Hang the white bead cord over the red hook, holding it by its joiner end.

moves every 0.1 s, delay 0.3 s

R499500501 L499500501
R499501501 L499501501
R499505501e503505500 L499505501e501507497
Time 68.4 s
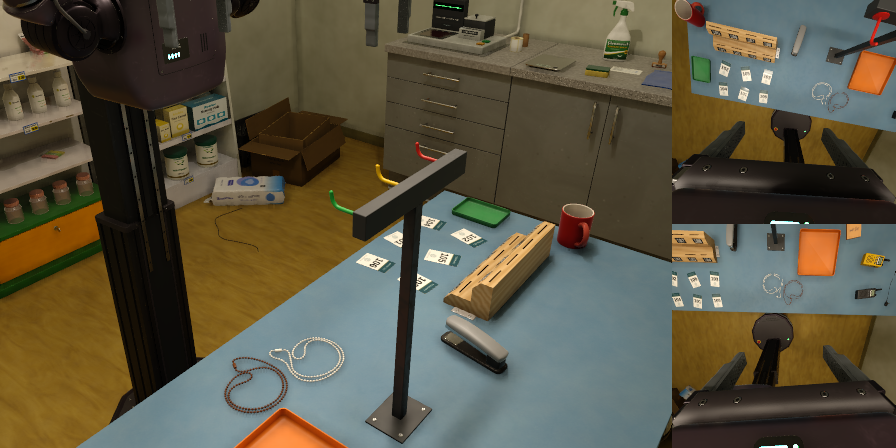C529 R448558500500600500447500415110e372494485 L525568540500600500447500415110e488498608

R499511502e502512501 L499511502e500513498
R499517502e502518501 L499517502e500519498
R499521501e502521499 L499521501e501522498
R499526501e503523496 L499526501e504524499
R499523501e503521498 L499524501e503522499
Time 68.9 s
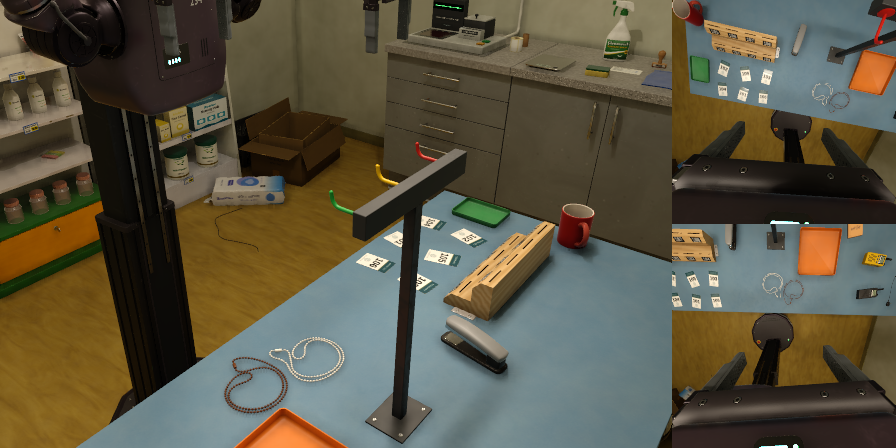C529 R448563500500600500447500415110e372499485 L525573541500600500447500415110e488503608

R499520501e502519500 L498520501e501521498
R499519501e502519500 L498518501e500520497
R499519502e503520500 L499519502e501521497
R499520502e503520500 L499520502e501522497
R499519501e502520501 L499519501e500521497
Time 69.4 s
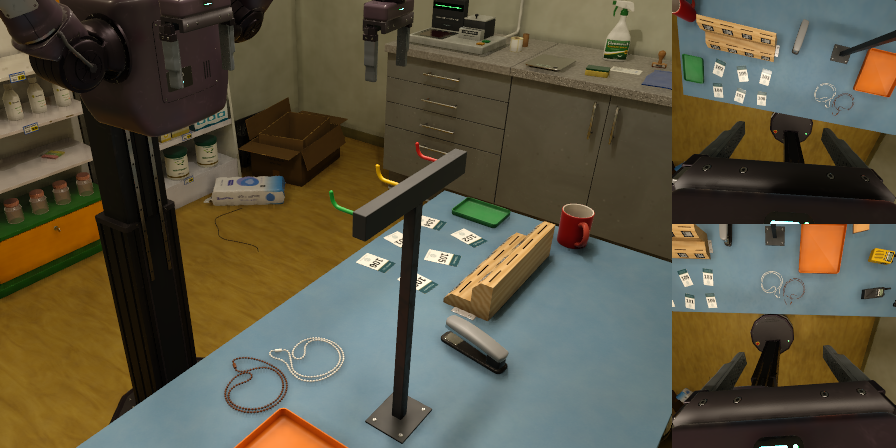C529 R448576500500600500447500415110e372511484 L525586540500600500447500415110e489515609

R499518501e502519501 L499519501e500521497
R499519501e502519501 L499519501e500521497
R499520501e502520500 L499520501e501521497
R499519501e503520500 L499519501e500521497
R499520501e503520500 L499520501e501521498
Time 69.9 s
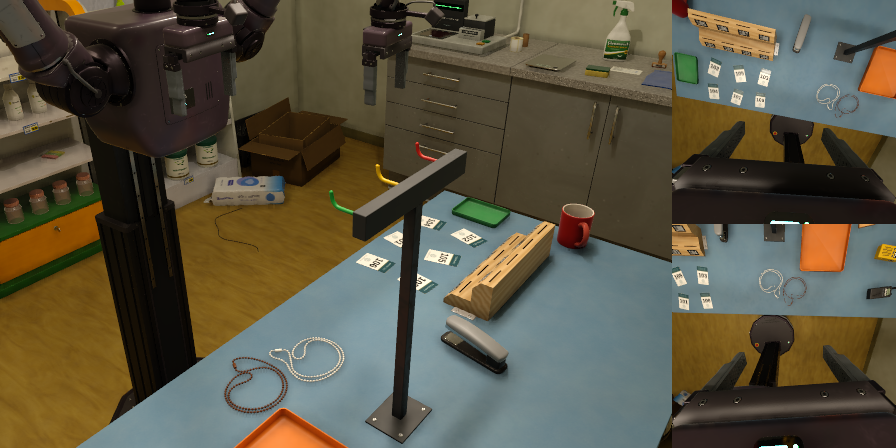C529 R448587500500600500447500415110e372522484 L525597541500600500447500415110e489526609

R499519501e502519500 L499519501e500520497
R499518501e502519500 L499518501e500520497
R499517501e502518502 L499517501e499520497
R499513502e502517505 L499514501e497519496
R499507502e502511503 L499507501e498512496
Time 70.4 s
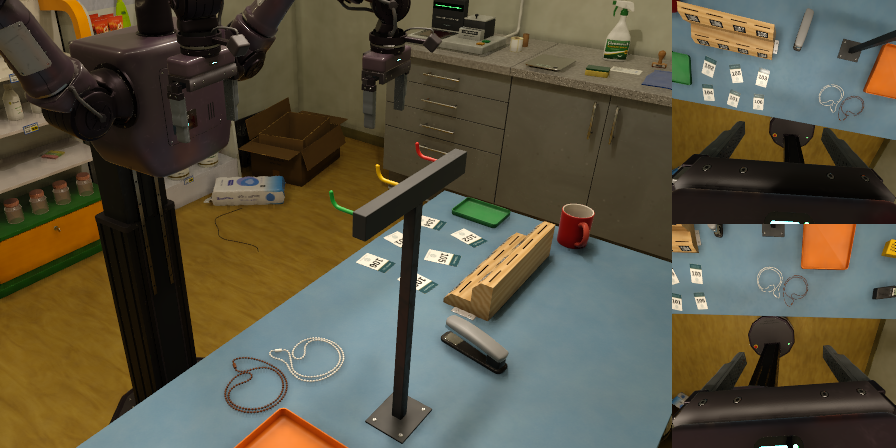C529 R448598500500600500447500415110e372533484 L525608540500600500447500415110e488537608

hold
hold
hold
hold
L495506499500506501460
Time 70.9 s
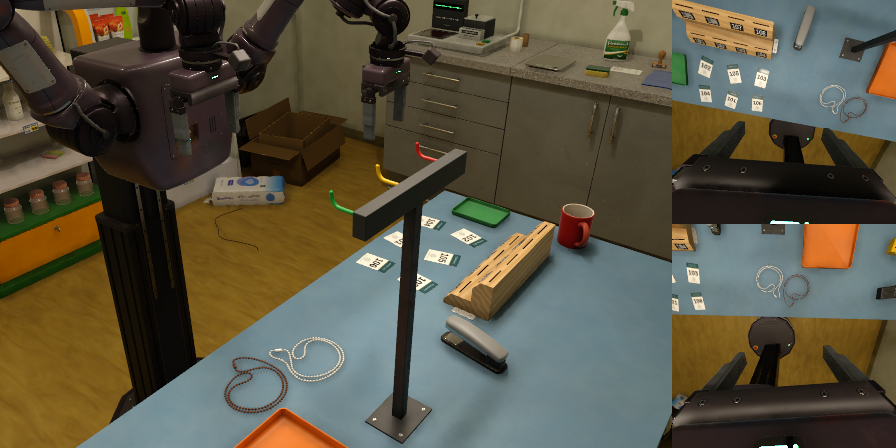C529 R448602500500600500447500415110e372538486 L525612540500600500447500415110e487542608

L491512496500513502460
L488517494500518503460
L486521493500521504500
L483525491499524505460
L482528489498527505460e507508493
L481529488497528505460e507508492
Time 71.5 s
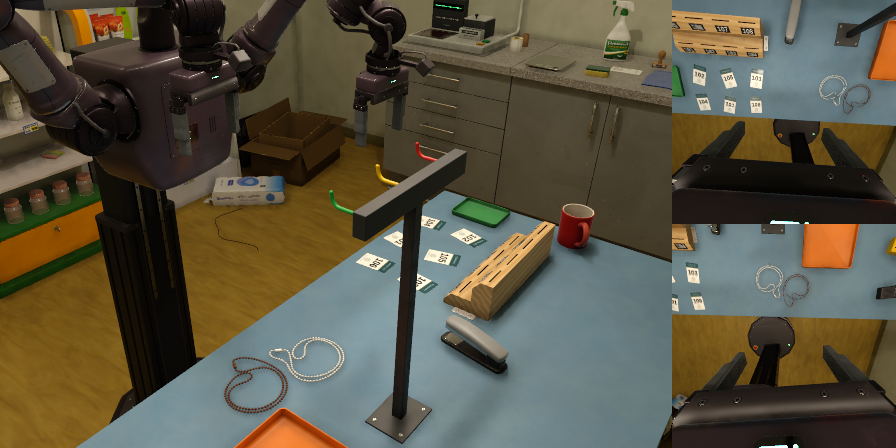C529 R448602500500600500447500415110e372538485 L521618538496600501430498429098e490544607

L480530487497528504462e509509491
L480531487496528504500e510511490
L481531487495528504500e509512490
L481531486494528504500e509513489
L480532485493527504500e508513487
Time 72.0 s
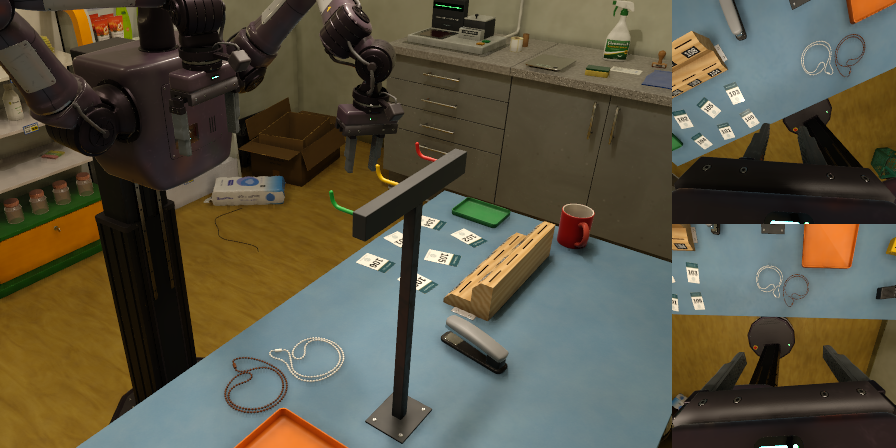C529 R448602500500600500447500415110e372538485 L511634531488599502404489474026e494549603

L480533485493527503500
L480533484492527503500
L479534482492527503500
L479535482491527503500
L478536481491527503500e509525479
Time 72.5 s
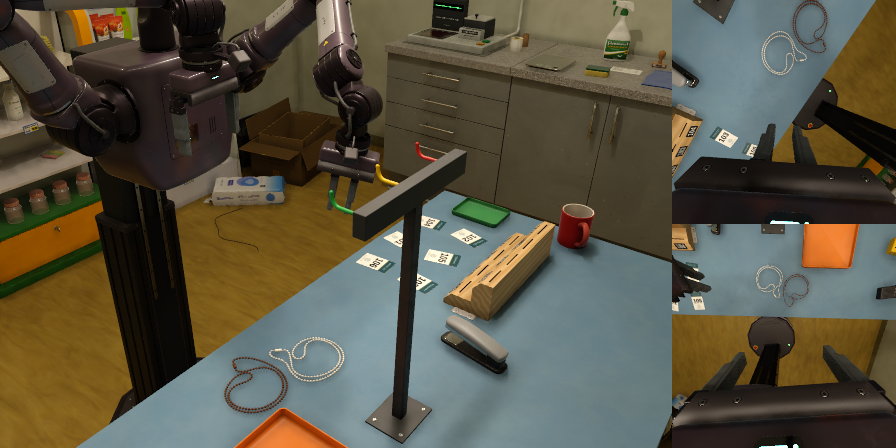C529 R448602500500600500447500415110e372538486 L500652523480598499406481528024e498556596

L478537480491527503500
L477539478490527503500
L476540476489526502500e502532473
L475539475490525502500e499534472
L476538475490524502500e496536472
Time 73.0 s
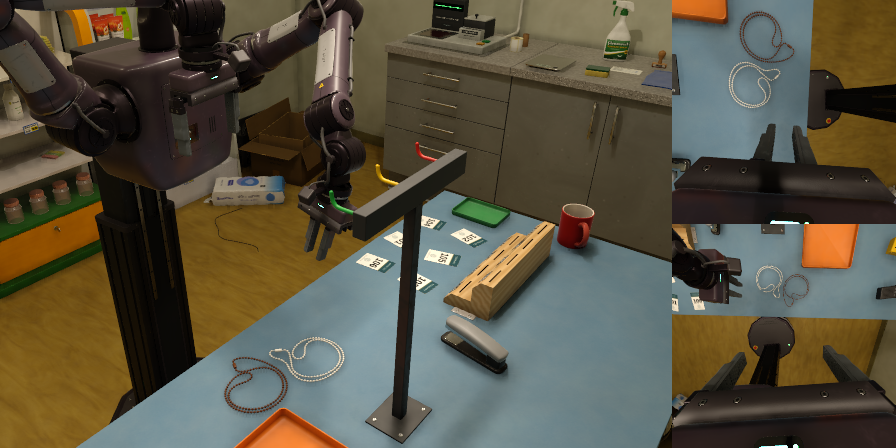C529 R448602500500600500447500415110e372538485 L488673512472596496435484574024e500569582

L479534477491520502500e496537476
L482528481493515502500e496536481
L487521486495511501500e496530486
L491515491496507500500e495523490
L494507496498503500500
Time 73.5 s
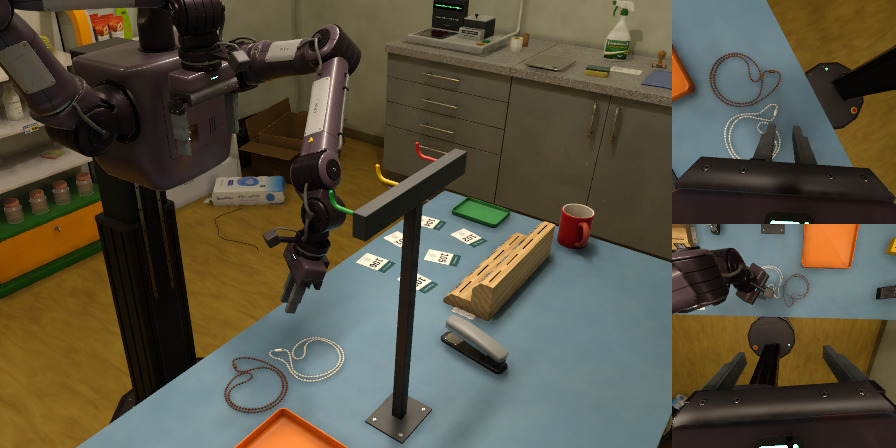C529 R448602500500600500447500415110e372538485 L475694498465593494474496596024e498588569

L498501500499501500500
hold
hold
hold
hold
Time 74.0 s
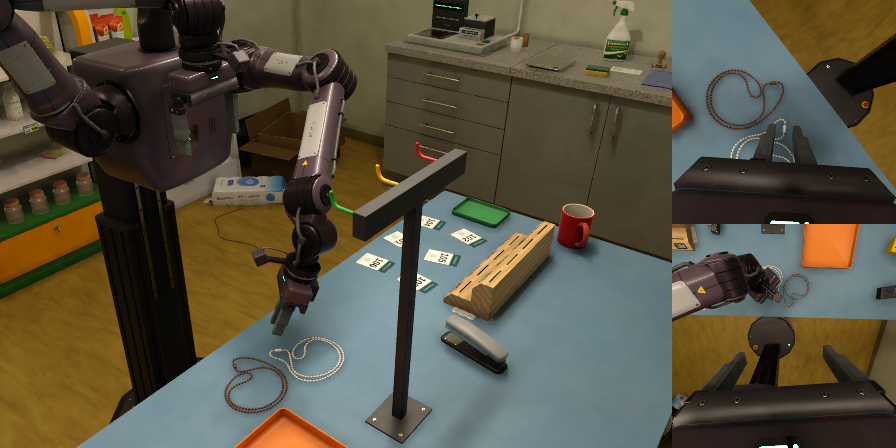C529 R448602500500600500447500415110e372538486 L471699495463593493484501599024e497593567

L499499502
hold
L500499502
L500499502
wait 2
L499508502500501500500e498511497
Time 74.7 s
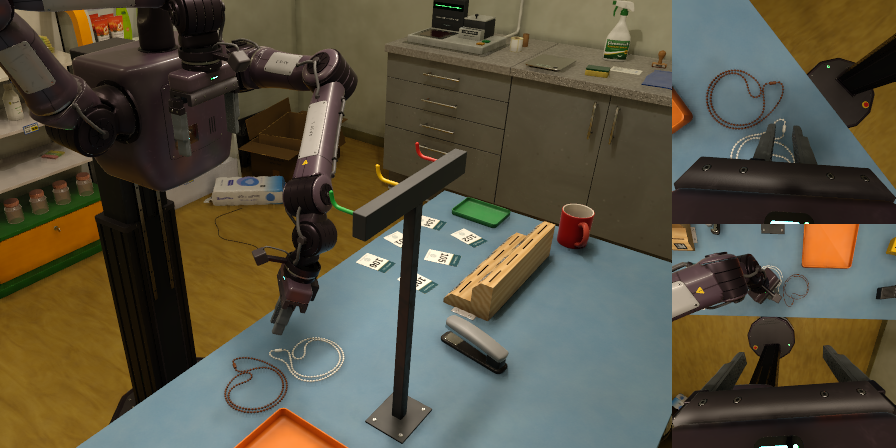C529 R448602500500600500447500415110e372538486 L471699495463593493483501599024e498593567

L498518502e499520496
L498523502500502500500e498525495
L499523502500502500500e497524494
L498520502e496519495
L499516502e497517497
L500511502500501499500e497516497
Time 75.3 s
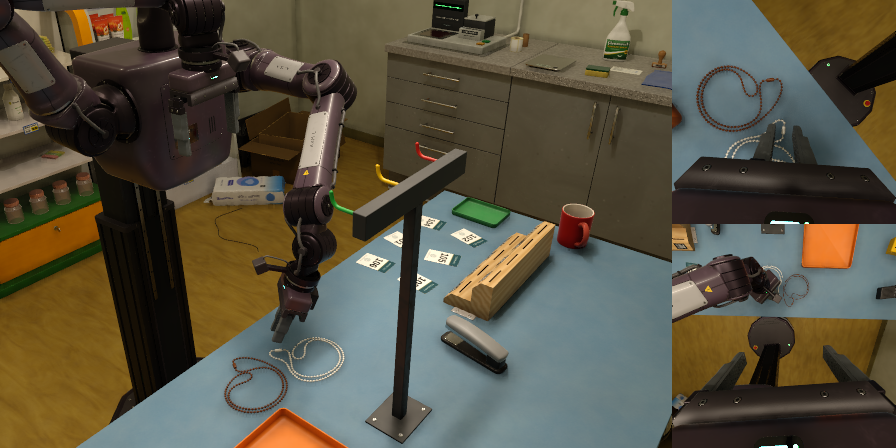C529 R448602500500600500447500415110e372538485 L471707495463593494486500599024e497602565

L500508502
L499504502500500500500
hold
L499501501500500500476
hold
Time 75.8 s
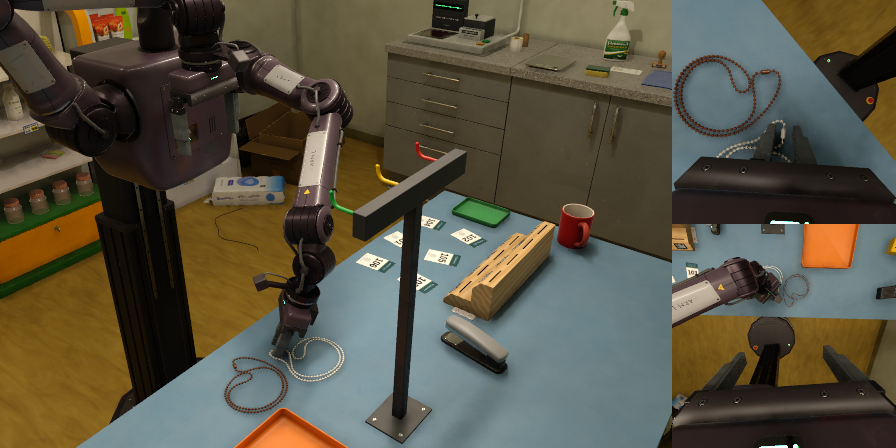C529 R448602500500600500447500415110e372538485 L470714496463593495487500599024e496608565

hold
hold
hold
hold
hold
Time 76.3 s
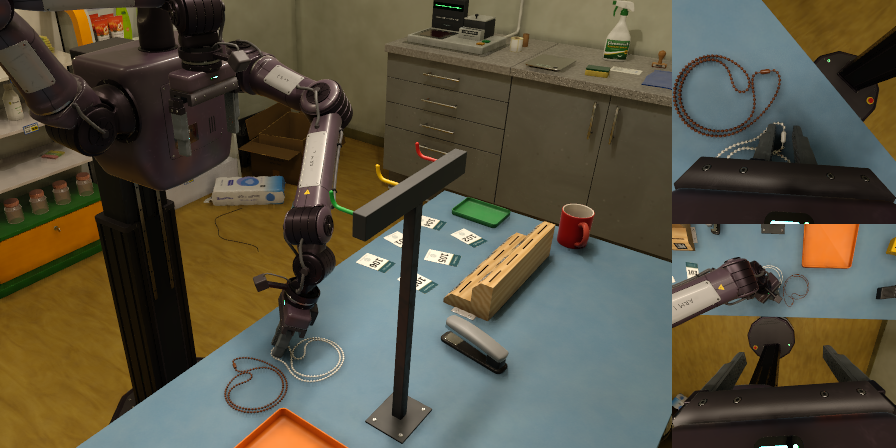C529 R448602500500600500447500415110e372538485 L471714495463593495487500599013e496608565

hold
L501494501
L504486501499499500500
L506478501
L506474502498500501500
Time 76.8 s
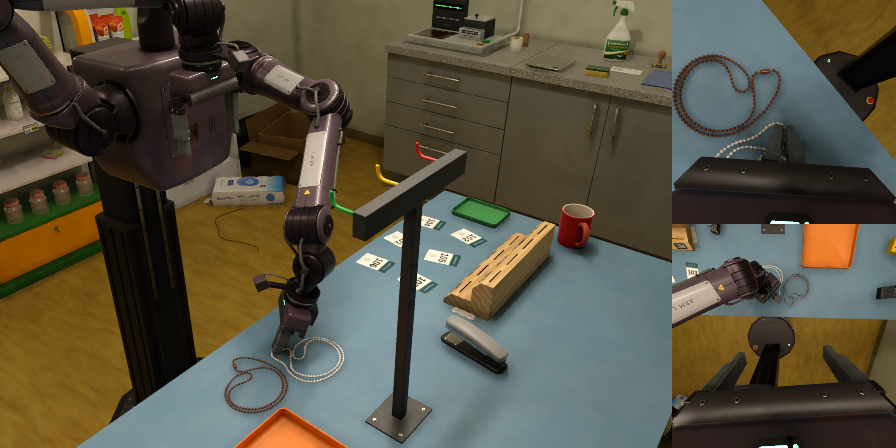C529 R448602500500600500447500415110e372538485 L471714496463593495487500599006e496608565

L508470501497499501500
L510466501497498502500
L512462500496497503500
L514460500495496503500
L517456500495495503500
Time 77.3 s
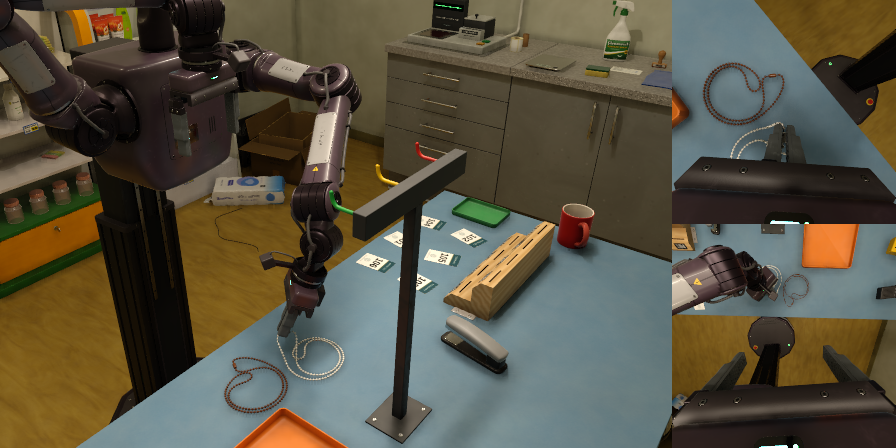C529 R448602500500600500447500415110e372538486 L475699495462592490484504599006e502599571

L518452500495495503500
L519450499495494502500e507478520
L519450500495494502500e505477520
L519451500495494503500
L520451500496493503500
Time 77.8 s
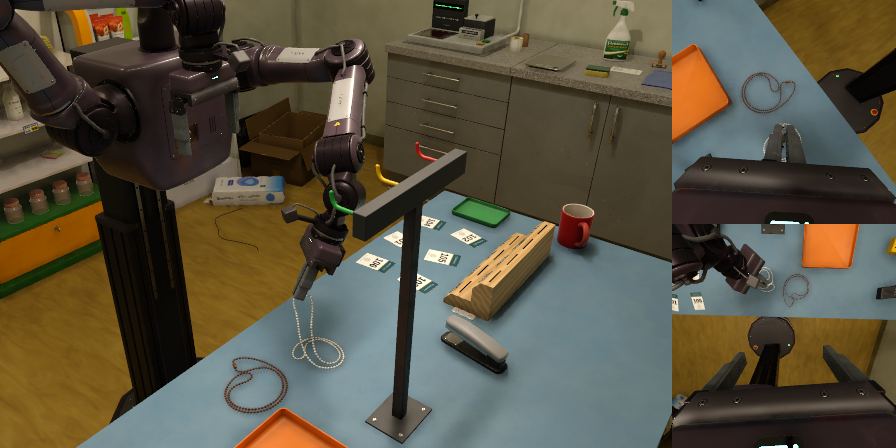C529 R448602500500600500447500415110e372538485 L485674494459588478474512596006e509588583

L521451500496493502500
L521450499495493501500
L520450500495494501500
L521450500495493501500
L521451501496493501500
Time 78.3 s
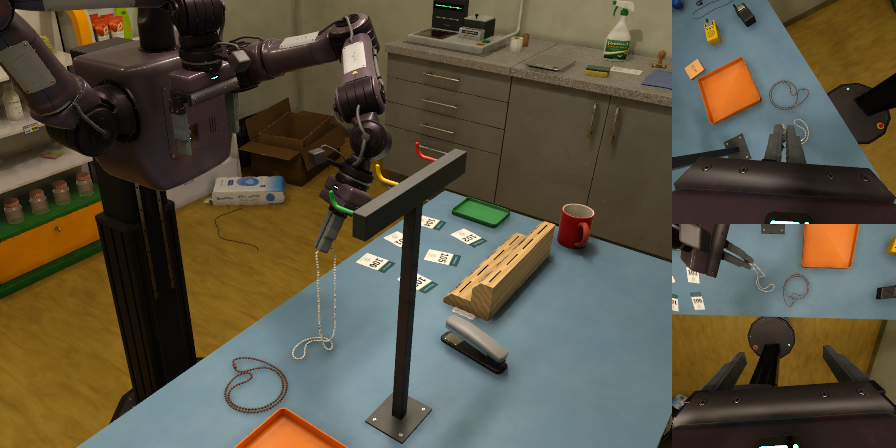C529 R448602500500600500447500415110e372538485 L496647493459584465461519590006e511579594

L521451501496493500500
L521451500495493500500
L521454500495493500500e492482504
L521457499496494499500e491483499
L521461497496494499500e491487493
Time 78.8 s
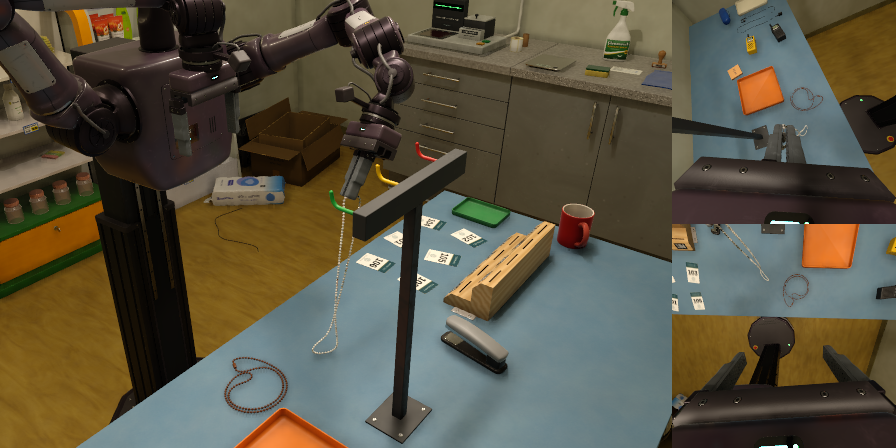C529 R448602500500600500447500415110e372538485 L509620492463580452450526582006e509570600

L519466495496495499500
L517470495497496499500
L515475497497496498500
L513478498497496498500
L510481500498497499500
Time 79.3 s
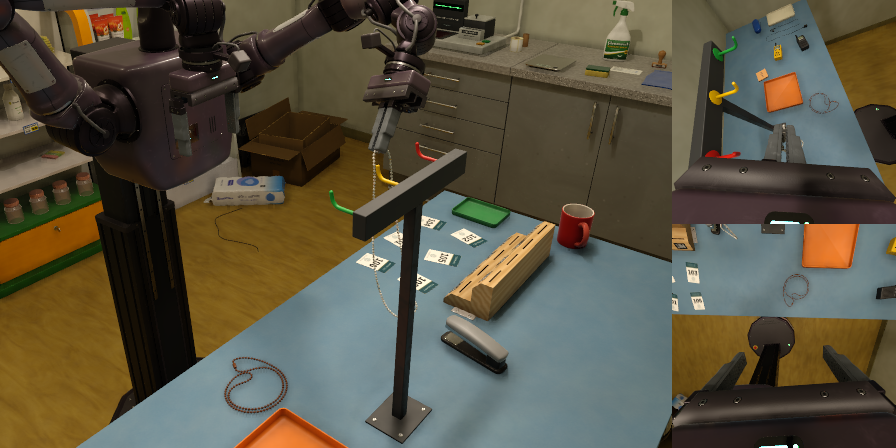C529 R448602500500600500447500415110e372538485 L520599489469577443442532575006e504562598

L508484501499498499500
L505489500499499498500
L503492500499499499500
hold
L500498502
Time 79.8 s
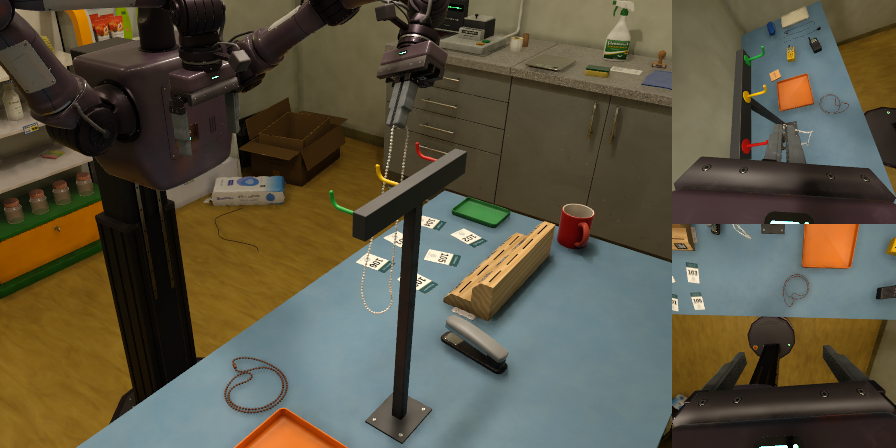C529 R448602500500600500447500415110e372538485 L526590488475575439439536571006e500559595

hold
hold
hold
hold
L498500502
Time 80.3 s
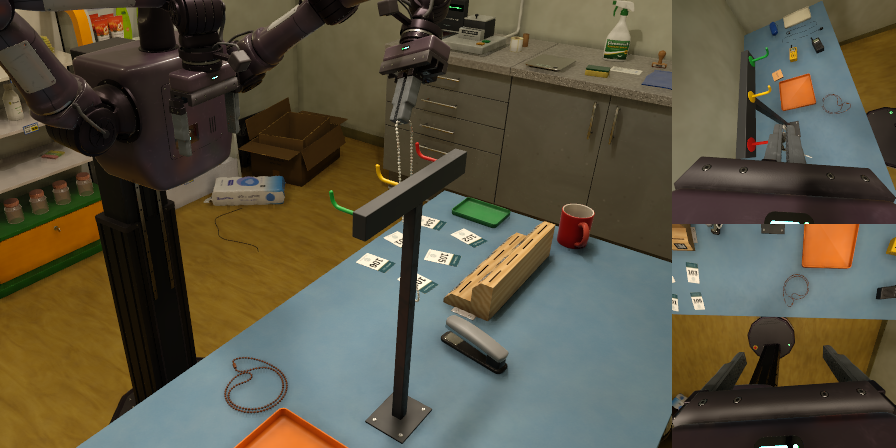C529 R448602500500600500447500415110e372538485 L527589488475575439439537570006e500558594

L497500502
hold
hold
hold
hold
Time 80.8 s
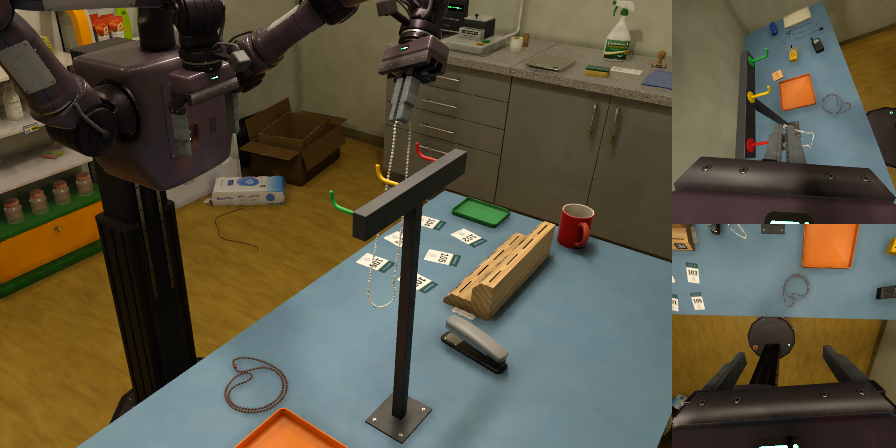C529 R448602500500600500447500415110e372538485 L526589488475575439439537570006e500558595

hold
hold
hold
hold
hold
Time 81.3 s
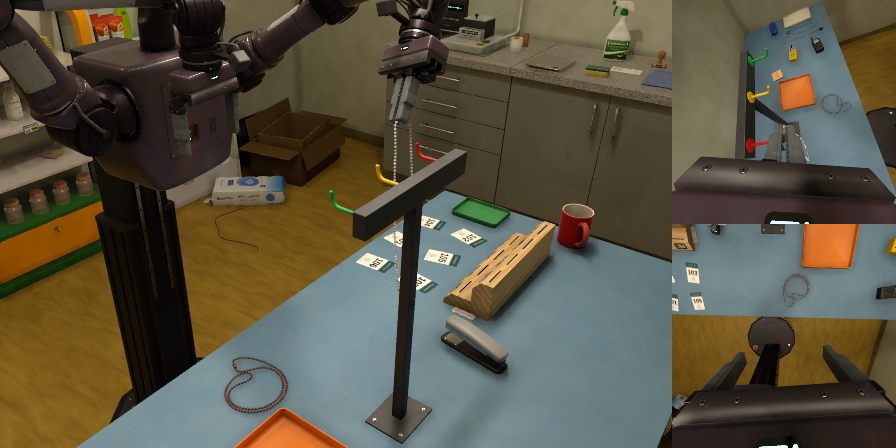C529 R448602500500600500447500415110e372538485 L526589488475575439439537570006e500558595

hold
hold
hold
hold
hold
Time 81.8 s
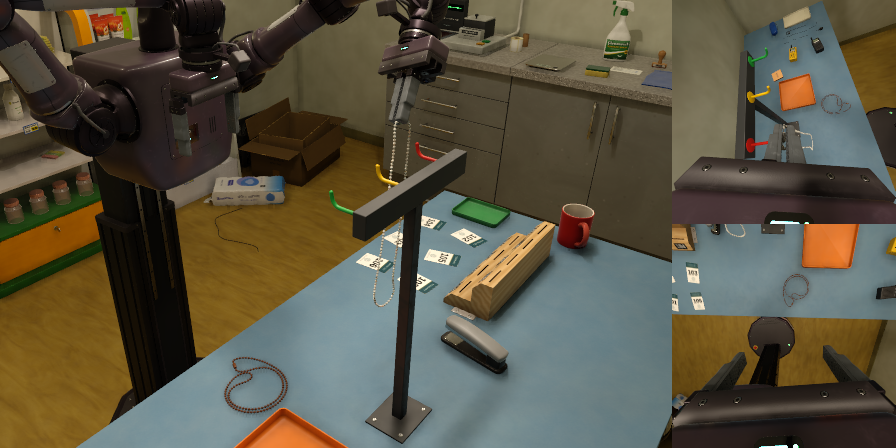C529 R448602500500600500447500415110e372538485 L526589488475575439439537570006e500558595

hold
hold
hold
hold
hold
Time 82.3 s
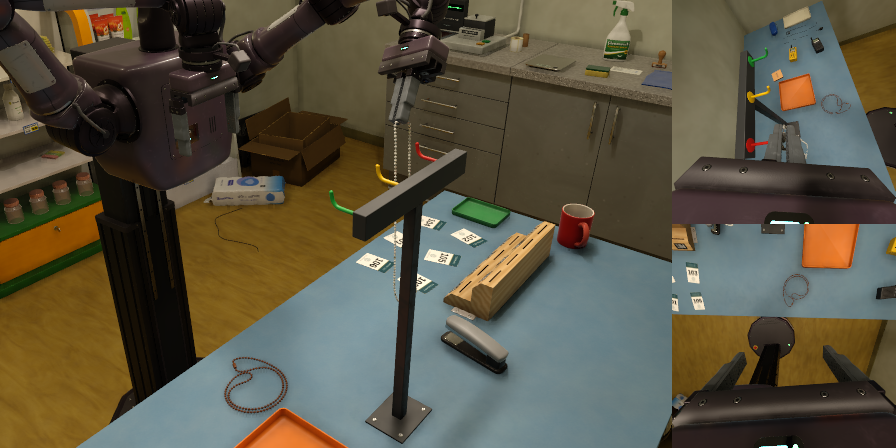C529 R448602500500600500447500415110e372538485 L526589488475575439439537570006e500558595

hold
hold
hold
hold
hold
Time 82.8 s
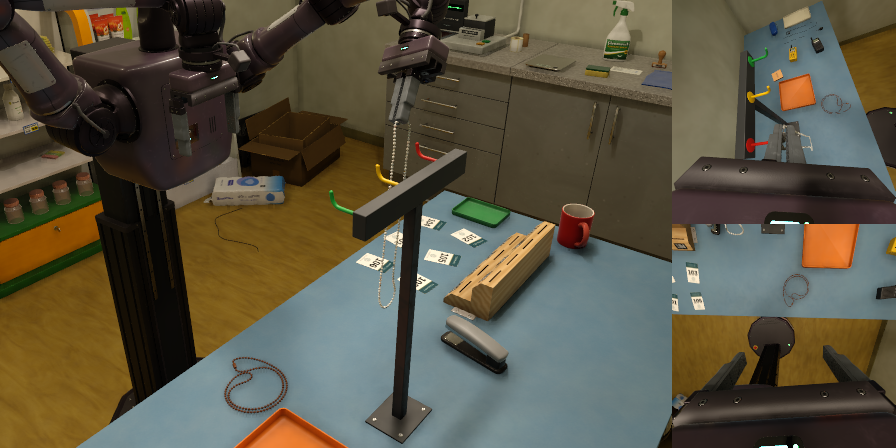C529 R448602500500600500447500415110e372538485 L526589488475575439439537570006e500558595

hold
hold
hold
hold
hold
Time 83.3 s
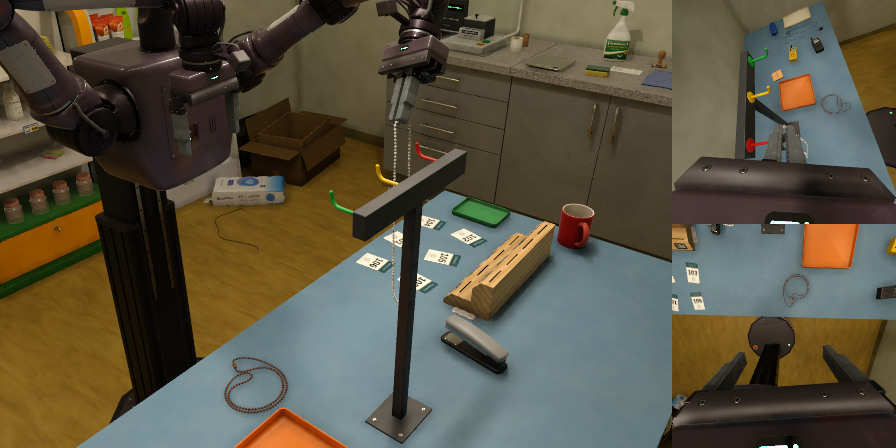C529 R448602500500600500447500415110e372538485 L526589488475575439439537570006e500558595

hold
hold
hold
hold
hold
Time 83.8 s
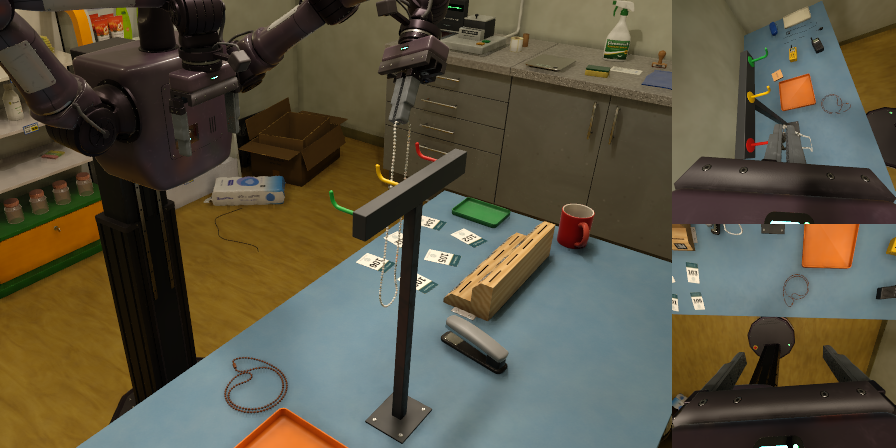C529 R448602500500600500447500415110e372538485 L526589488475575439439537570006e500558595

hold
hold
hold
hold
hold
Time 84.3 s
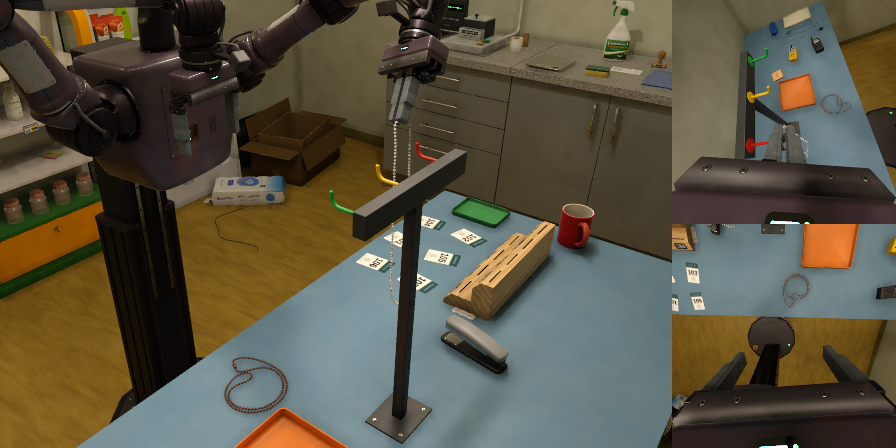C529 R448602500500600500447500415110e372538485 L526589488475575439439537570006e500558595

hold
hold
hold
hold
hold
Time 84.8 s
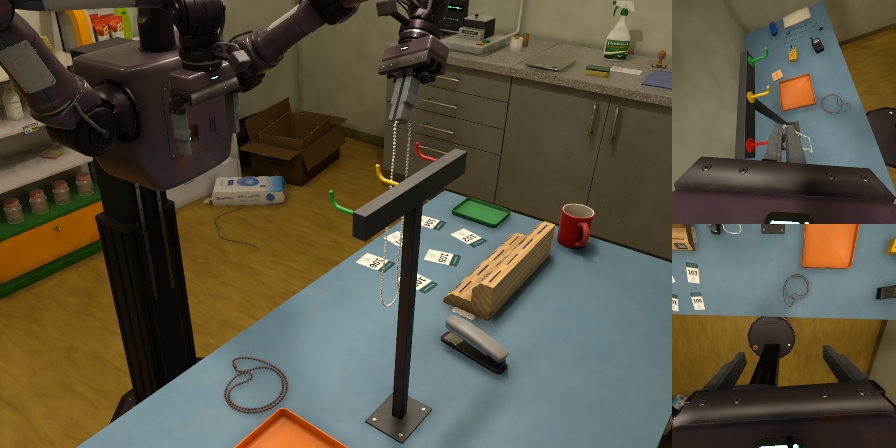C529 R448602500500600500447500415110e372538485 L526589488475575439439537570006e500558595

hold
hold
hold
hold
hold
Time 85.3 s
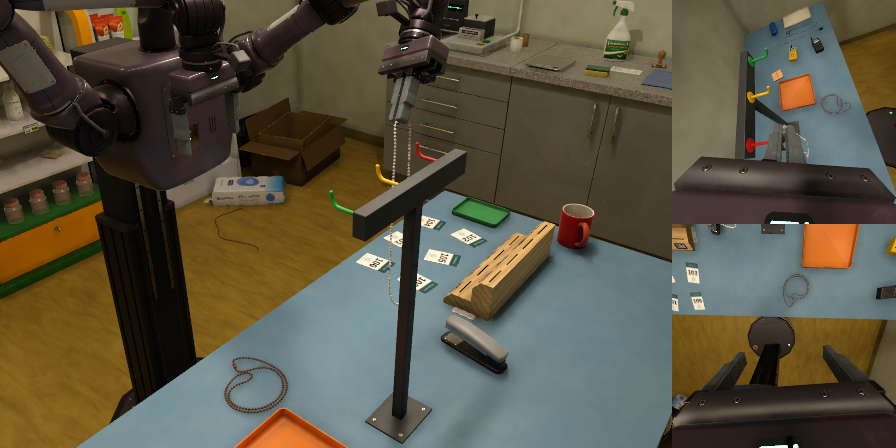C529 R448602500500600500447500415110e372538485 L526589488475575439439537570006e500558595

hold
hold
hold
hold
L502501499500500499506
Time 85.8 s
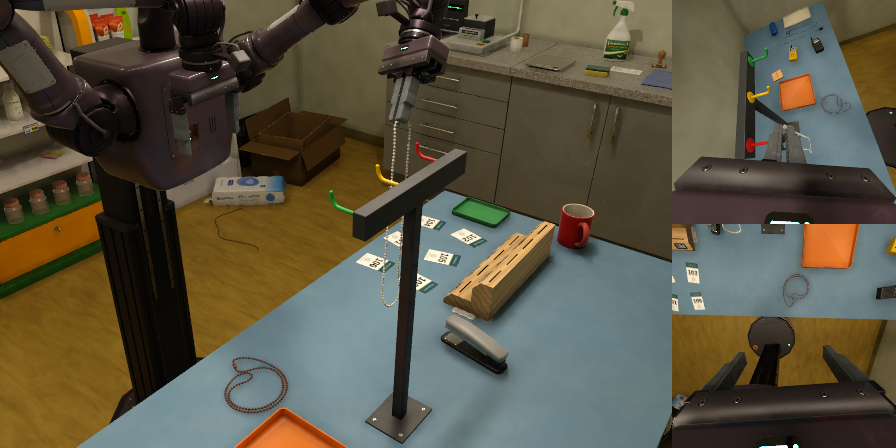C529 R448602500500600500447500415110e372538485 L526589488475575439439537570006e500558595

L506501497
L508502496
L510503494
L512503492
L513502492
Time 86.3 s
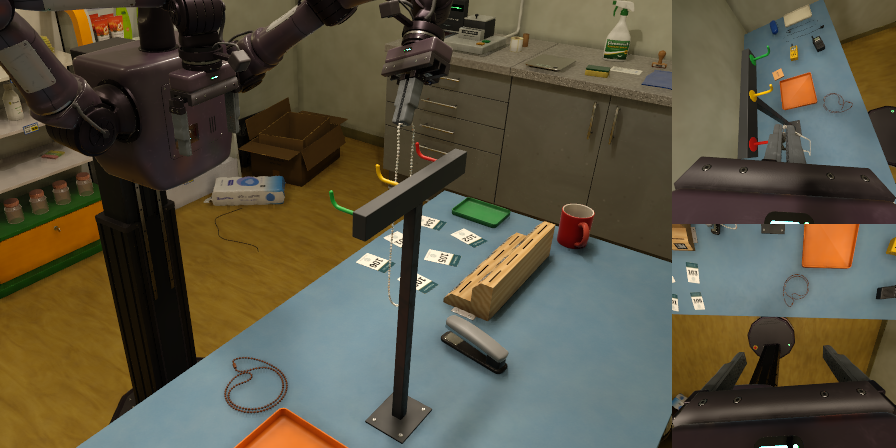C529 R448602500500600500447500415110e372538485 L529589486475575439439537570006e499559591

L513501491
L513501491
L510504491
L506508492
L501512494
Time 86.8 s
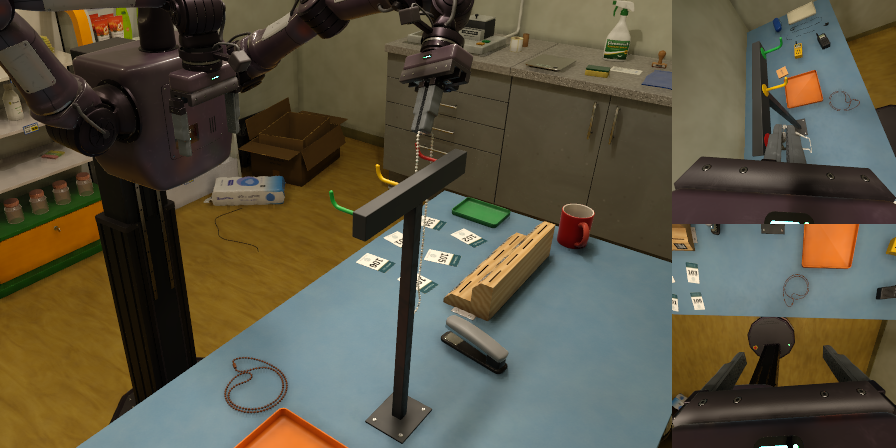C529 R448602500500600500447500415110e372538486 L536591480475575439439537570006e494564578

L497513496
L494512497
L495510499
L496509499
L497507500
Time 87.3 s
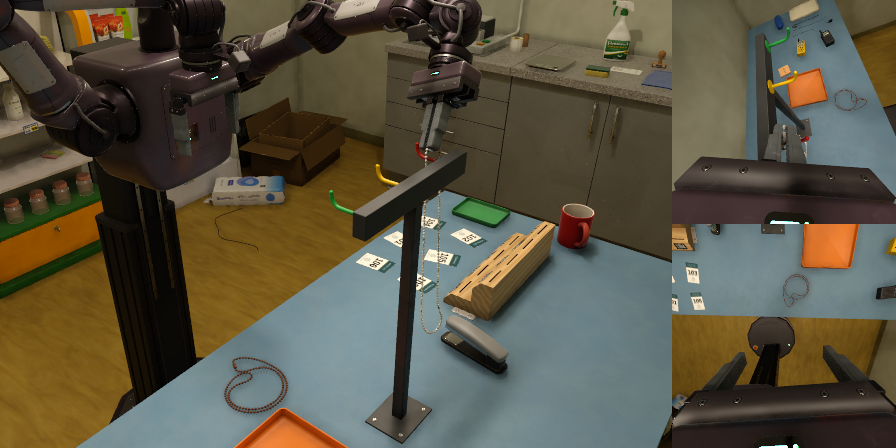C529 R448602500500600500447500415110e372538485 L537597476475575439439537570006e494568574

L497504501
hold
hold
hold
hold
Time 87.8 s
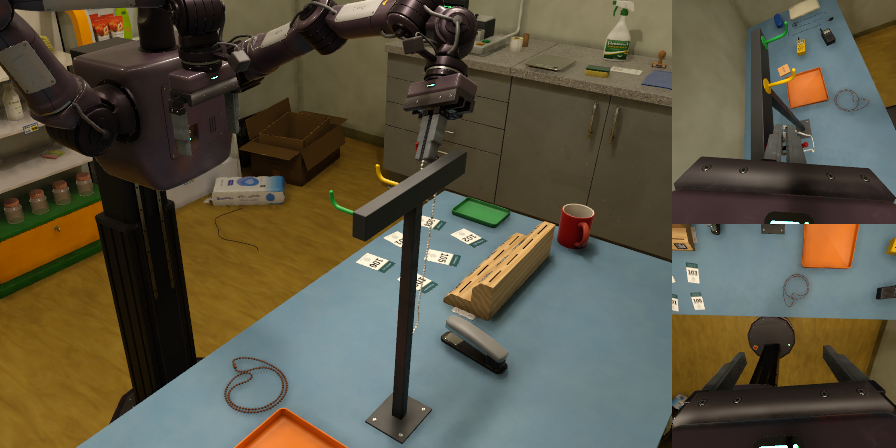C529 R448602500500600500447500415110e372538485 L536600475475575439439537570006e495569575

hold
hold
hold
hold
hold
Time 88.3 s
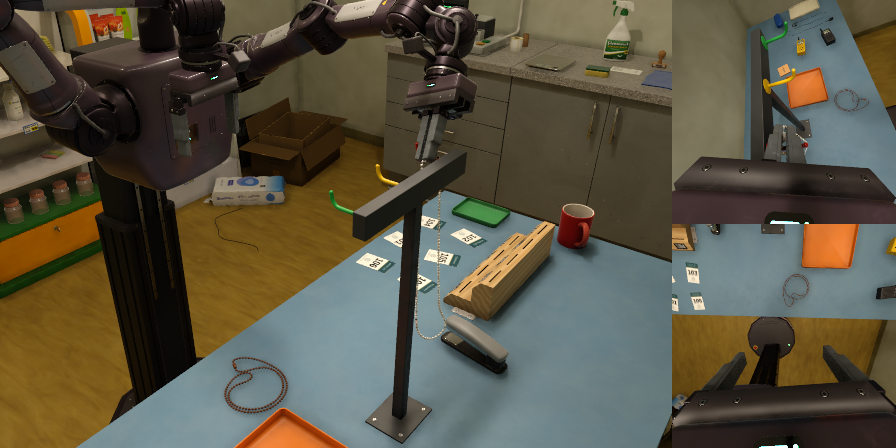C529 R448602500500600500447500415110e372538485 L536600475475575439439537570006e495569575

hold
hold
hold
hold
L499500503500500500510
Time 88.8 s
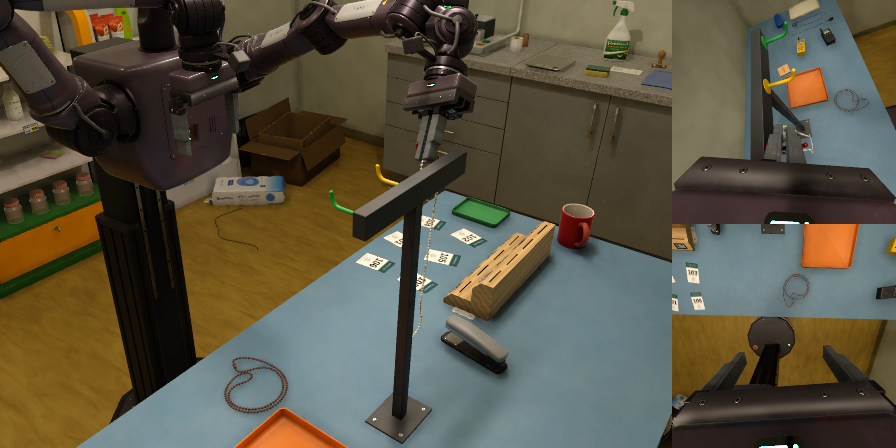C529 R448602500500600500447500415110e372538485 L536600475475575439439537570006e495569575

L499500503500500500507
hold
hold
L499497503
L499491505
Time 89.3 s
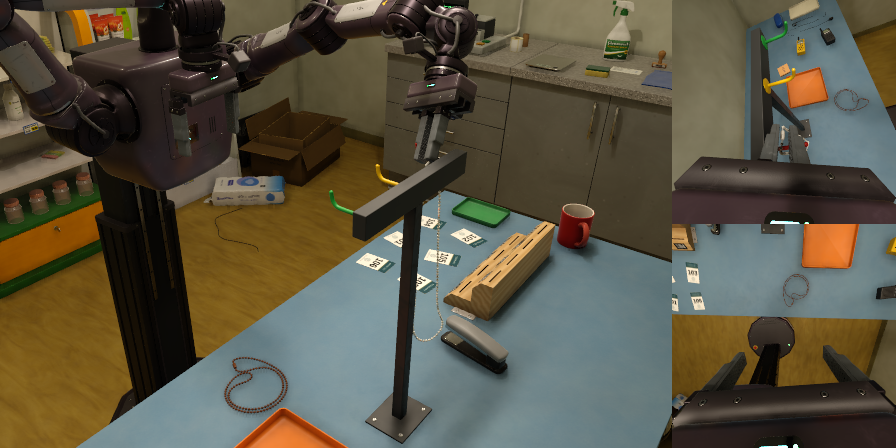C529 R448602500500600500447500415110e372538485 L536600475475575439439537570016e495569575

L499485508
L499481510
L497479514500500500540
L489481519500500501540
L481485523499499501540
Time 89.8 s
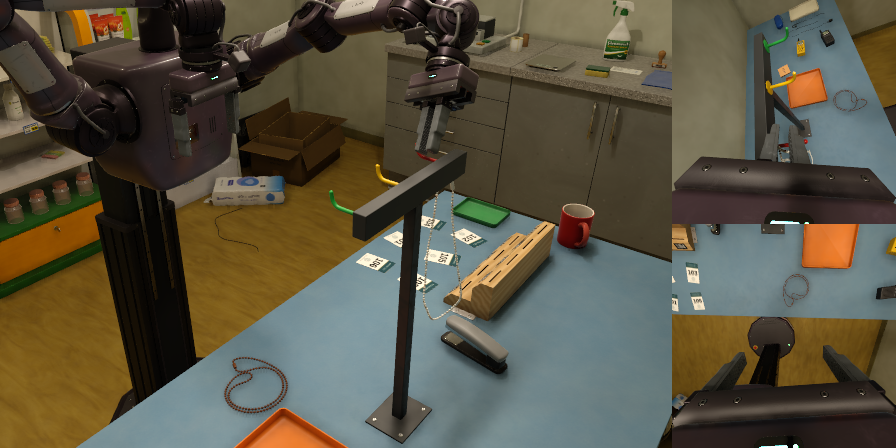C529 R448602500500600500447500415110e372538485 L537594477475575439439537570013e494567575

L476490524499500500540
L475493523500501500539
L478496520
L482497516501500500500
L485497512
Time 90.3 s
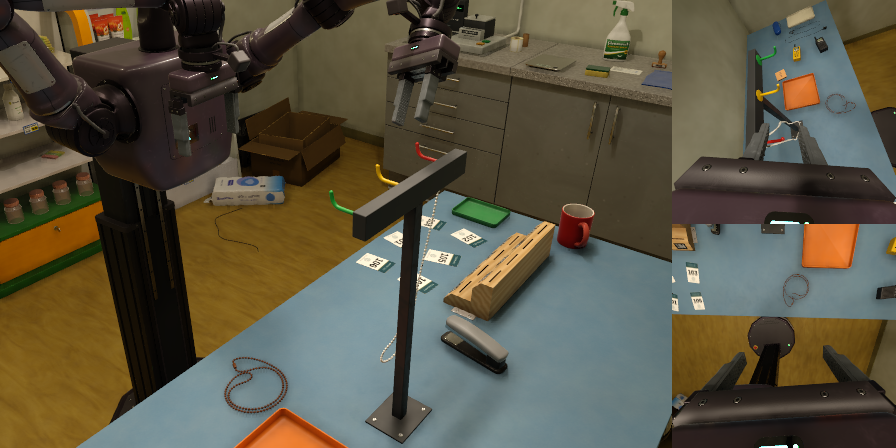C529 R448602500500600500447500415110e372538485 L528587488475575438439537570053e499558592

L489497508
L494499505
hold
hold
hold
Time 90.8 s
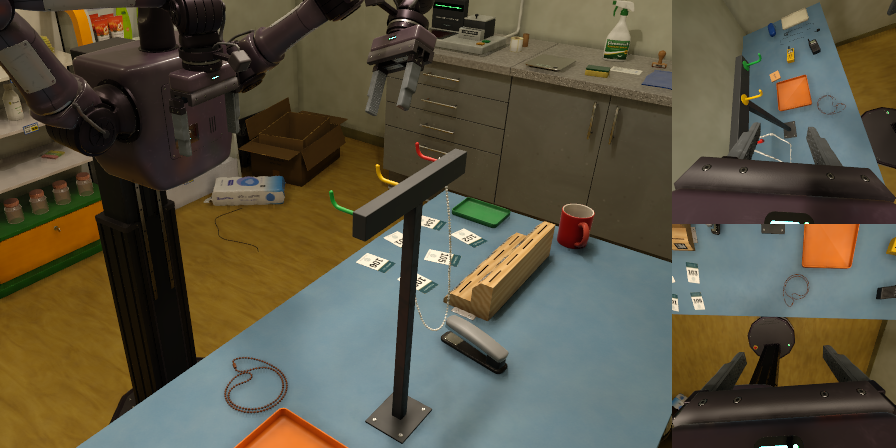C529 R448602500500600500447500415110e372538485 L521586493476575439439537570066e502558601

hold
hold
hold
hold
hold
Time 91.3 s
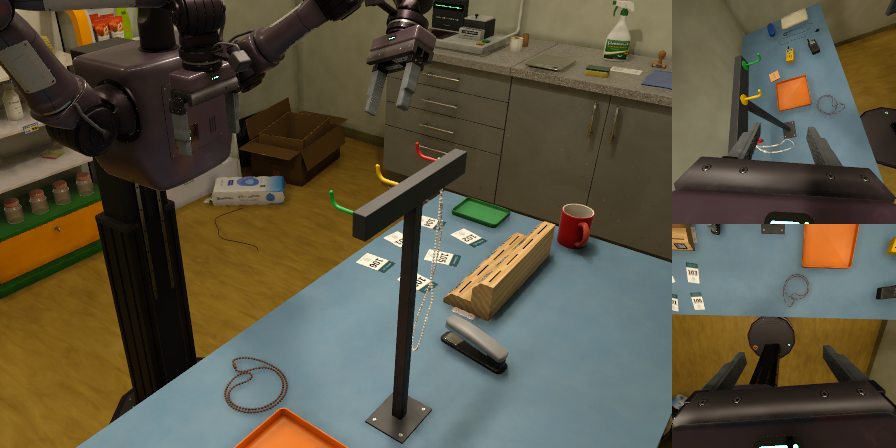C529 R448602500500600500447500415110e372538485 L521586493475575439439537570066e502558601

hold
hold
hold
hold
hold
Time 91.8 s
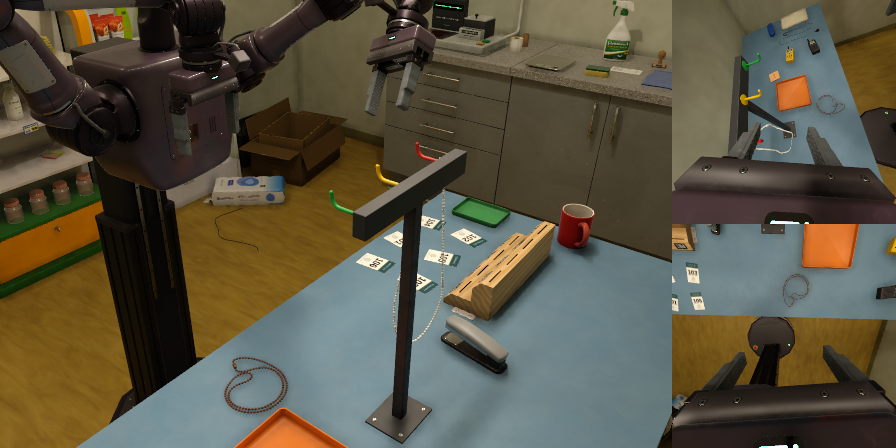C529 R448602500500600500447500415110e372538485 L521586493475575439439537570066e502558601

hold
hold
hold
hold
hold
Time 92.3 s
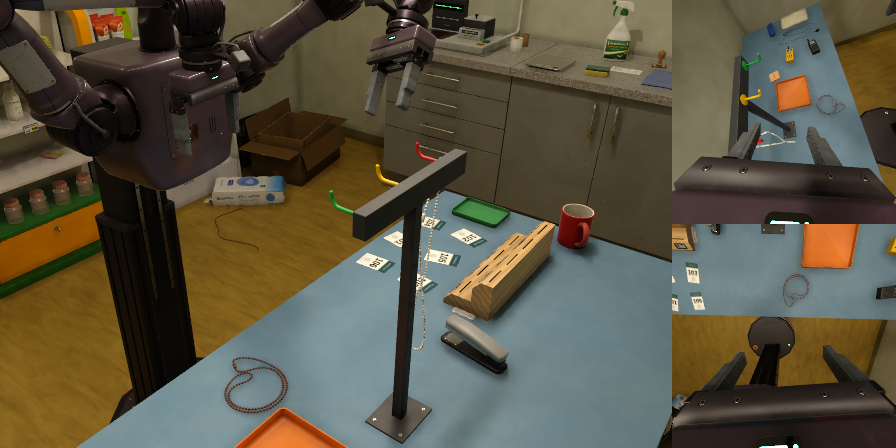C529 R448602500500600500447500415110e372538485 L521586493475575439439537570066e502558601

hold
hold
hold
hold
hold
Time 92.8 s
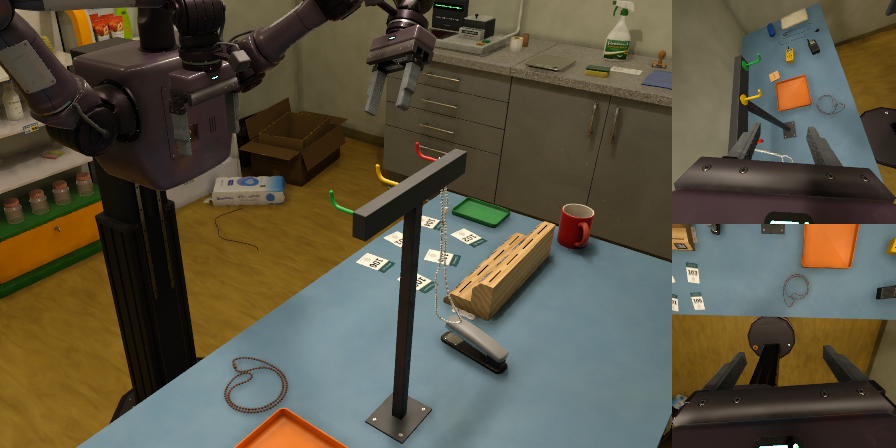C529 R448602500500600500447500415110e372538485 L521586493475575439439537570066e502558601

hold
hold
hold
hold
hold
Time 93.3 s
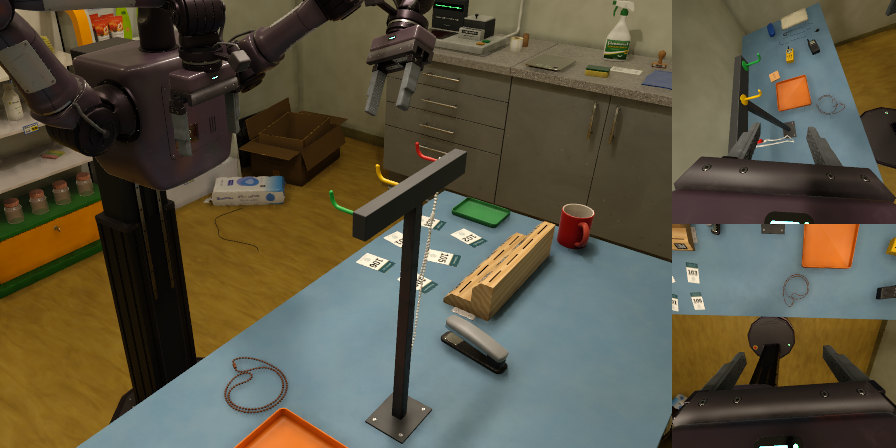C529 R448602500500600500447500415110e372538485 L521586493475575439439537570066e502558601

hold
hold
hold
hold
hold
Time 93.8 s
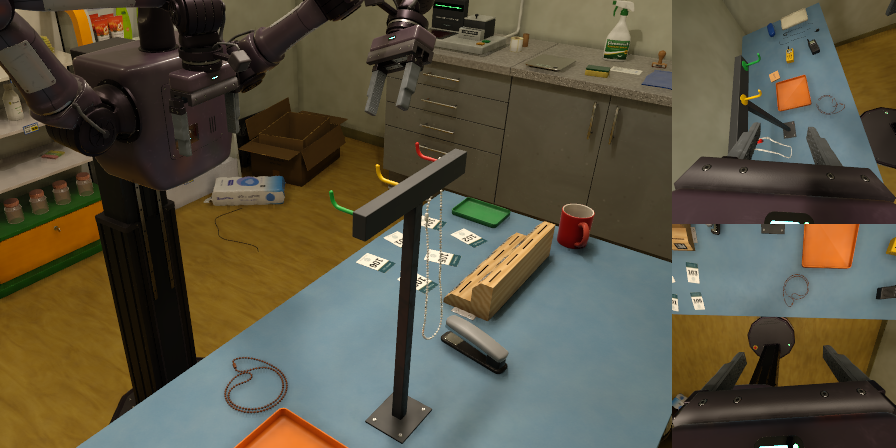C529 R448602500500600500447500415110e372538485 L521586493475575439439537570066e502558601

hold
hold
hold
hold
hold
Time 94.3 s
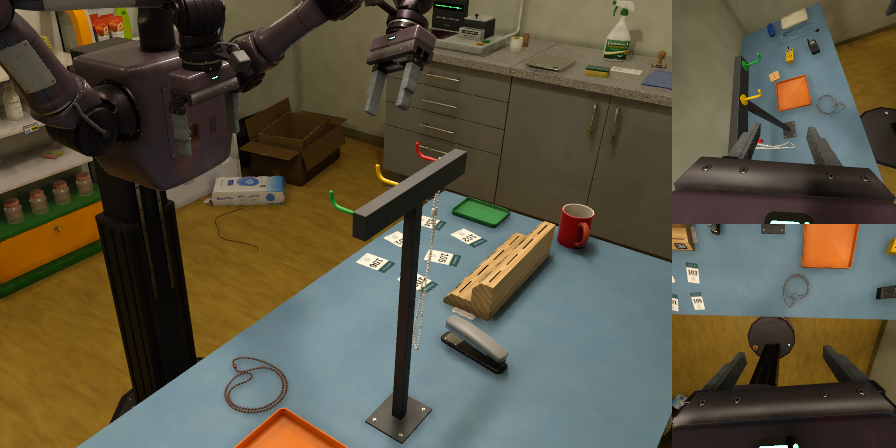C529 R448602500500600500447500415110e372538485 L521586493475575439439537570066e502558601

hold
hold
hold
hold
hold
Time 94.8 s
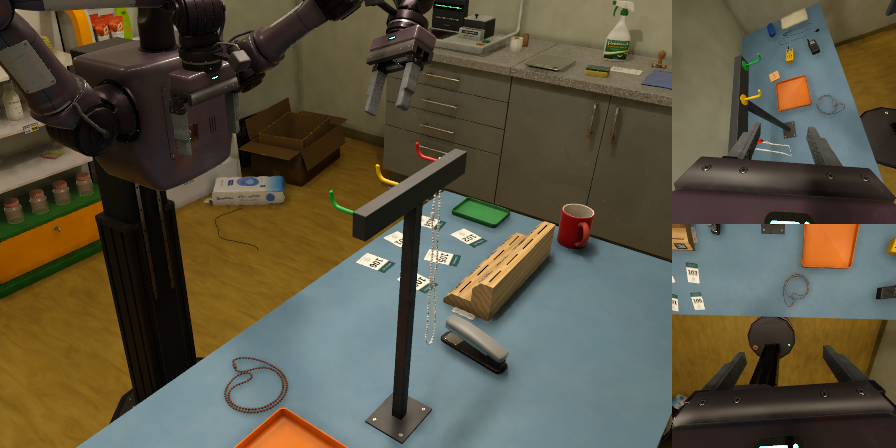C529 R448602500500600500447500415110e372538485 L521586493475575439439537570066e502558601

hold
hold
hold
hold
hold
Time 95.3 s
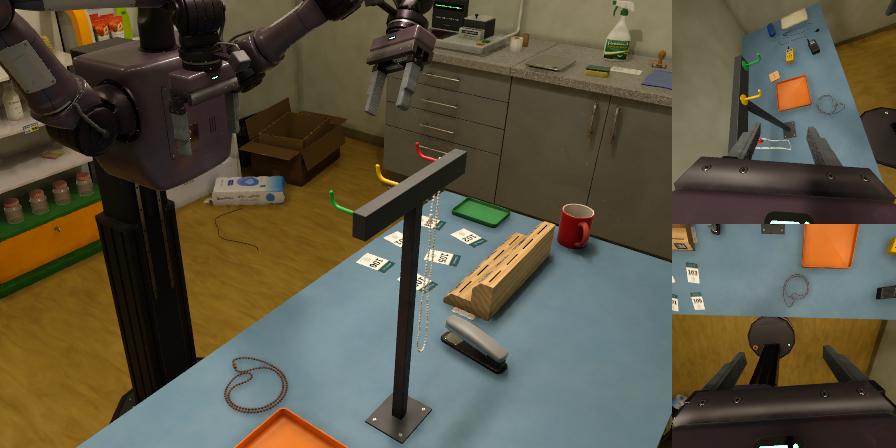C529 R448602500500600500447500415110e372538485 L521586493475575439439537570066e502558601

hold
hold
hold
hold
hold
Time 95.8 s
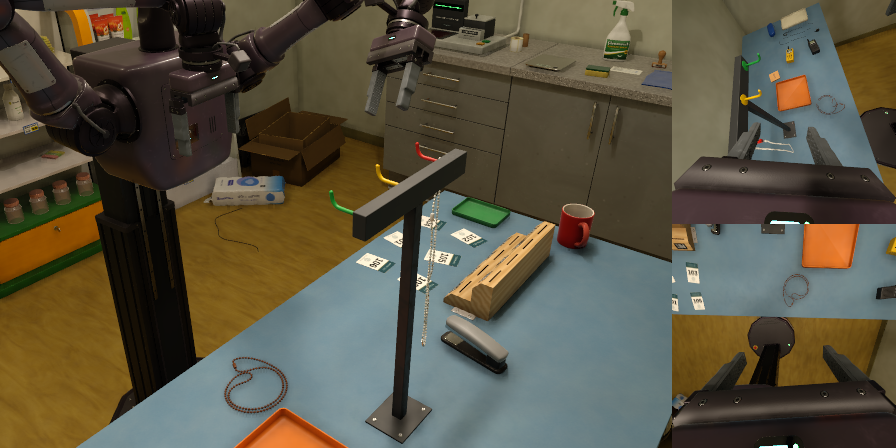C529 R448602500500600500447500415110e372538485 L521586493475575439439537570066e502558601

hold
hold
hold
hold
hold
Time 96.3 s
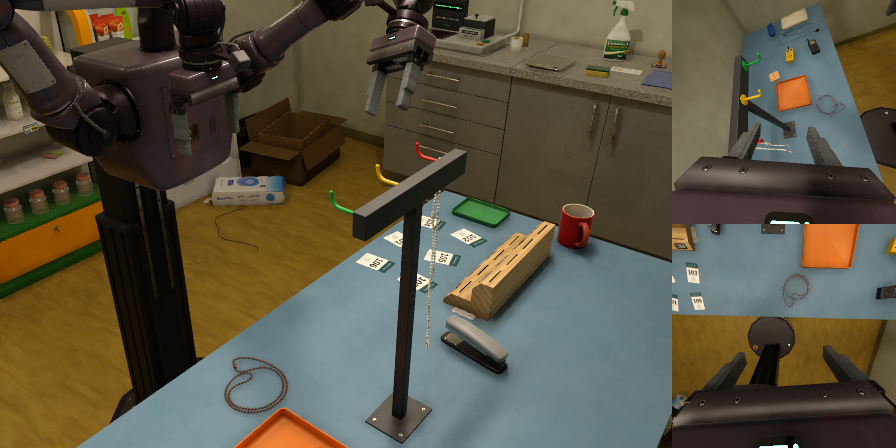C529 R448602500500600500447500415110e372538485 L521586493475575439439537570066e502558601

hold
hold
hold
hold
hold
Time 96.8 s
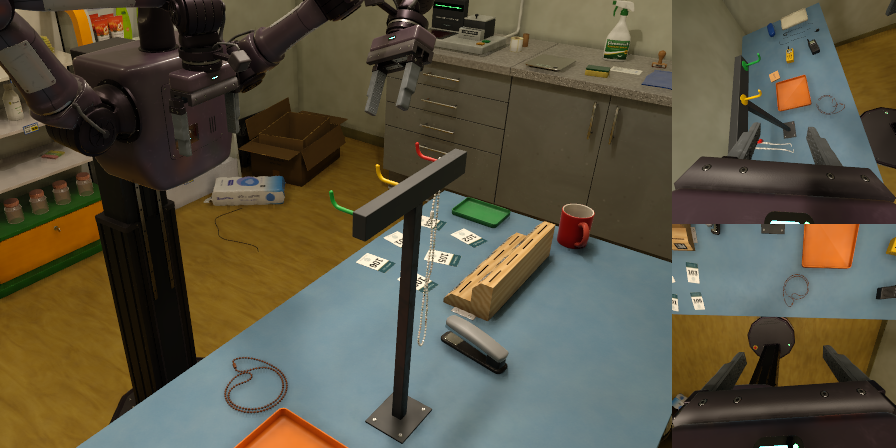C529 R448602500500600500447500415110e372538485 L521586493475575439439537570066e502558601

hold
hold
hold
hold
hold
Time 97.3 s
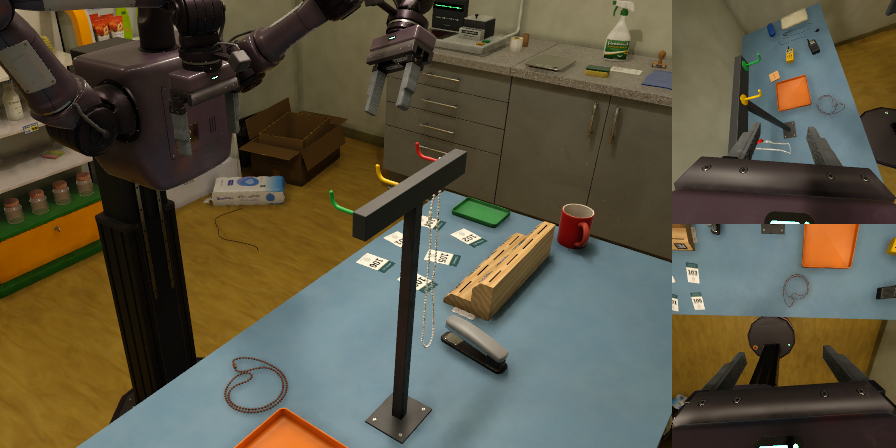C529 R448602500500600500447500415110e372538485 L521586493475575439439537570066e502558601

hold
hold
hold
hold
hold
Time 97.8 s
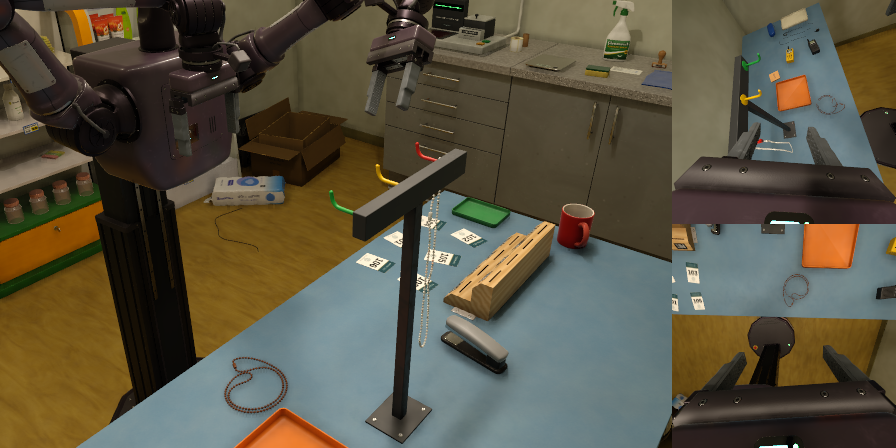C529 R448602500500600500447500415110e372538485 L521586493475575439439537570066e502558601

hold
hold
hold
hold
hold
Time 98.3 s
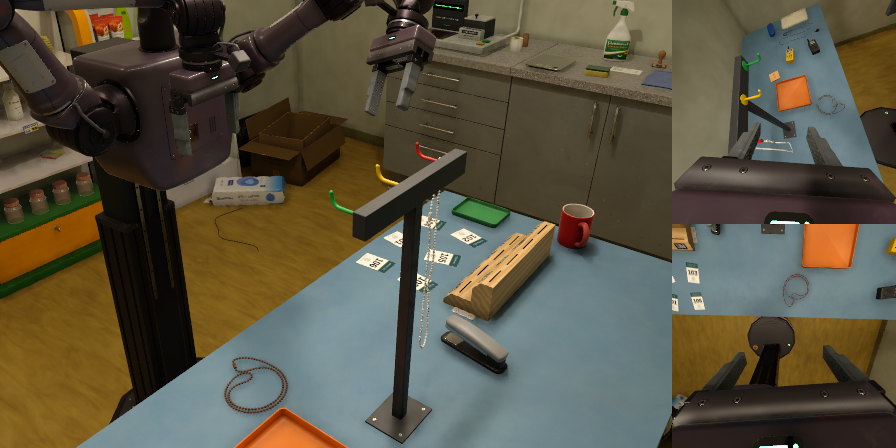C529 R448602500500600500447500415110e372538485 L521586493475575439439537570066e502558601

done
